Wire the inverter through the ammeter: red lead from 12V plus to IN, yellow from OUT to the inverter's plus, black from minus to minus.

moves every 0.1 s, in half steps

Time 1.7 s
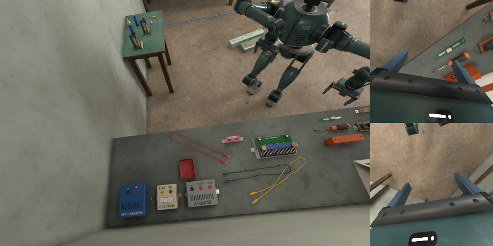C567 R598726456499600499573500432110e565685523 L690743384500600500573500432110e753711419

hold
R500496500 L500496500
R500484500e500484500 L500484500e500484500
R500468500e500466500 L500468500e500466500
R500454500e500454500 L500454500e500454500
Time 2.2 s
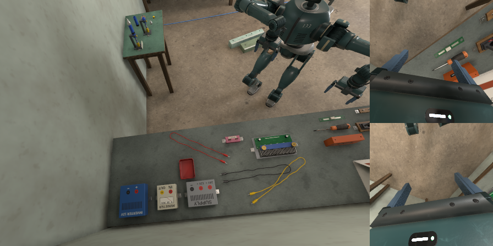C567 R598721456499600499573500432110e565681523 L690738384500600500573500432110e753707419

R500446500e502452499 L500446500e497452499
R500446500e502454499 L500446500e497452499
R500454500e500456500 L500454500e500456500
R500458500e500456500 L500458500e500456500
R500458500e500456500 L500458500e500456500
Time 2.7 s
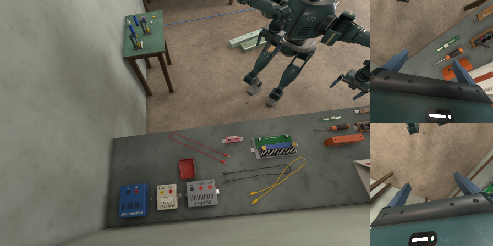C567 R598708455499600499573500432110e566669522 L690725384500600500573500432110e753695419

R500458500e500456500 L500456500e500456500
R500458500e500456500 L500458500e500458500
R500464500e498460501 L500464500e501460502
R500476500e496468500 L500476500e503468501
hold
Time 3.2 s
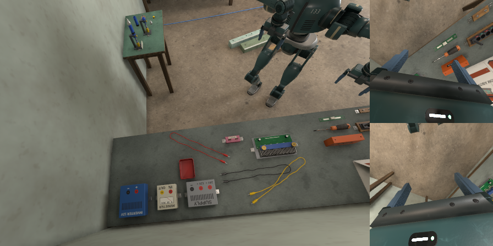C567 R598700456499600499573500432110e565658522 L690716384500600499573500432110e753684419

hold
L500502500
hold
hold
B501500501
B505499505
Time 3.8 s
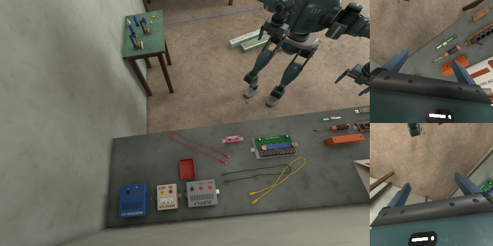C567 R598700455499600499573500432110e565658522 L690716384500600500573500432110e753684419

B513497511
B521496518
B529494525
B536493532
B544492538
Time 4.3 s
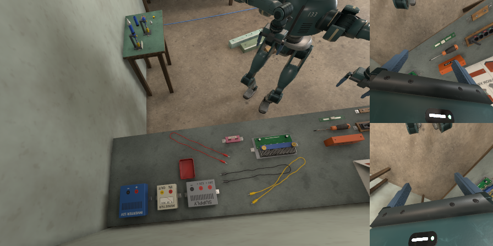C567 R594700443499600499578500437110e556658507 L691716379500600499578500437110e751684418

B550492543
B555491548
B560490553
B564489556
B567489559
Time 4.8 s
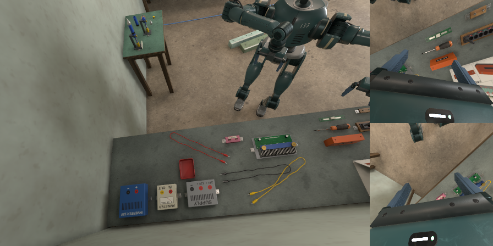C567 R587700411499600499588500452110e539658467 L694716365500600499588500452110e747684414

B570489561
B572489563
B573489564
B573489564
B572489562
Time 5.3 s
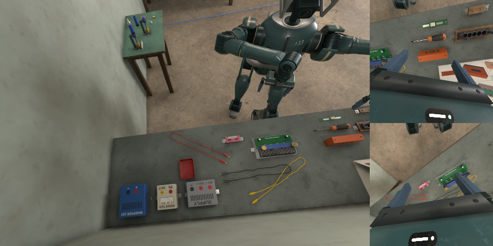C567 R587700369500600499596500474110e527658413 L702716349500600499596500473110e742684409

B570489561
B567489559
B564490556
B560490552
B554491548
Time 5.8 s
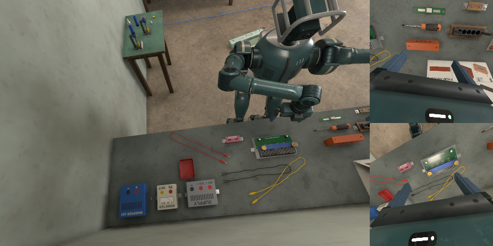C567 R596700331500600499600500494110e528658362 L712716336500600499600500494110e739684403

B548492543
B542493538
B536493531
B529494525
B521496518
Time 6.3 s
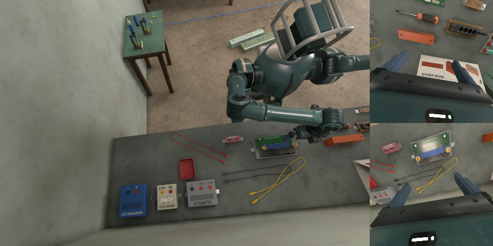C567 R605700309500600499600500508110e534658331 L720716329500600500600500507110e737684399

B513498512
hold
hold
hold
hold
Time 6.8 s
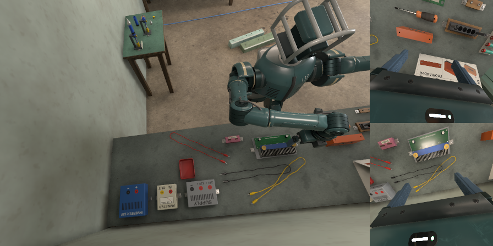C567 R607700306500600499600500510110e535658326 L721716328500600499600500509110e738684399

hold
E498501
E483506
E455516
E420528
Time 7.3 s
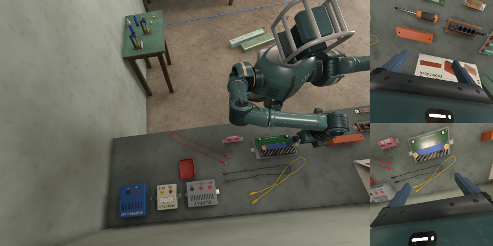C567 R607700306500600499600500510110e535658326 L721716328500600500600500509110e737684399

E389540
E368547
E361550
E369547
E392539
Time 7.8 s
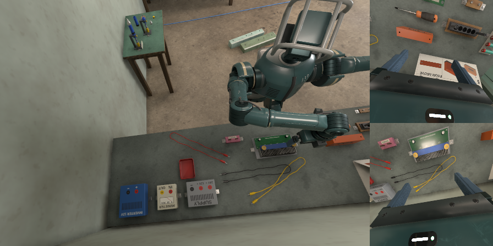C567 R607700306500600499600500510110e535658326 L721716328500600500600500509110e737684399

E427526
hold
hold
hold
hold
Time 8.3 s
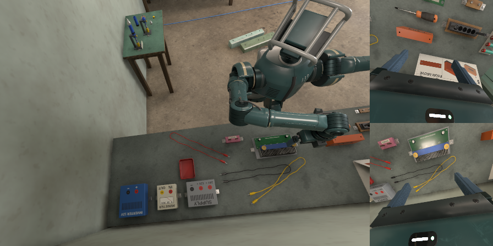C567 R607700306500600499600500510110e535658326 L721716328500600500600500509110e737684399

hold
hold
R497500500500502500460
R487506500499508498460
R473512501498516494460
R450524501497530487460
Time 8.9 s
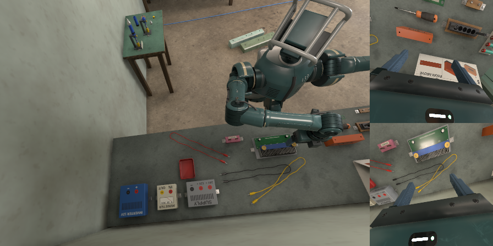C567 R603701306503600498600497501084e531659327 L721716328500600500600500509110e737684399

R430534502496544482460
R410546502497554480460
R398552504499562476460e366542553
R393558503500566472465e365554569
R394560502502566470500e373566581
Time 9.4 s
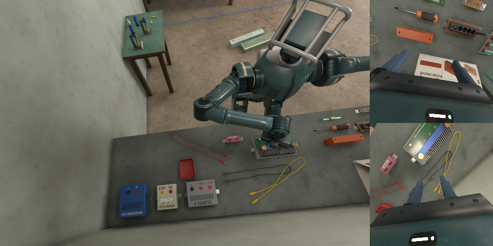C567 R578715307522597489584476451039e500669337 L721716328500600500600500509110e737684399

R397562502506564469500e386574591
R397564502509562470500e400576602
R397566502511562468500
R400568503512562467500
R400568503517560466500
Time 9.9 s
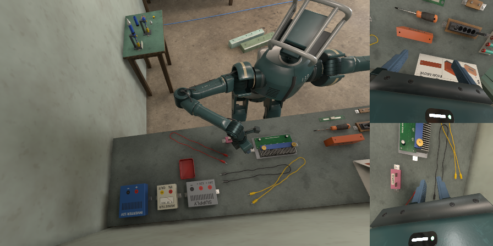C567 R552732307541589480535464413027e475689365 L721716328500600500600500509110e738684399

R402568502518558465500
R403572500521556463500
R406576501523554461500
R412580498526552462500e497528574
R418582496526550462500
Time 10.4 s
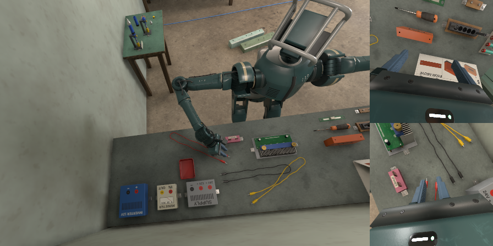C567 R527752307559576472478482404027e469700392 L721716328500600500600500509110e738684399

R432578495522542467500
R448570495519532475500
R469554496512520483500
R482538497508512491500
R493520498
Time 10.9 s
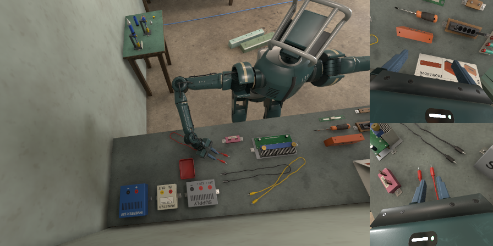C567 R517767306566568468456500410027e469701393 L721716328500600500600500509110e737684399

hold
R500500500500500500500
hold
hold
R509504495
R518510491
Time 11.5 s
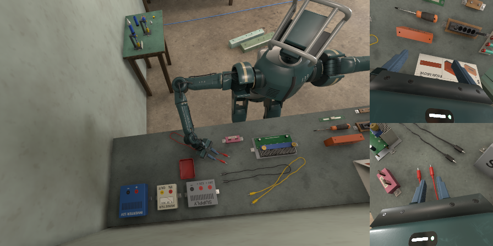C567 R518767306566568468456500410027e469701392 L721716328500600500600500509110e737684399

R530518484500498500500
R535522480
R535526480
R530528484
R521526488
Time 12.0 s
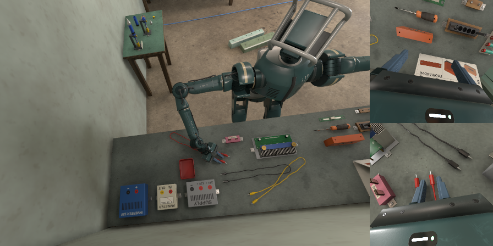C567 R526773301566568468457500410027e470699382 L721716328500600500600500509110e737684399

R512524493
R506518498
R502512499
R500506500
hold
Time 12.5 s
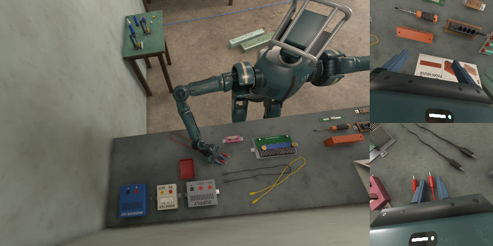C567 R528776300566568468456500410027e471699378 L721716328500600499600500509110e737684399

hold
R500506500500500500474
hold
hold
hold
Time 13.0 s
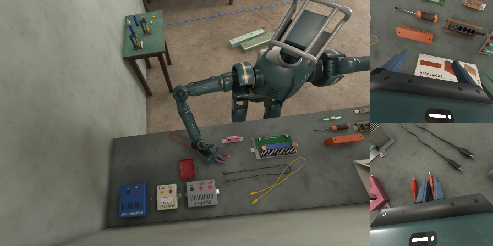C567 R527776300566568467456499410012e471699378 L721716328500600500600500509110e737684399

hold
hold
R501500502501498502500
R500488500498496504500
R493470495492492509500
R487452487482488516500
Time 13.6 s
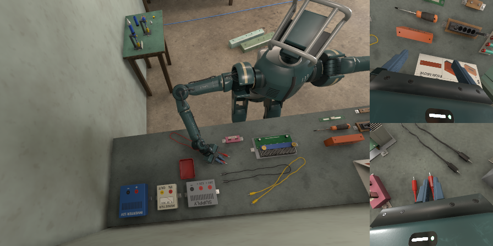C567 R527772299564569467460493409012e470699380 L721716328500600500600500509110e737684399

R481446479471482525500
R475444471462474535500
R470448468458468544500
R467452465456466548500
R466460461457464549500
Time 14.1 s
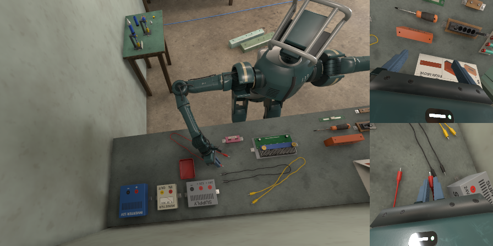C567 R519759291547576455494452412012e470699385 L721716328500600500600500509110e737684399

R465462459460464552500
R462466459462464555500
R461468457466462557500
R460470456470462559500
R460470456473462560500
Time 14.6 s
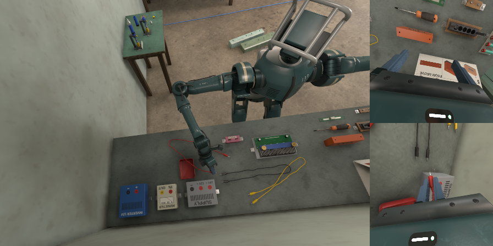C567 R509750280524579443550440438012e470698382 L721716328500600500600500509110e737684399

R458474457477462561500
R457478455480462562500
R457484452484462564500
R456490451487464564500
R460498456490468559500
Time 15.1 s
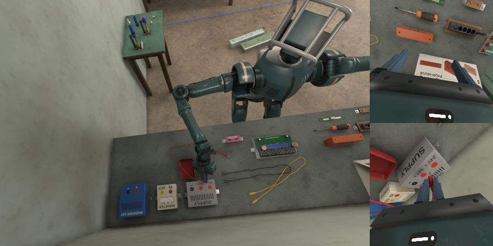C567 R498745268500576436592475470012e471696375 L721716328500600500600500509110e737684399

R463508460493472552500
R471514470495480539500
R478518479498486527500
R488514489498492514500
R493508495
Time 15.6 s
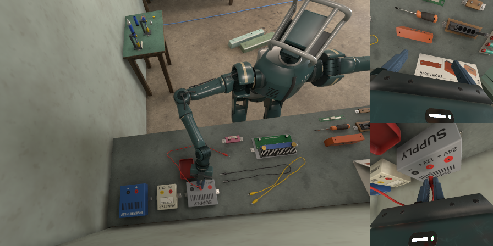C567 R492749262489573432599500485011e473696369 L721716328500600500600500509110e737684399

hold
hold
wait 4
R503502500
R506504498
R508508497
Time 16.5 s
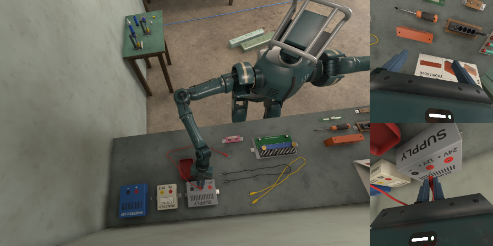C567 R493749261490573432599500484012e473696369 L721716328500600500600500509110e737684399

R503510498
R500512500
R500512500
R500512500
R500512500
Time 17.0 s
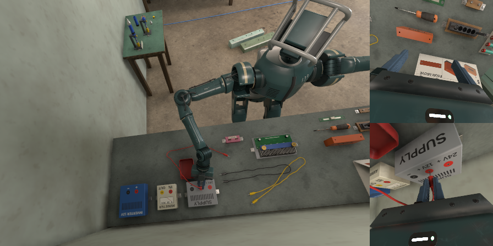C567 R493752261490573432599500484012e473696368 L721716328500600500600500509110e737684399

R498512501
R500512500
R501514502
R501514502
R501516502e502494493 Le500502500
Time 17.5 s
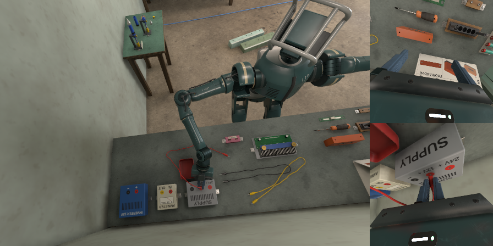C567 R493754261489572432599500484012e474697367 L721716328500600499600500509110e737684399

R501518502
R500520500
R500524500
R501526502
R501526502
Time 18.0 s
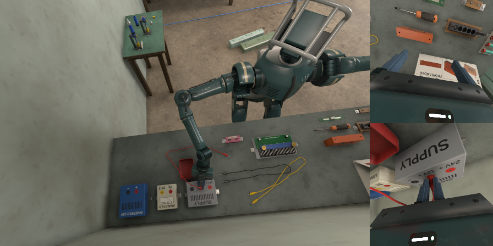C567 R493756261489572431599500484012e474696367 L721716329500600499600500509110e738684399

R501532502
R501536502
R500542503
R500546503
R498506497502500499500
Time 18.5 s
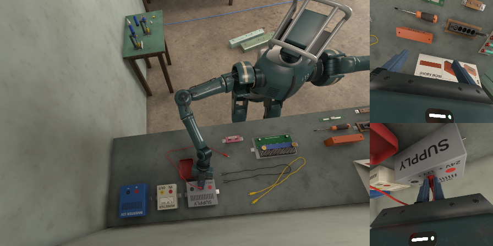C567 R493756261489570429599500484012e474696367 L722716329500600499600500509110e737684399

hold
R499504496
hold
hold
hold
R499500496
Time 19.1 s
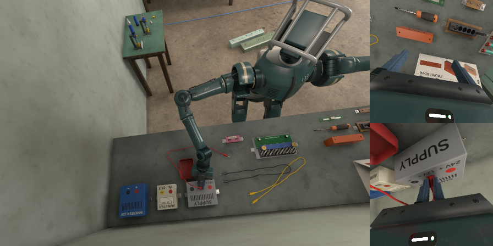C567 R493756261489571430599500484012e474696367 L721716328500600499600500509110e738684399

R499496496
hold
hold
R500500500500500500500
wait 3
R500500500500500500516
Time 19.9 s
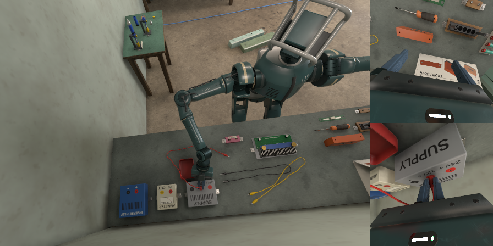C567 R493756261489571431599499484012e474696367 L721716328500600500600500509110e737684399

hold
hold
hold
hold
R501490507
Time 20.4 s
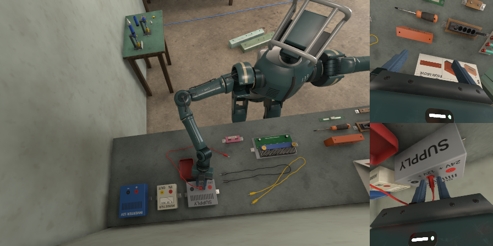C567 R493756261489571431599499484028e474696367 L721716328500600500600500509110e737684399

R502478516
R506466531499504493500
R512462541501510482500
R518462555504518466500
R524466563508526455500
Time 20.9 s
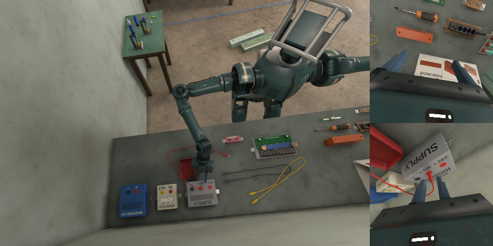C567 R496747272495574432595483475028e471697377 L721716328500600500600500509110e737684399

R529478566512534444500
R534494565514538438500
R536504561517540435500
R537510560520542435500
R537516560524544437500
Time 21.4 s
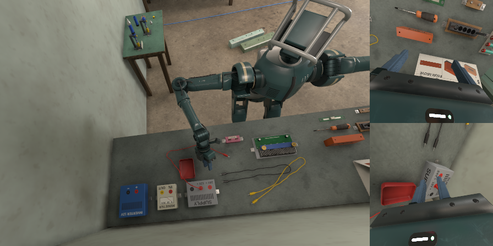C567 R505746288517580442558445440028e469699390 L721716328500600500600500509110e737684399

R537520560528542439500e501516537
R539522559532542441500e502516529
R539524556535544444500e501510530
R538530554539544446500e501506524
R538532551540544448500
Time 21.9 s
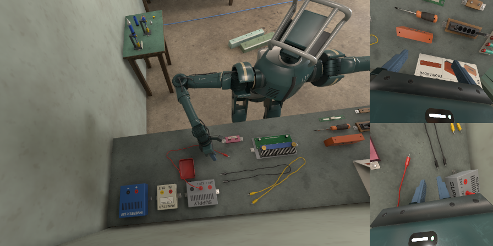C567 R515753303539581456499453412028e470702398 L721716328500600500600500509110e737684399

R537536547543542451500
R538542544545540454500
R534546537541536462500
R531544526535530470500
R524538517524520479500
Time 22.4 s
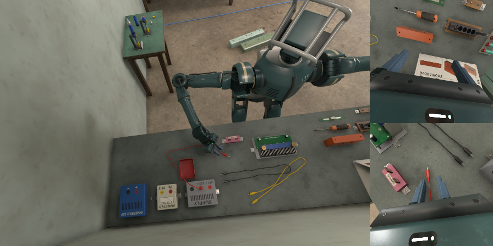C567 R524764313555578470459494409028e470702399 L721716328500600500600500509110e738684399

R516528510516512488500
R507516505
hold
R500500500
hold
R502500499
R506506498
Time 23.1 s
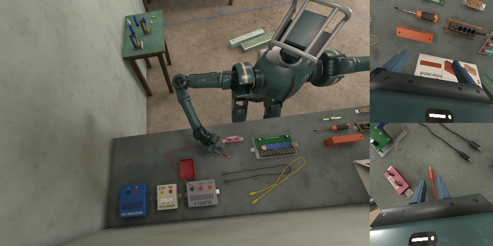C567 R525767313557577471456499410028e470701397 L721716328500600500600500509110e738684399

R512512496502500499500
R518520491
R523526487
R524528489
R521528491499500498500
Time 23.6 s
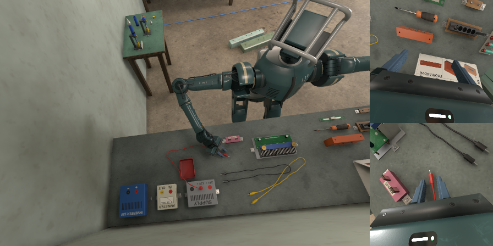C567 R530772311557577472456500410028e469700390 L721716328500600500600500509110e737684399

R515524493
R509522495
R504516499
R500510500
R500506500
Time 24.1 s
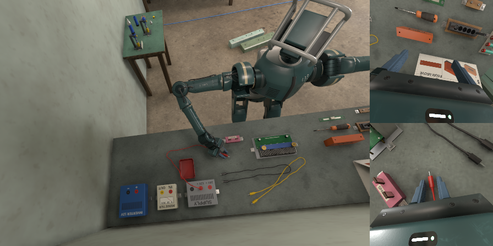C567 R532777310558576471456500410027e470700385 L721716328500600499600500509110e737684399

hold
hold
R500506500503500500473
hold
hold
hold
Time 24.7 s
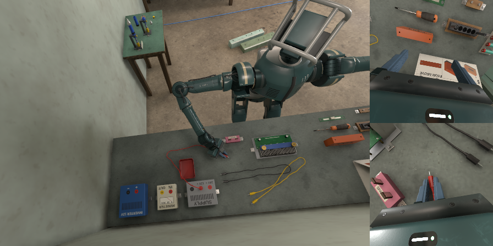C567 R532777309558576471455499411012e470700385 L721716328500600500600500509110e737684399

hold
hold
R501502504501498502500
R496490501500498503500
R486474496495496507500
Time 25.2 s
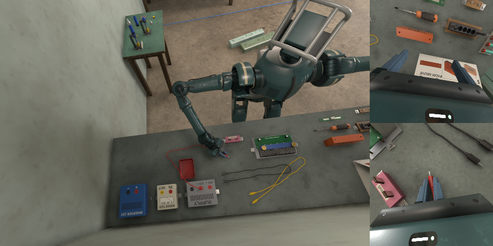C567 R532775310557577471456498410011e470700386 L721716328500600500600500509110e737684399

R471452482486490514500
R453444473477484523500
R433438461469476532500
R419440452463472540500
R411448446460468547500
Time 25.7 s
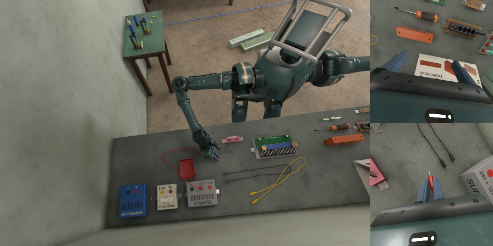C567 R516760300542581460479466408011e469700392 L721716328500600500600500509110e738684399

R408456443463466553500
R404460441465466556500
R403464439468466556500
R402468438472466558500
R402472438474466561500
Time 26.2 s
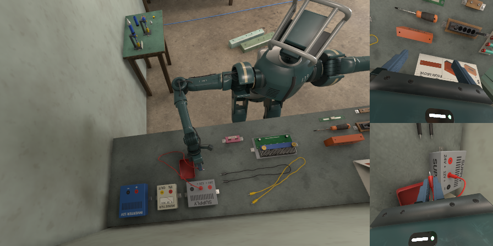C567 R490751285515582445531443424011e469699390 L721716328500600500600500509110e738684399

R402476438479466563500
R399480437484468564500
R401484436487470564500
R401494436490470564500
R403506436494470566500
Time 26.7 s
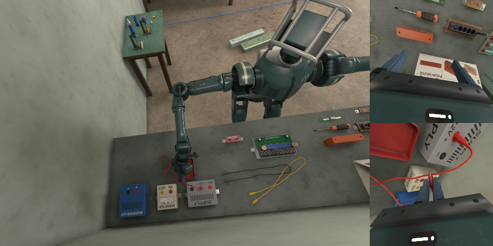C567 R464747268486575435578467446012e470697380 L721716328500600499600500509110e737684399

R412518440496474562500
R428528448498480552500
R446532461500486541500e512498454 Le500502500
R466530473500490526500
R482522484500496513500
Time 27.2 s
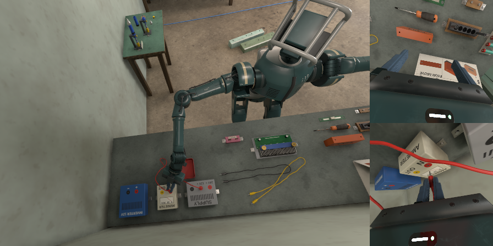C567 R449753257470566431591499459012e473697368 L721716328500600500600500509110e738685398

R493514495
hold
R501500502500500500500
hold
R500500500
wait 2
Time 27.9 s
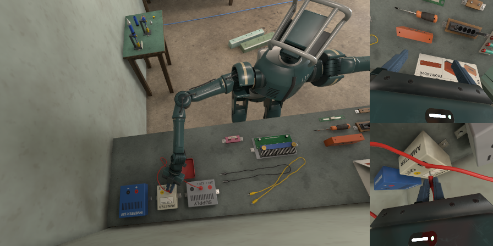C567 R449754257469565431591500459012e474697367 L721716328500600500600500509110e738685398

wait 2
R500506500
R500512497
R500516497
R500518497
R502516499
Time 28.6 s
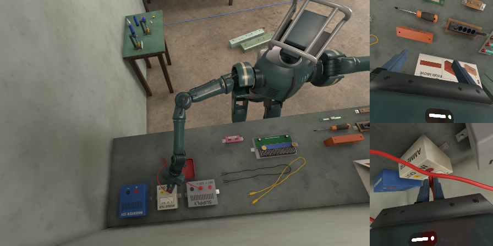C567 R449757256469565431591500459012e474698365 L721716328500600500600500509110e738685398

R500512500
hold
hold
hold
R499504498
R499508498
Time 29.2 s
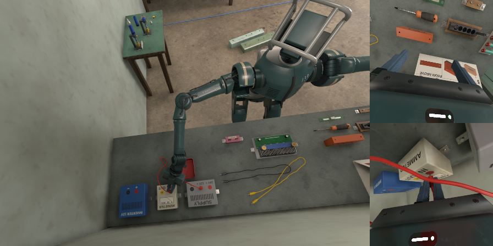C567 R449758256469565431591500459012e474698365 L721716328500600499600500509110e738685398

R499514498
R500516500
R500516500
R499520498
R499522498
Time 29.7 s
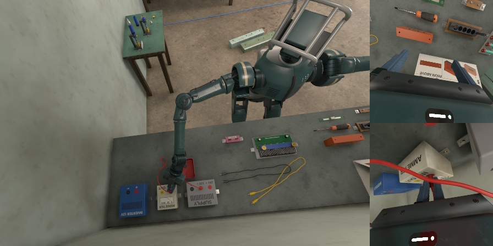C567 R449760256469565431591500459012e475699364 L721716328500600499600500509110e738685398

R498522501
R500526500
R500530500
R497534500
R497540500
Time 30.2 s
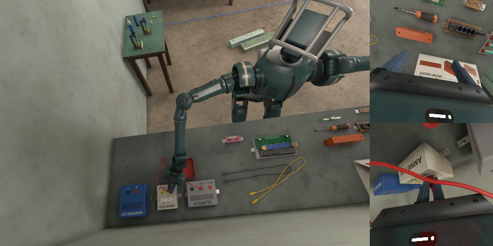C567 R449761256468563429591500459012e475699364 L722716329500600499600500509110e738685398

R497544500
R497550500
R498508497506500498500
hold
R499506498
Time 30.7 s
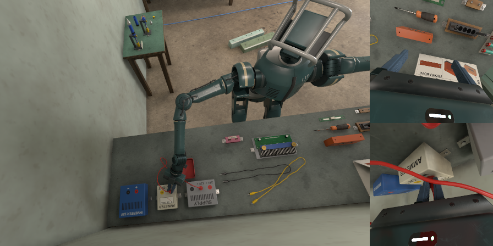C567 R449761256469564430591499459012e474699365 L721716328500600500600500509110e738685398

hold
hold
hold
R500502500504500499500
R500498500
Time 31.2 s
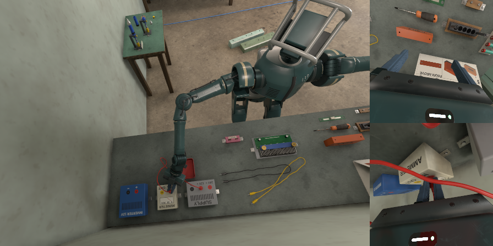C567 R449761256469565431591500459012e475699364 L721716328500600500600500509110e738685398

R500496500
hold
hold
R500496500500500500515
hold
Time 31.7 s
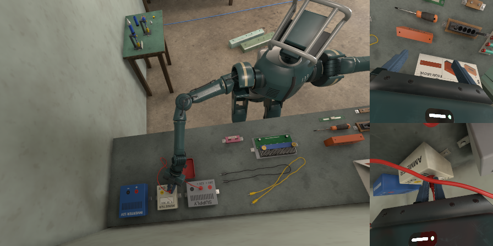C567 R449761256469565431591500459019e475699364 L721716328500600500600500509110e738685398

hold
hold
R504496505
R508486514500502500500
R516468526498508494500
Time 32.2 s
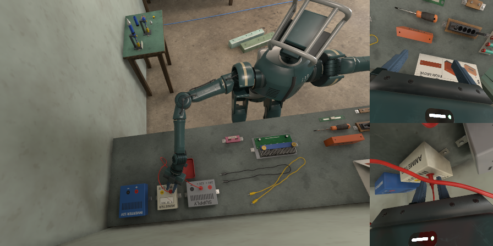C567 R450759257469565431591500459027e474699366 L721716328500600500600500509110e738685398

R527454537496516485500
R541444542491530476500
R556438542489544467500
R571442535485554458500
R582454527481564454500
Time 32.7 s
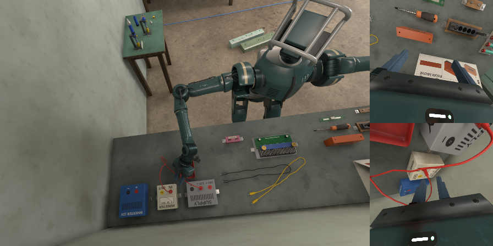C567 R464744268464568436567471431027e471697377 L721716328500600500600500509110e738685398

R591468517479570451500
R599478508477570452500
R602488503475572453500
R604496499474572457500e525488432
R603502495472574458500e532486418
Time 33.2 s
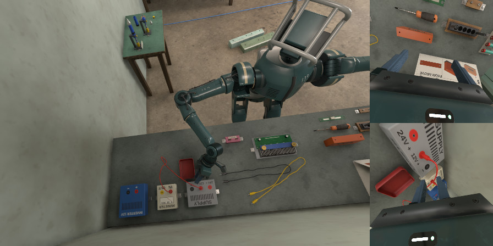C567 R490740270456572447497439421027e474695366 L721716328500600500600500509110e738685398

R603504492470574460500
R603510492470574460500
R602514490469574464500
R600516487467576465500
R600518487465576466500
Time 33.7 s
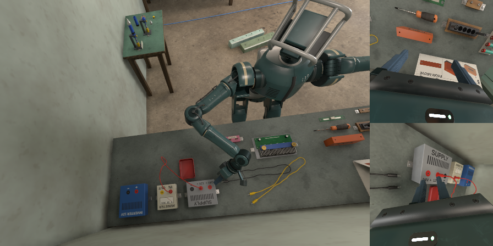C567 R517742267449575458433435465027e487696343 L721716328500600500600500509110e738685398

R598520486465576469500
R597524484463576473500
R599526483462576474500e590522433
R597530484460576475500e598520440
R596532483460576478500e605502445
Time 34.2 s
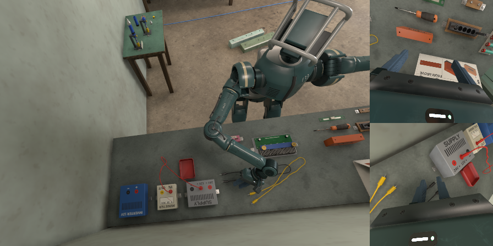C567 R543749263443576470419454538027e510702324 L721716328500600500600500509110e738684399

R595534481459576481500e611504453
R591536479458576482500e611510463
R591542479458576482500e614518473
R583548480460570485500
R572548481465560492500
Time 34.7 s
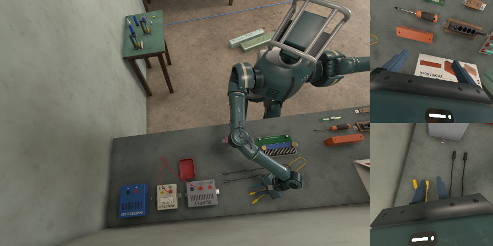C567 R566760258438577483460488591027e540705315 L721716328500600500600500509110e737685398

R552546485472544494500
R534540488482530497500
R517526492490516497500
R508512497496506498500
hold
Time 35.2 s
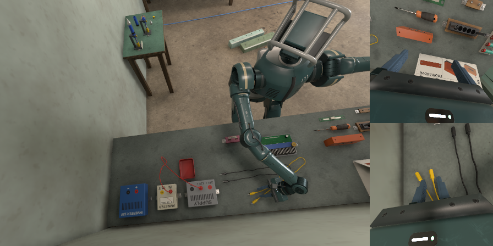C567 R572767256437577486478500598027e555711316 L721716328500600500600500509110e737685398

hold
R490508497
R482516497500498500500
R472526494
R469532494500498500500
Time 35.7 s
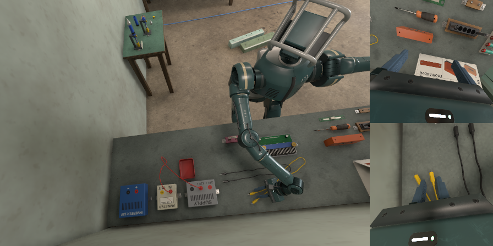C567 R568771255437577486477500597027e553713316 L721716328500600500600500509110e737685398

R472534494
R483530495
R493522498
R498516501
hold
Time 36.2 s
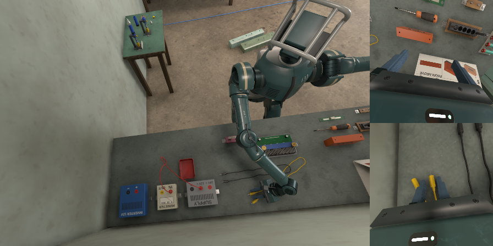C567 R565776254437576485477500597027e551716317 L721716329500600499600500509110e737685398

hold
hold
R500510500502500499474
hold
hold
hold
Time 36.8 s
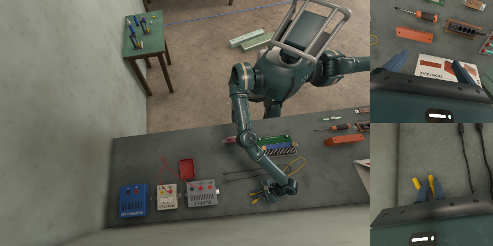C567 R565776254437576484477501597012e552716317 L721716328500600499600500509110e737685398

hold
hold
R496504508
R493496513500502497500
R483480524497504492500
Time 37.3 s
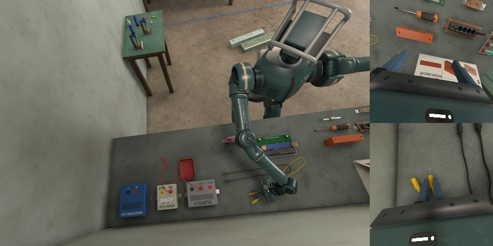C567 R565776255438577485477501597011e549715317 L721716328500600500600500509110e737685398

R472460535493510488500
R456446548489514480500
R440440553484520474500
R423438554478526469500
R412440547475528466500
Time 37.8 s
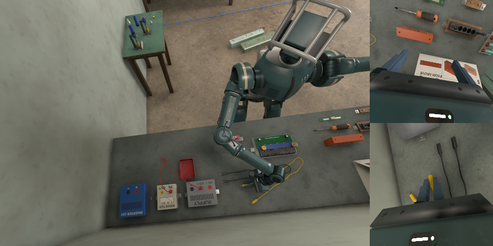C567 R552763267451585482492517598011e518709321 L721716328500600500600500509110e737685398

R405440537477530465500
R401442530477530465500
R396446524475530466500
R392450519475530469500
R392452515475532469500
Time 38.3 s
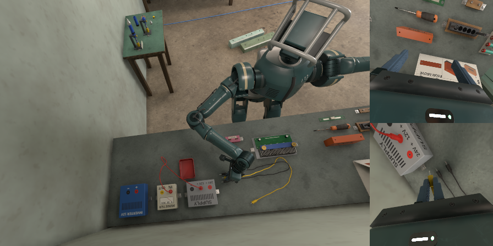C567 R526749274474592471526535590011e487705343 L721716328500600500600500509110e737685398

R391456510475532469500e432476600
R390458506475532469500e441474603
R386460501475534469500
R384464498475534469500
R383466494475536469500
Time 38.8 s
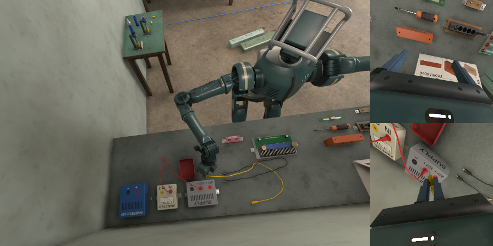C567 R496738276490589456561540568011e473699369 L721716328500600500600500509110e738685398

R383470491475536469500
R382476486476536470500
R380484481475538471500
R379492476475540471500
R381506469476540470500
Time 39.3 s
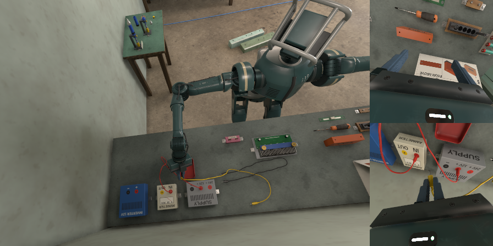C567 R465733271496580440589530534011e470696380 L721716328500600500600500509110e738685398

R387520464478540472500
R400540457479540473500
R414558453479540473500
R434572453481536477500
R455576456485530481500
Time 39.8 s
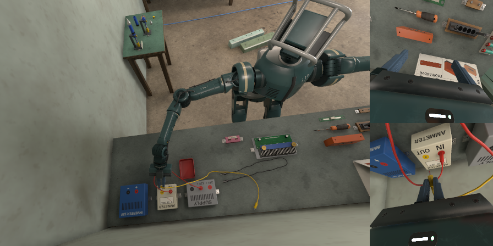C567 R440743261491568427600509496011e473701370 L721716328500600499600500509110e738685398

R475566466490522485500
R491550476494514489500
R499532486
R502514493499502498500
hold
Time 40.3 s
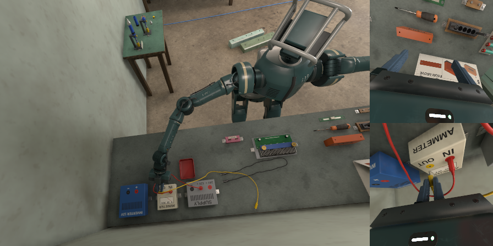C567 R436755255488565425599500484011e476707363 L721716328500600500600500509110e738685398

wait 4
R500500500
hold
hold
hold
R503504500
R504506499
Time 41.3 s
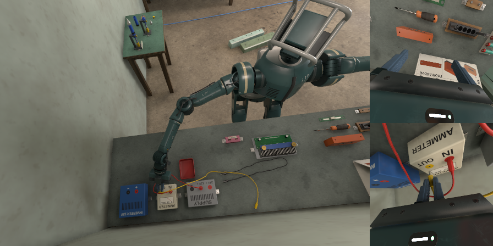C567 R437755255488565425599500484011e476707363 L721716328500600500600500509110e738685398

R503510500
R503512500
R500512500
R500510500e502496499
R500510500
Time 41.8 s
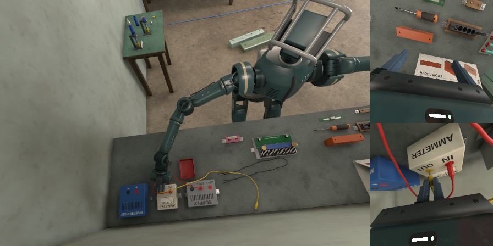C567 R437758255488565425599500484011e476707363 L721716328500600500600500509110e738685398

R498510501
R498514501
R500516500
R500520500
R500520500
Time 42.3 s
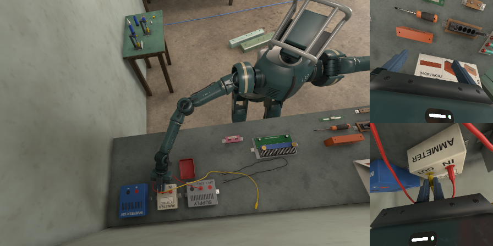C567 R437759255488564424599500484011e476708363 L721716328500600499600500509110e738685398

R500524500
R500526500
R500530500
R500534500
R500532500
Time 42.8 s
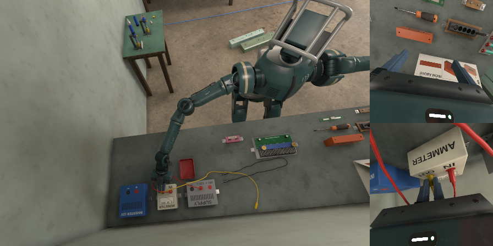C567 R437761255488563423599499484011e476709362 L722716329500600499600500509110e738685398

R500536500
R500542500
R500546500
R496508495502500499500
hold
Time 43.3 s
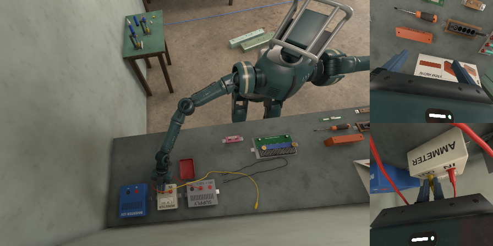C567 R437761255488562422599499484011e476709363 L722717329500600499600500509110e738685399

R498508497
hold
hold
hold
R496502498
R496498498
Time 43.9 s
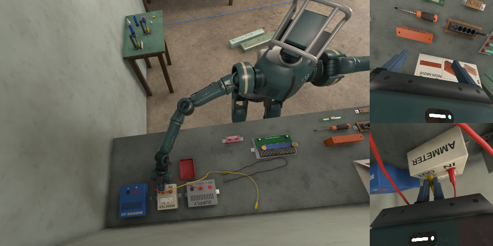C567 R437761255488563423599499484011e476709363 L721716328500600499600500509110e738685398

hold
hold
R500500500500500500500
hold
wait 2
R500500500500500500516
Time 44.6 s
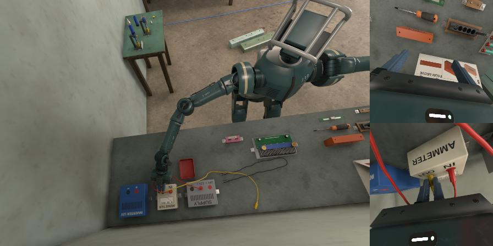C567 R437761255489563423599499484012e476709363 L721716328500600500600500509110e738685398

hold
hold
hold
hold
R501490507498500501500
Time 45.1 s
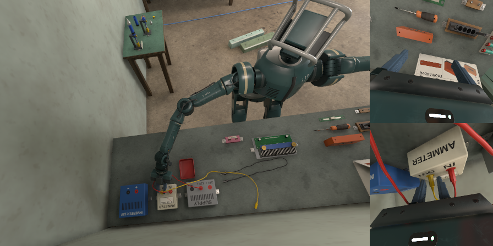C567 R437761255489563423599499484027e476709363 L721716328500600500600500509110e738685398

R502478519500498503500
R513460533505492506500
R531446542509482511500
R556438545515468519500
R579434542518454526500
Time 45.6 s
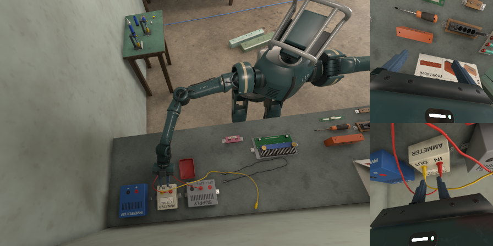C567 R445748265494567426599510501027e471701375 L721716328500600500600500509110e738685398

R603440530523442533500
R619452518525436539500
R629466505525434541500
R632474500524434543500
R633482494522434544500
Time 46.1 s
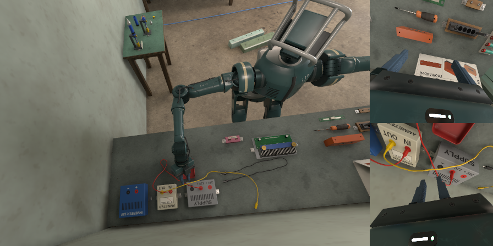C567 R477737268504582442573537557027e471698376 L721716328500600500600500509110e738685398

R632488490519434543500
R632494487518436542500
R628498485515438542500e531510420
R629502482514438543500e538506416
R628508480512440544500e547504411
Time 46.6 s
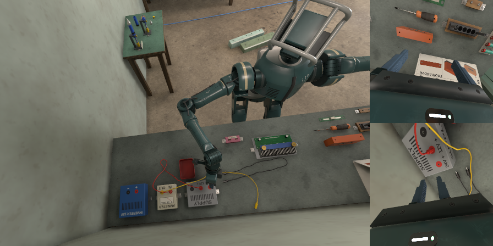C567 R511736264498590456512544589027e478701357 L721716328500600500600500509110e738684398

R626514479509440544500
R625516477508442542500
R624522476506442543500
R623528471504442543500
R619538469501442543500
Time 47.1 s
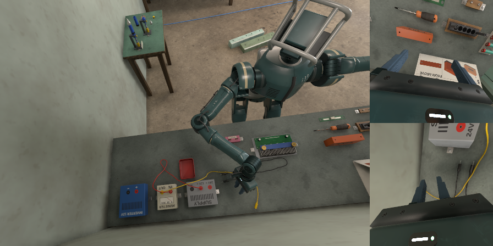C567 R544742258484589456449531581027e495703335 L721716328500600500600500509110e738685398

R614546466498444542500
R603560462496446544500
R593572459495448542500e585516456
R571576461495454535500e572520468
R551574465495462529500e556524481
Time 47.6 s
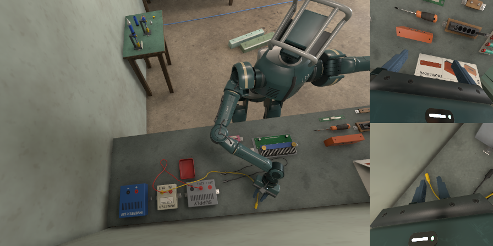C567 R568759248475579444412506547027e518707321 L721716328500600500600500509110e738684398

R529564475495474519500e540526489
R513546482496484511500e523520494
R503526490e507510499
R500510497500498500500
R499500498500500500500
hold
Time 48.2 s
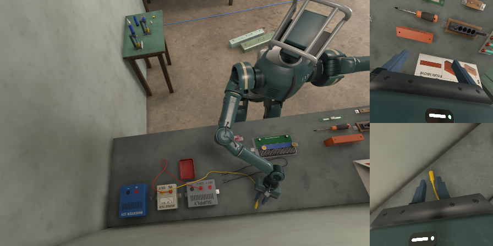C567 R570767244475576440408499538027e524711320 L721716328500600500600500509110e738684398

hold
R496506495
R493516488
R492526481502502499500
R491532476
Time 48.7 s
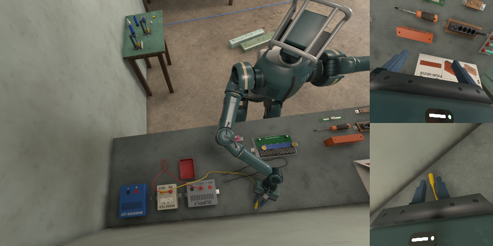C567 R569771241475577441408500539027e525713320 L721716328500600500600500509110e738684398

R491534479
R493530485
R497520492
R500514497
R500508500
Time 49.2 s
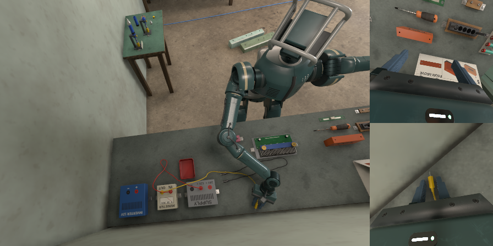C567 R568776238475576441408500539027e527716320 L721716328500600499600500509110e738684398

hold
hold
R500508500500500500473
hold
hold
hold
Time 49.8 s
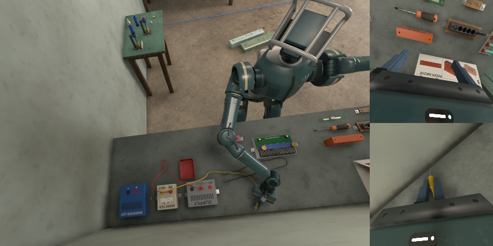C567 R568776238475576440408500539012e527716320 L721716328500600499600500509110e738684398

hold
hold
R497502500502502499500
R496490501
R490468503499506496500
R481438505495510491500
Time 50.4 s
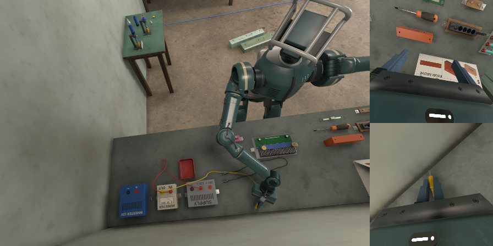C567 R567772239475576440409503541012e526715320 L721716328500600500600500509110e738685398

R468420508494516487500
R453406512489524480500
R440404517489530476500
R427406520488532472500
R421418522488532472500e424472540
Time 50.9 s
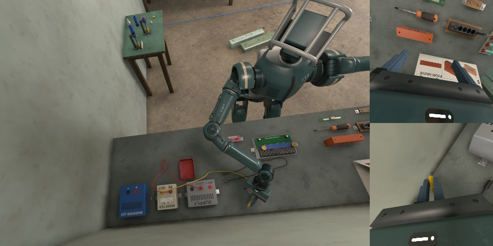C567 R552748243477575439424526560012e510707325 L721716328500600500600500509110e738684398

R425434521489530476500e433476541
R435450518489524480500e449480533
R454468513493516485500e463490527
R471482508495510491500
R485494504
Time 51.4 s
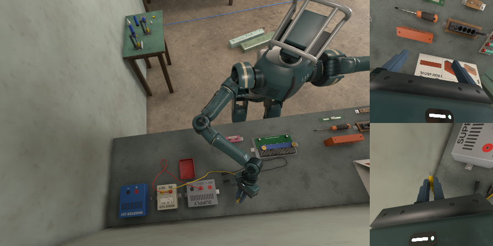C567 R539738247478574437440540569012e497702333 L721716328500600499600500509110e738684398

hold
hold
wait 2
B498496502
B495491506
B492486509
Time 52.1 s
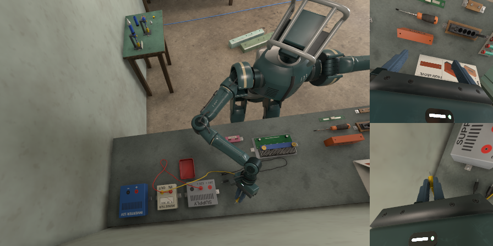C567 R538738247478574437439540568012e496703333 L720716331500600500599500510110e736685400

B490481512
B488477515
B486473518
B484469520
B482466522
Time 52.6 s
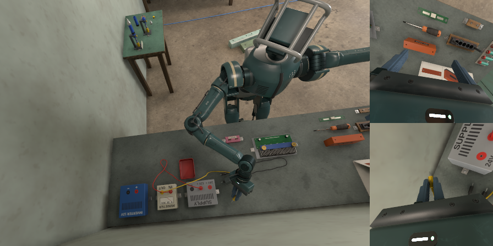C567 R534738249482574436435540564012e487703333 L710716344500600500599500517110e723685413

B481464524
B480462525
B480462525
B480462525
B480462525
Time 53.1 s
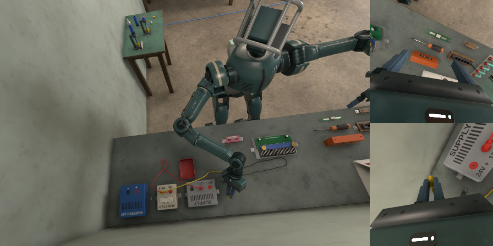C567 R529738251487574434430540559012e474703331 L696716360500600499597500525110e702685432

B481463524
B482465522
B483468521
B485471519
B487475516
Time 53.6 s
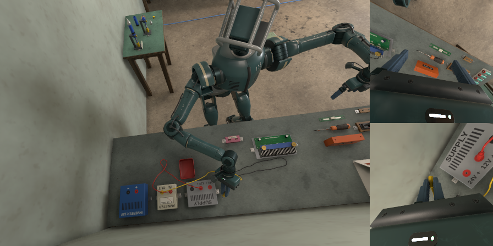C567 R522738253493574433425540552012e462703328 L680716376500600499594500533110e681685447

B489479513
B491484511
B494489508
B497494504
hold
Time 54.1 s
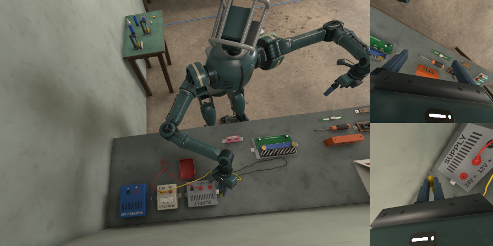C567 R520738254495574433423540550012e457703326 L674716381500600500593500536110e671685453

hold
hold
hold
hold
R490498513502504495500
R479498528507510491500
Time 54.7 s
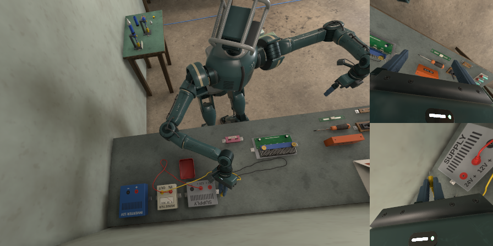C567 R520738254495575434424541551012e456703326 L674716381500600500593500536110e671685453

R459496548512520482500
R441494562515528474500
R419492571516534467500
R401494574519540462500
R389496567519544457500
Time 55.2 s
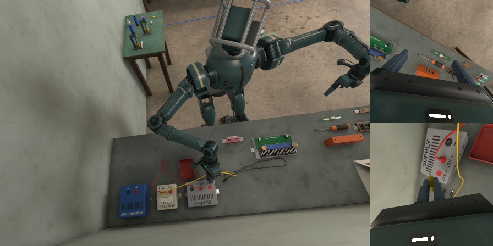C567 R502737270500583444452548573012e438702338 L674716381500600500593500536110e671685453

R383496552517546458500
R377498537513548458500
R373500523510548457500
R372502511508550457500
R372502500506552458500
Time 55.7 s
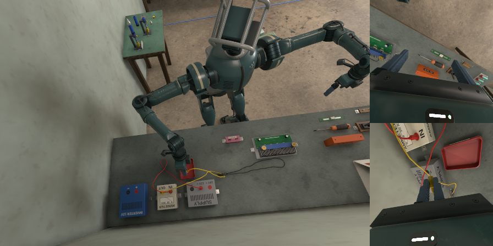C567 R470737279512587452507548588012e418696365 L674716381500600500593500536110e671685453

R371506492504552457500e472482573
R370508486501554456500
R371510477497556458500
R373514471495556458500
R374518464494558459500
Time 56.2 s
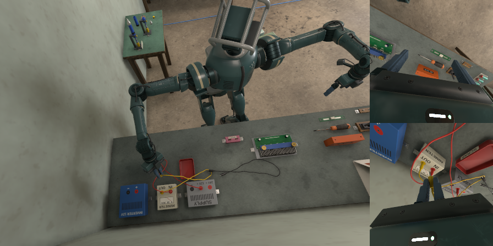C567 R436739274520581444564533570012e414692380 L674716381500600500593500536110e671684453

R374520460492560460500
R378528454490562461500
R388534450486560462500
R405540449487552469500
R426540453490542476500
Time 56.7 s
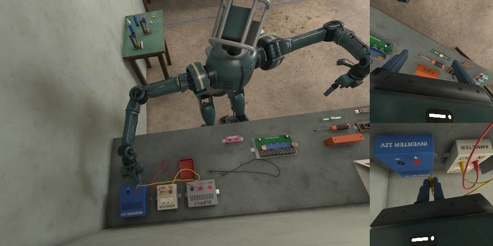C567 R406747263513568428597508524012e415694374 L674716381500600500593500536110e671684453

R451534462493528483500
R474526474496516491500
R490514487
hold
hold
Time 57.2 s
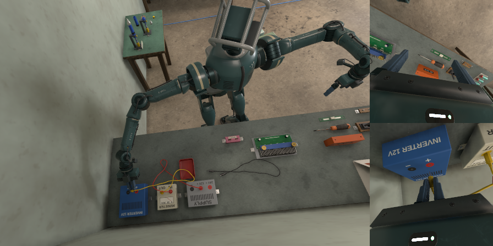C567 R398752257507565424599500510012e417697368 L674716381500600500593500536110e671684453

R502500499500500500500
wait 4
R504502498
R507504497
R507508497
R504510498
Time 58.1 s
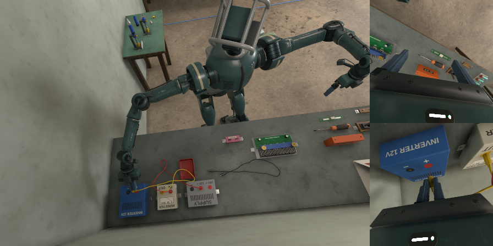C567 R400753256507565424599500510012e417697367 L674716381500600500593500536110e671684453

R500512500
R498512501
R498512501
R500512500
R500512500
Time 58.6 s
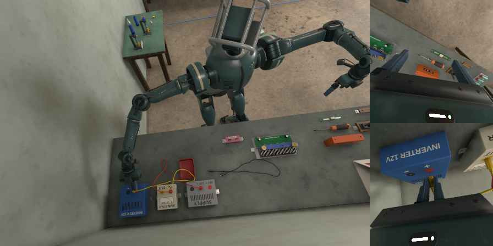C567 R399756256507565424599500510012e418698366 L674716381500600500593500536110e671684453

R500512500
R500512500
R502512499
R502516499
R502520499
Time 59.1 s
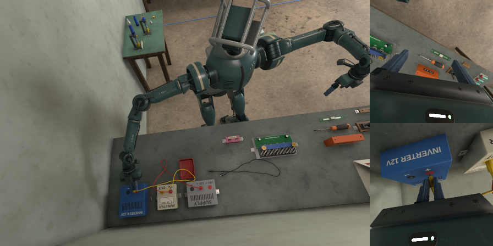C567 R399758256507564424600500510012e418698366 L674716381500600499593500536110e671684453

R502522499
R502522499
R501526497
R501530497
R501534497
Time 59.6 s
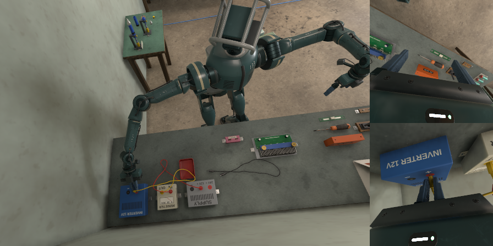C567 R399759256507563423600500509012e418698365 L675716381500600499593500536110e671684453

R501538497
R501538497
R502540499
R502544499
R496508495502500499500
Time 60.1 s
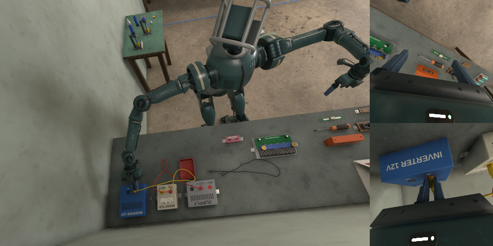C567 R399760256507561421600500509012e418699365 L675717382500600499593500536110e671684453

hold
hold
hold
hold
hold
R497502497
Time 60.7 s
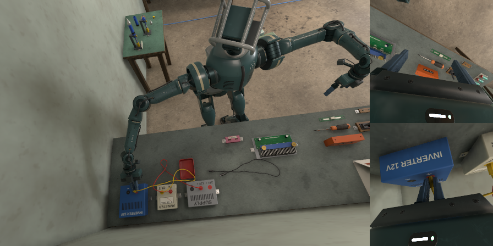C567 R399760256508562422600499510012e418699365 L675716381500600499593500536110e671684453

R497496497
R497494497
hold
hold
R500500500500500500500
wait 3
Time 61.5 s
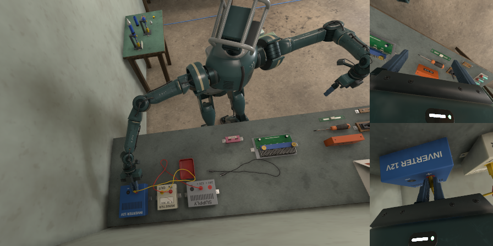C567 R399760256508563423600500510012e418698365 L674716381500600500593500536110e671684453

R500500500500500500515
hold
hold
hold
hold
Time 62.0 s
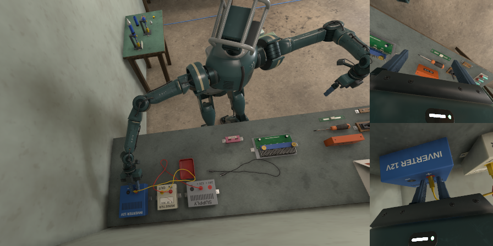C567 R399760256508563423600500510027e418698365 L674716381500600500593500536110e671684453

R499490507498500501500
R499478518
R513466531504492500500
R532462541511482500500
R562460543520470500500
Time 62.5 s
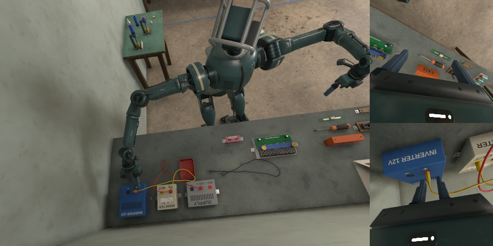C567 R402754262512565425599500516027e415695372 L674716381500600500593500536110e671684453

R587462546528458504500
R608472539535448507500
R621484534541442509500
R628494526542442513500
R627498522542446517500
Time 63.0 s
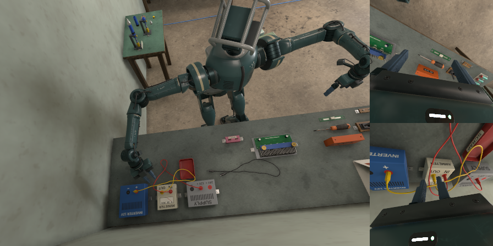C567 R429748272533585459583495556027e416694369 L674716381500600500593500536110e671684453

R624500521540450522500
R622502520538452527500
R621506518535454531500e554522412
R618508517531458532500e564516410
R614508517528462536500e572508413
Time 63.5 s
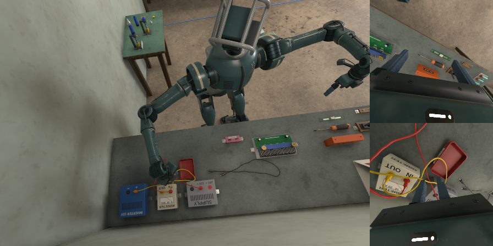C567 R461748277517599501555490583027e429701348 L674716381500600500593500536110e671684453

R612512518525464539500
R610514514520464542500
R610518514515466541500 L500500500
R610520514512468543500e608496432
R608524515508470544500e616476440
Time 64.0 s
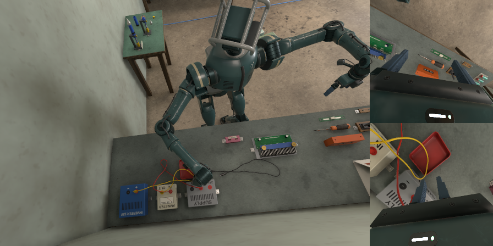C567 R490752281476596517531491595027e453702328 L674716381500600500593500536110e671684453

R604532515504470544500e625460447
R598540515498472542500e633462461 Le500502500
R581546511497476538500e626476475 Le500500500
R563548510495480530500e609496486
R542542506496486521500
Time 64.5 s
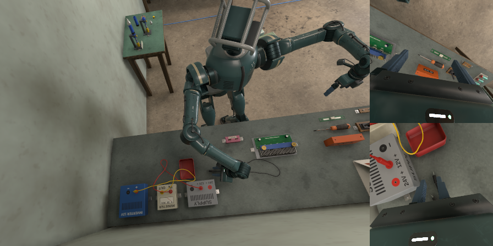C567 R513762284440580507510499599027e485696319 L674716381500600500593500536110e671684453

R524534505497492512500
R510520502
R503508501
hold
hold
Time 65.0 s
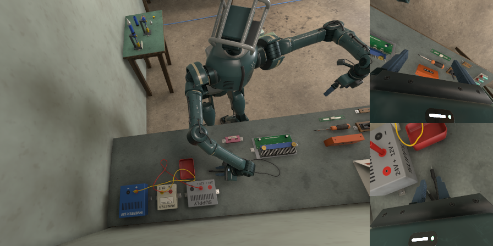C567 R517767285436576503507501600027e491698319 L674716381500600500593500536110e671684453

R492506501500498500500
R484514504
R476522506502498499500
R473526507
R472528505502498499500
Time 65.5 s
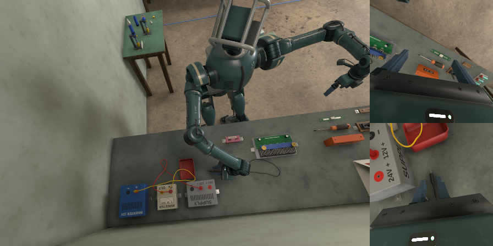C567 R511772286436577503505500600027e487700319 L674716381500600500593500536110e671684453

R478528505
R486524502
R492520501
R496514500
R500510500
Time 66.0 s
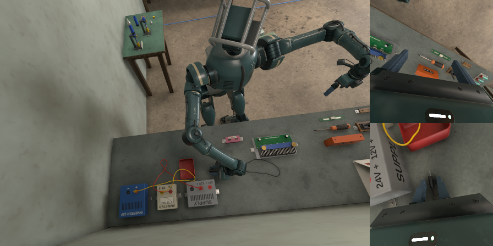C567 R509776286436577503505500600026e485702319 L674716381500600500593500536110e671684453

R500508500
hold
hold
R500508500502500499474
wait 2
R501508506502498499500
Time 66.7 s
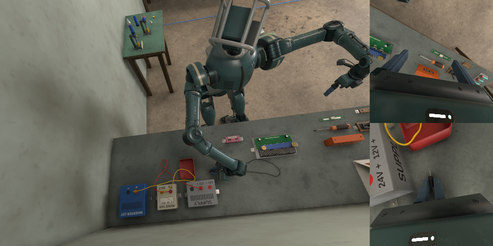C567 R509776285436576503505501600012e486702319 L674716381500600500593500536110e671684453

hold
hold
R497502503503502497500
R495488504502502495500
R492466501501504487500
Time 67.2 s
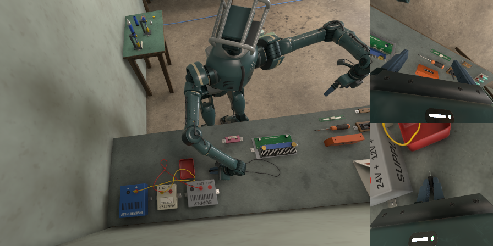C567 R509776286437577503505500600012e484702319 L674716381500600500593500536110e671684453

R487442495501508476500
R480430489499514461500
R473422483497518447500
R466420477493520438500
R460422471489522433500
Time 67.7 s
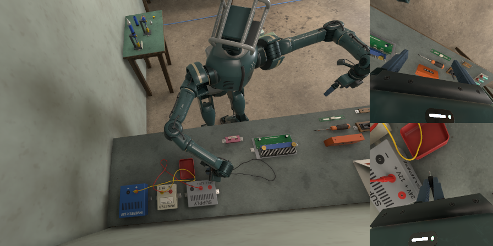C567 R503758283471596506516498599012e459692325 L674716381500600500593500536110e671684453

R457428466484524433500
R455432460482526432500
R453442455479526435500
R448454450473528437500
R450474448471530441500
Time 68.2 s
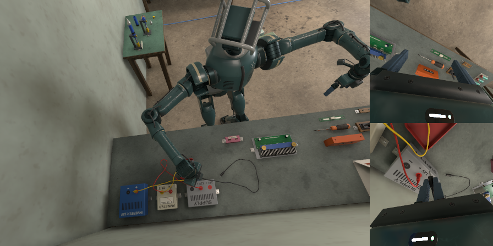C567 R490741272531594488538499593012e433693342 L674716381500600500593500536110e671684453

R451496447469532442500
R459518450470532450500
R469534457474530459500
R480540467479522470500
R489538479486514482500
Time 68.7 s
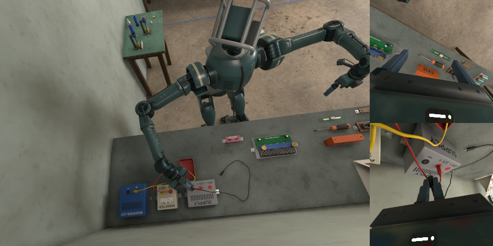C567 R481746261559568456560500580012e423698355 L674716381500600500593500536110e671684453

R495526489492508491500
hold
hold
hold
hold
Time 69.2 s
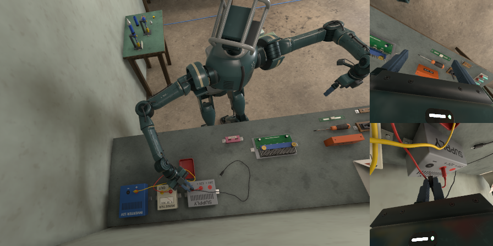C567 R480749259560564452563500578012e423699356 L674716381500600500593500536110e671684453

hold
R503500501
hold
hold
hold
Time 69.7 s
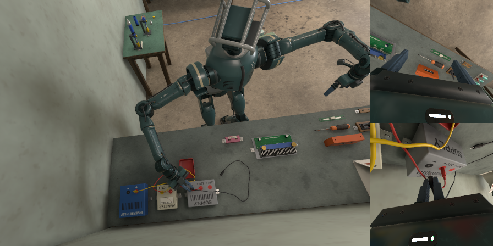C567 R480749259560564452563500578012e423699356 L674716381500600500593500536110e671684453

hold
hold
hold
hold
hold
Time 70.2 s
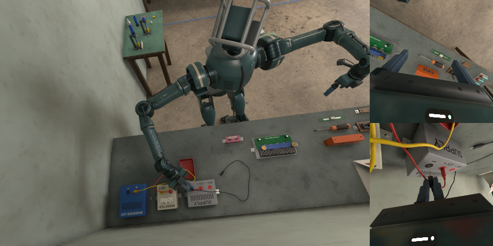C567 R480749259560564452563500578012e423699356 L674716381500600500593500536110e671684453

hold
hold
R498502501
R499504503
R499508503
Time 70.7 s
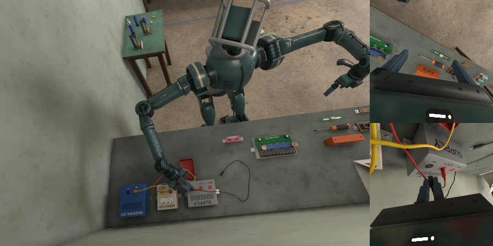C567 R480749260560564452563500578012e423699356 L674716381500600500593500536110e671684453

R501510502
R500512500
R500512500
R500512500
R500512500
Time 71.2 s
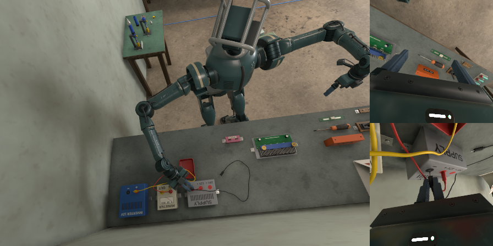C567 R480752260560564452563500578012e423699356 L674716381500600500593500536110e671684453

R500512500
R500512500
R497516499
R498518501
R498520501
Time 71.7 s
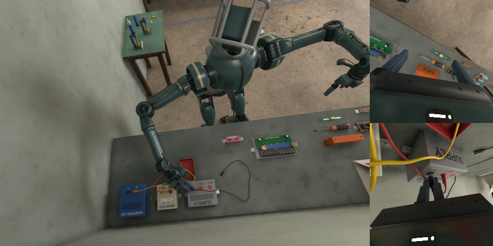C567 R481754260560563452563500578012e423700355 L674716381500600499593500536110e671684453

R498520501
R497524499
R497528499
R497532499
R498534501
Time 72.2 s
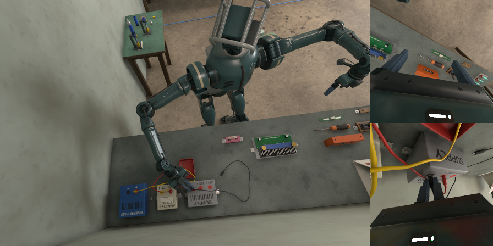C567 R481756260561562451563500578012e424700355 L674716381500600499593500536110e671684453

R498534501
R498536501
R498542501
R498546501
R498506496502500499500
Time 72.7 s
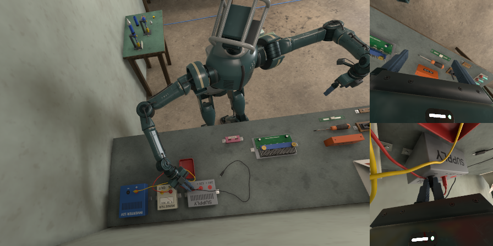C567 R481756260561561450563501578012e424701355 L674716382500600499593500536110e671684453

R498504496503500501500
hold
hold
hold
hold
R498498496
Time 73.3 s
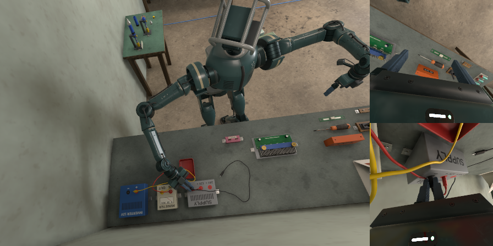C567 R481756260562561451563500578012e423701355 L674716381500600499593500536110e671684453

R498492496
hold
hold
hold
R500500500500500500500
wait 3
R500500500500500500515
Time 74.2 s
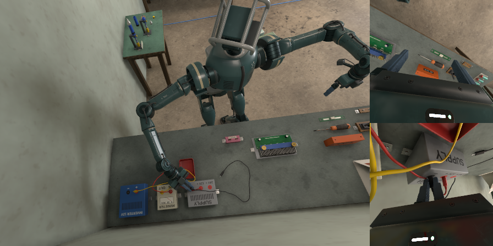C567 R481756260561562451562500578012e423701355 L674716381500600500593500536110e671684453

hold
hold
hold
R494496502
R488484507498500501500
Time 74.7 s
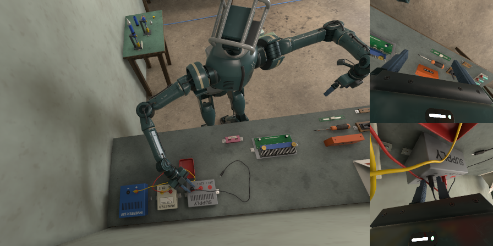C567 R481756260561562451562500578026e423700355 L674716381500600500593500536110e671684453

R485470517499496503500
R493462529502486510500
R503460538506472519500
R521464545511458530500
R540472548512448543500
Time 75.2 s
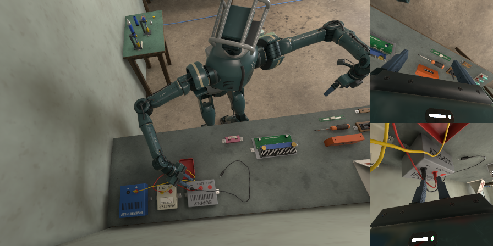C567 R480747268560572465547504588027e422698358 L674716381500600500593500536110e671684453

R559484547511440552500
R573496543512438558500
R579504538507438562500
R581512537501438563500e578482417 Le500500500
R582518535497440564500
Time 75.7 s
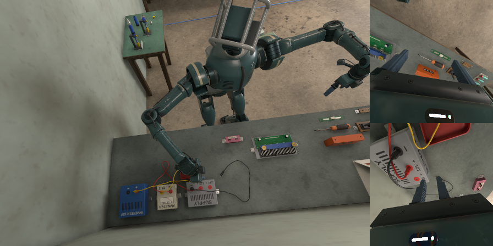C567 R498746279525597495490508599027e436696340 L674716381500600500593500536110e671684453

R582522535491442565500
R581528533483444563500
R580534529476446562500
R575546523469448559500
R568556517465450552500
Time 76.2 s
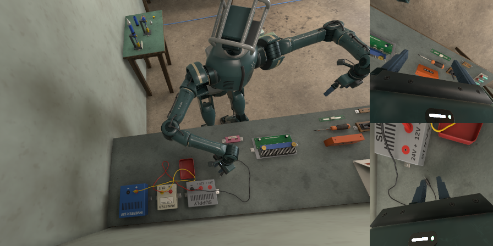C567 R519754287473593476440503580027e463694323 L674716381500600500593500536110e671684453

R555558512468458542500e591510474
R539554505472468531500
R522544500480478519500
R510530498489488509500
R504514498
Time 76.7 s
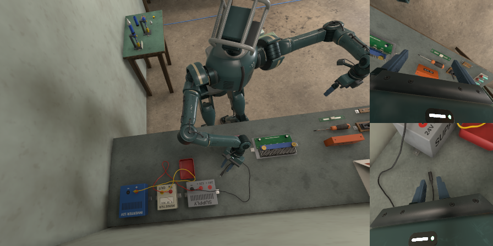C567 R528766288461576449421500561027e480698319 L674716381500600500593500536110e671685453

R500504500500498500500
hold
hold
R497508493
R491518484
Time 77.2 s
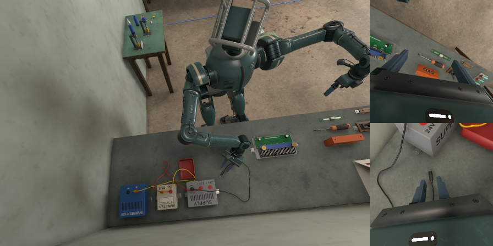C567 R528767288461576448420501560027e480698319 L674716381500600500593500536110e671685453

R486530478502500499500
R485536476
R489534479
R492530486
R495522493
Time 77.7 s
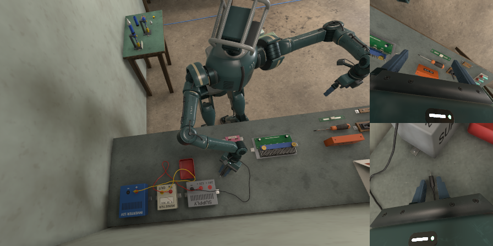C567 R525775282461577449420500561027e479702319 L674716381500600500593500536110e671685453

R497516499
hold
hold
hold
R500508500503500501474
hold
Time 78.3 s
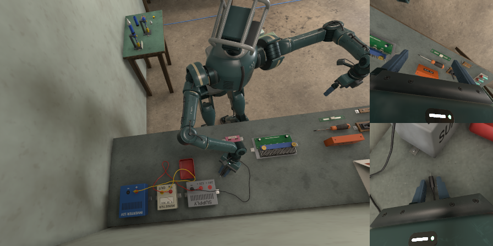C567 R525776282461576448420501561026e479703319 L674716381500600499593500536110e671685453

hold
hold
R493508505
hold
R494502501502502499500
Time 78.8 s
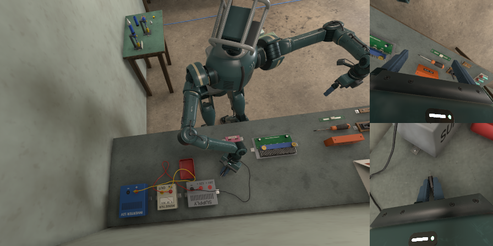C567 R526776282462576448420501560012e479703319 L674716381500600500593500536110e671685453

R494488496
R495466483498506494500
R496438469491512489500 L500500500
R490418456487518484500
R483406444484522478500e464458507
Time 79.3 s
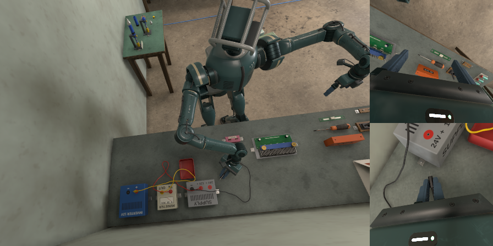C567 R524765276463577447426510566012e475698320 L674716381500600500593500536110e671685453

R473400436482526473500e461454510
R461400434480528469500
R447408438480530469500
R437408438480530469500
R427418442480528469500
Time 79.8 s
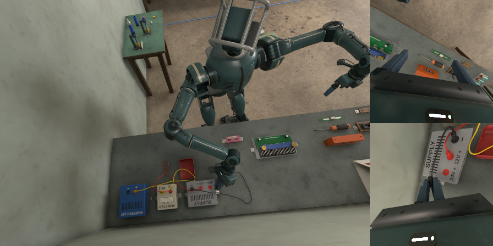C567 R512740259470577443451539578012e462689324 L674716381500600500593500536110e671685453

R420422445480528467500
R412430451481530467500
R404436454483530466500e441490534
R400442458483530466500
R393448463483530466500
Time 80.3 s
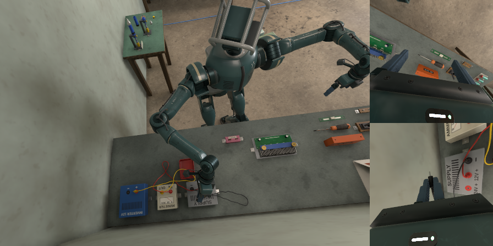C567 R489721246478575438488561578012e446687332 L674716381500600500593500536110e671684453

R388458467486528467500
R386462468488528466500
R384470473487528464500
R380478479487528464500
R378484484487528464500
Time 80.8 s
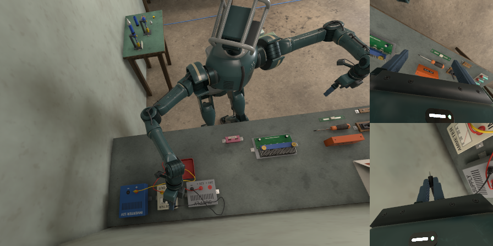C567 R458712239485574434528567569012e435690341 L674716381500600500593500536110e671684453

R377490487489528463500
R379500491489528463500e474504526
R378510495491528465500e479504526
R379518501491528463500
R381526507491526463500
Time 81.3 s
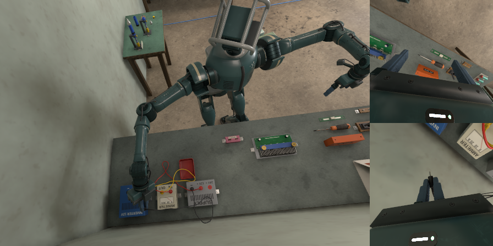C567 R426713237493571430565556551012e428692349 L674716381500600500593500536110e671685453

R384538514493526462500
R391550520493526464500
R401562527495526463500
R412572533495526463500
R423582539494526461500
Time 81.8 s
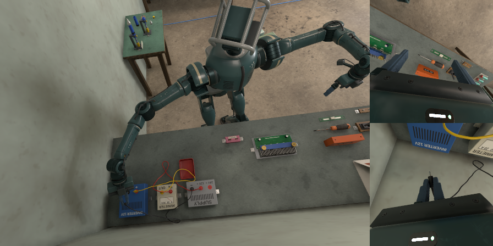C567 R399728243501569427590531530012e425696353 L674716381500600500593500536110e671685453

R436592544496524460500
R452592544498522464500
R468584542498518470500
R482566534500514478500
R489548524501508487500
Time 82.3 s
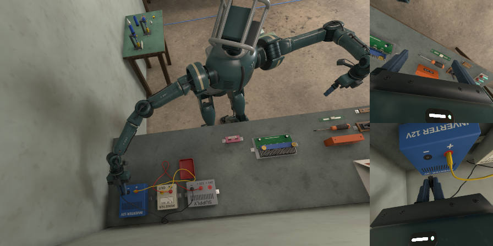C567 R387750253506566425599504512012e422700358 L674716381500600500593500536110e671685453

R497528512501504493500
R500512504
R501502502499500498500
hold
hold
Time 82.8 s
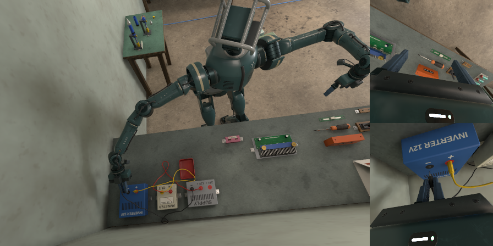C567 R386754255507565425599501510012e421701359 L674716381500600500593500536110e671685453

R502500499
hold
hold
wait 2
R500502500
R503504501
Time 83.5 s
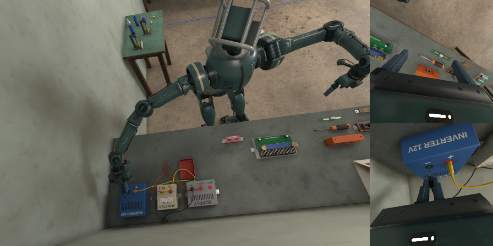C567 R386754255508565425599500510012e421701359 L674716381500600500593500536110e671685453

R504508500
R502510499
R502512499
R500512500
R500512500
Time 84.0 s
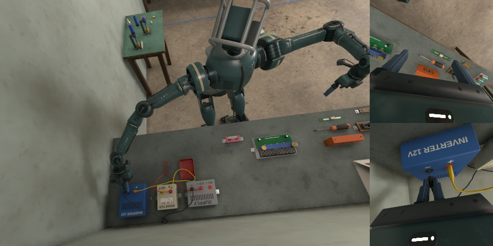C567 R387757255508565425599501510012e422702358 L674716381500600500593500536110e671685453

R500512500
R500512500
R500512500
R500514500
R500516500
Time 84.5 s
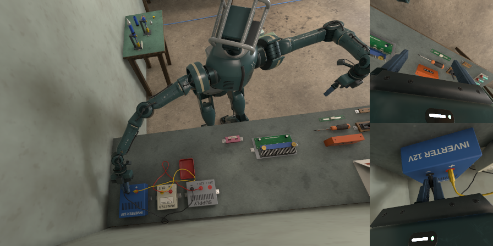C567 R387759255508565424599500510012e422703357 L674716381500600500593500536110e671685453

R500516500
R500520500
R500524500
R500524500
R500524500
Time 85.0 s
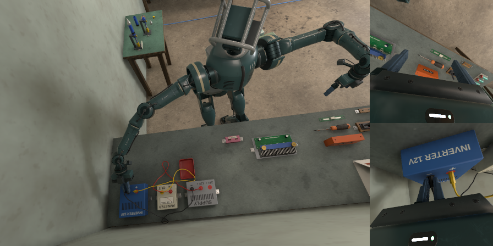C567 R387760255508564423599500510012e423704357 L675717381500600499593500536110e671685453

R500530500
R500534500
R500540500
R502544499
R497508497502500499500
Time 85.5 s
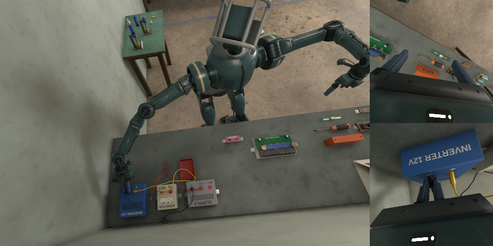C567 R387761255508562422600500510012e423705356 L675717382500600499593500536110e671685453

hold
hold
hold
hold
hold
R497502497
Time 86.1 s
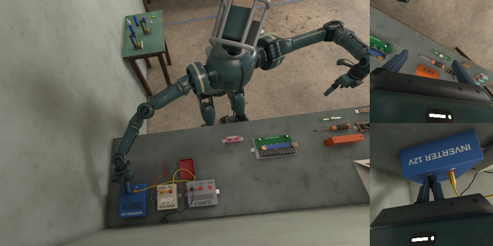C567 R387761255509563422599499510012e423704357 L674716381500600499593500536110e671685453

R497496497
hold
hold
hold
R500500500500500500500
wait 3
R500500500500500500515
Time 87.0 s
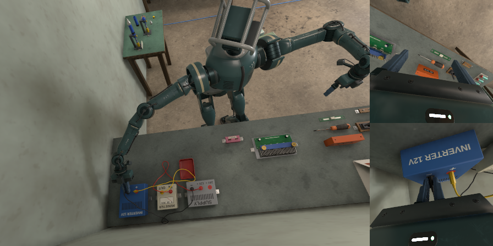C567 R387761255509564423599499510012e423704357 L674716381500600500593500536110e671685453

hold
hold
hold
R499496503
R497490508498500501500
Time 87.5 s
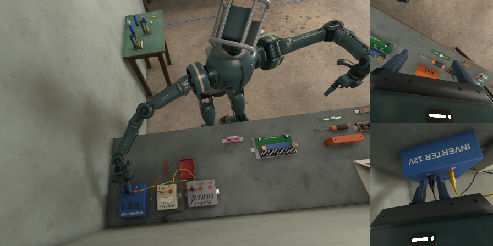C567 R387760255509563423599499510027e422704357 L674716381500600500593500536110e671685453

R495478519
R494462533
R495444545
R495426554
R496416556500500500500
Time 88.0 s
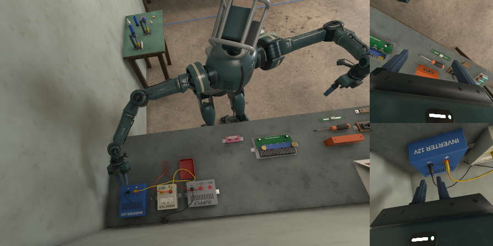C567 R385746266508563423600500510027e416694371 L674716381500600500593500536110e671685453

R497418549
R497430540
R498448527
R498468516
R501486506
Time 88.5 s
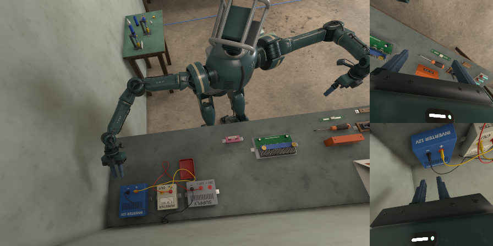C567 R384732274508563423600500510027e414685383 L674716381500600500593500536110e671685453

hold
hold
hold
hold
hold
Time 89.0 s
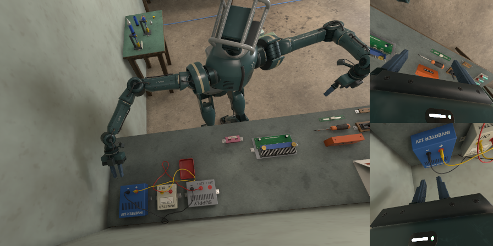C567 R385732274508563423599500510027e414685383 L674716381500600500593500536110e671685453

hold
hold
hold
hold
hold
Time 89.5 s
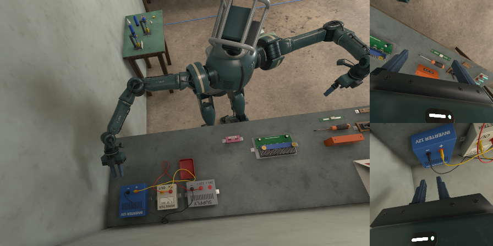C567 R385732274508563423599500510027e414685383 L674716381500600500593500536110e671685453

done
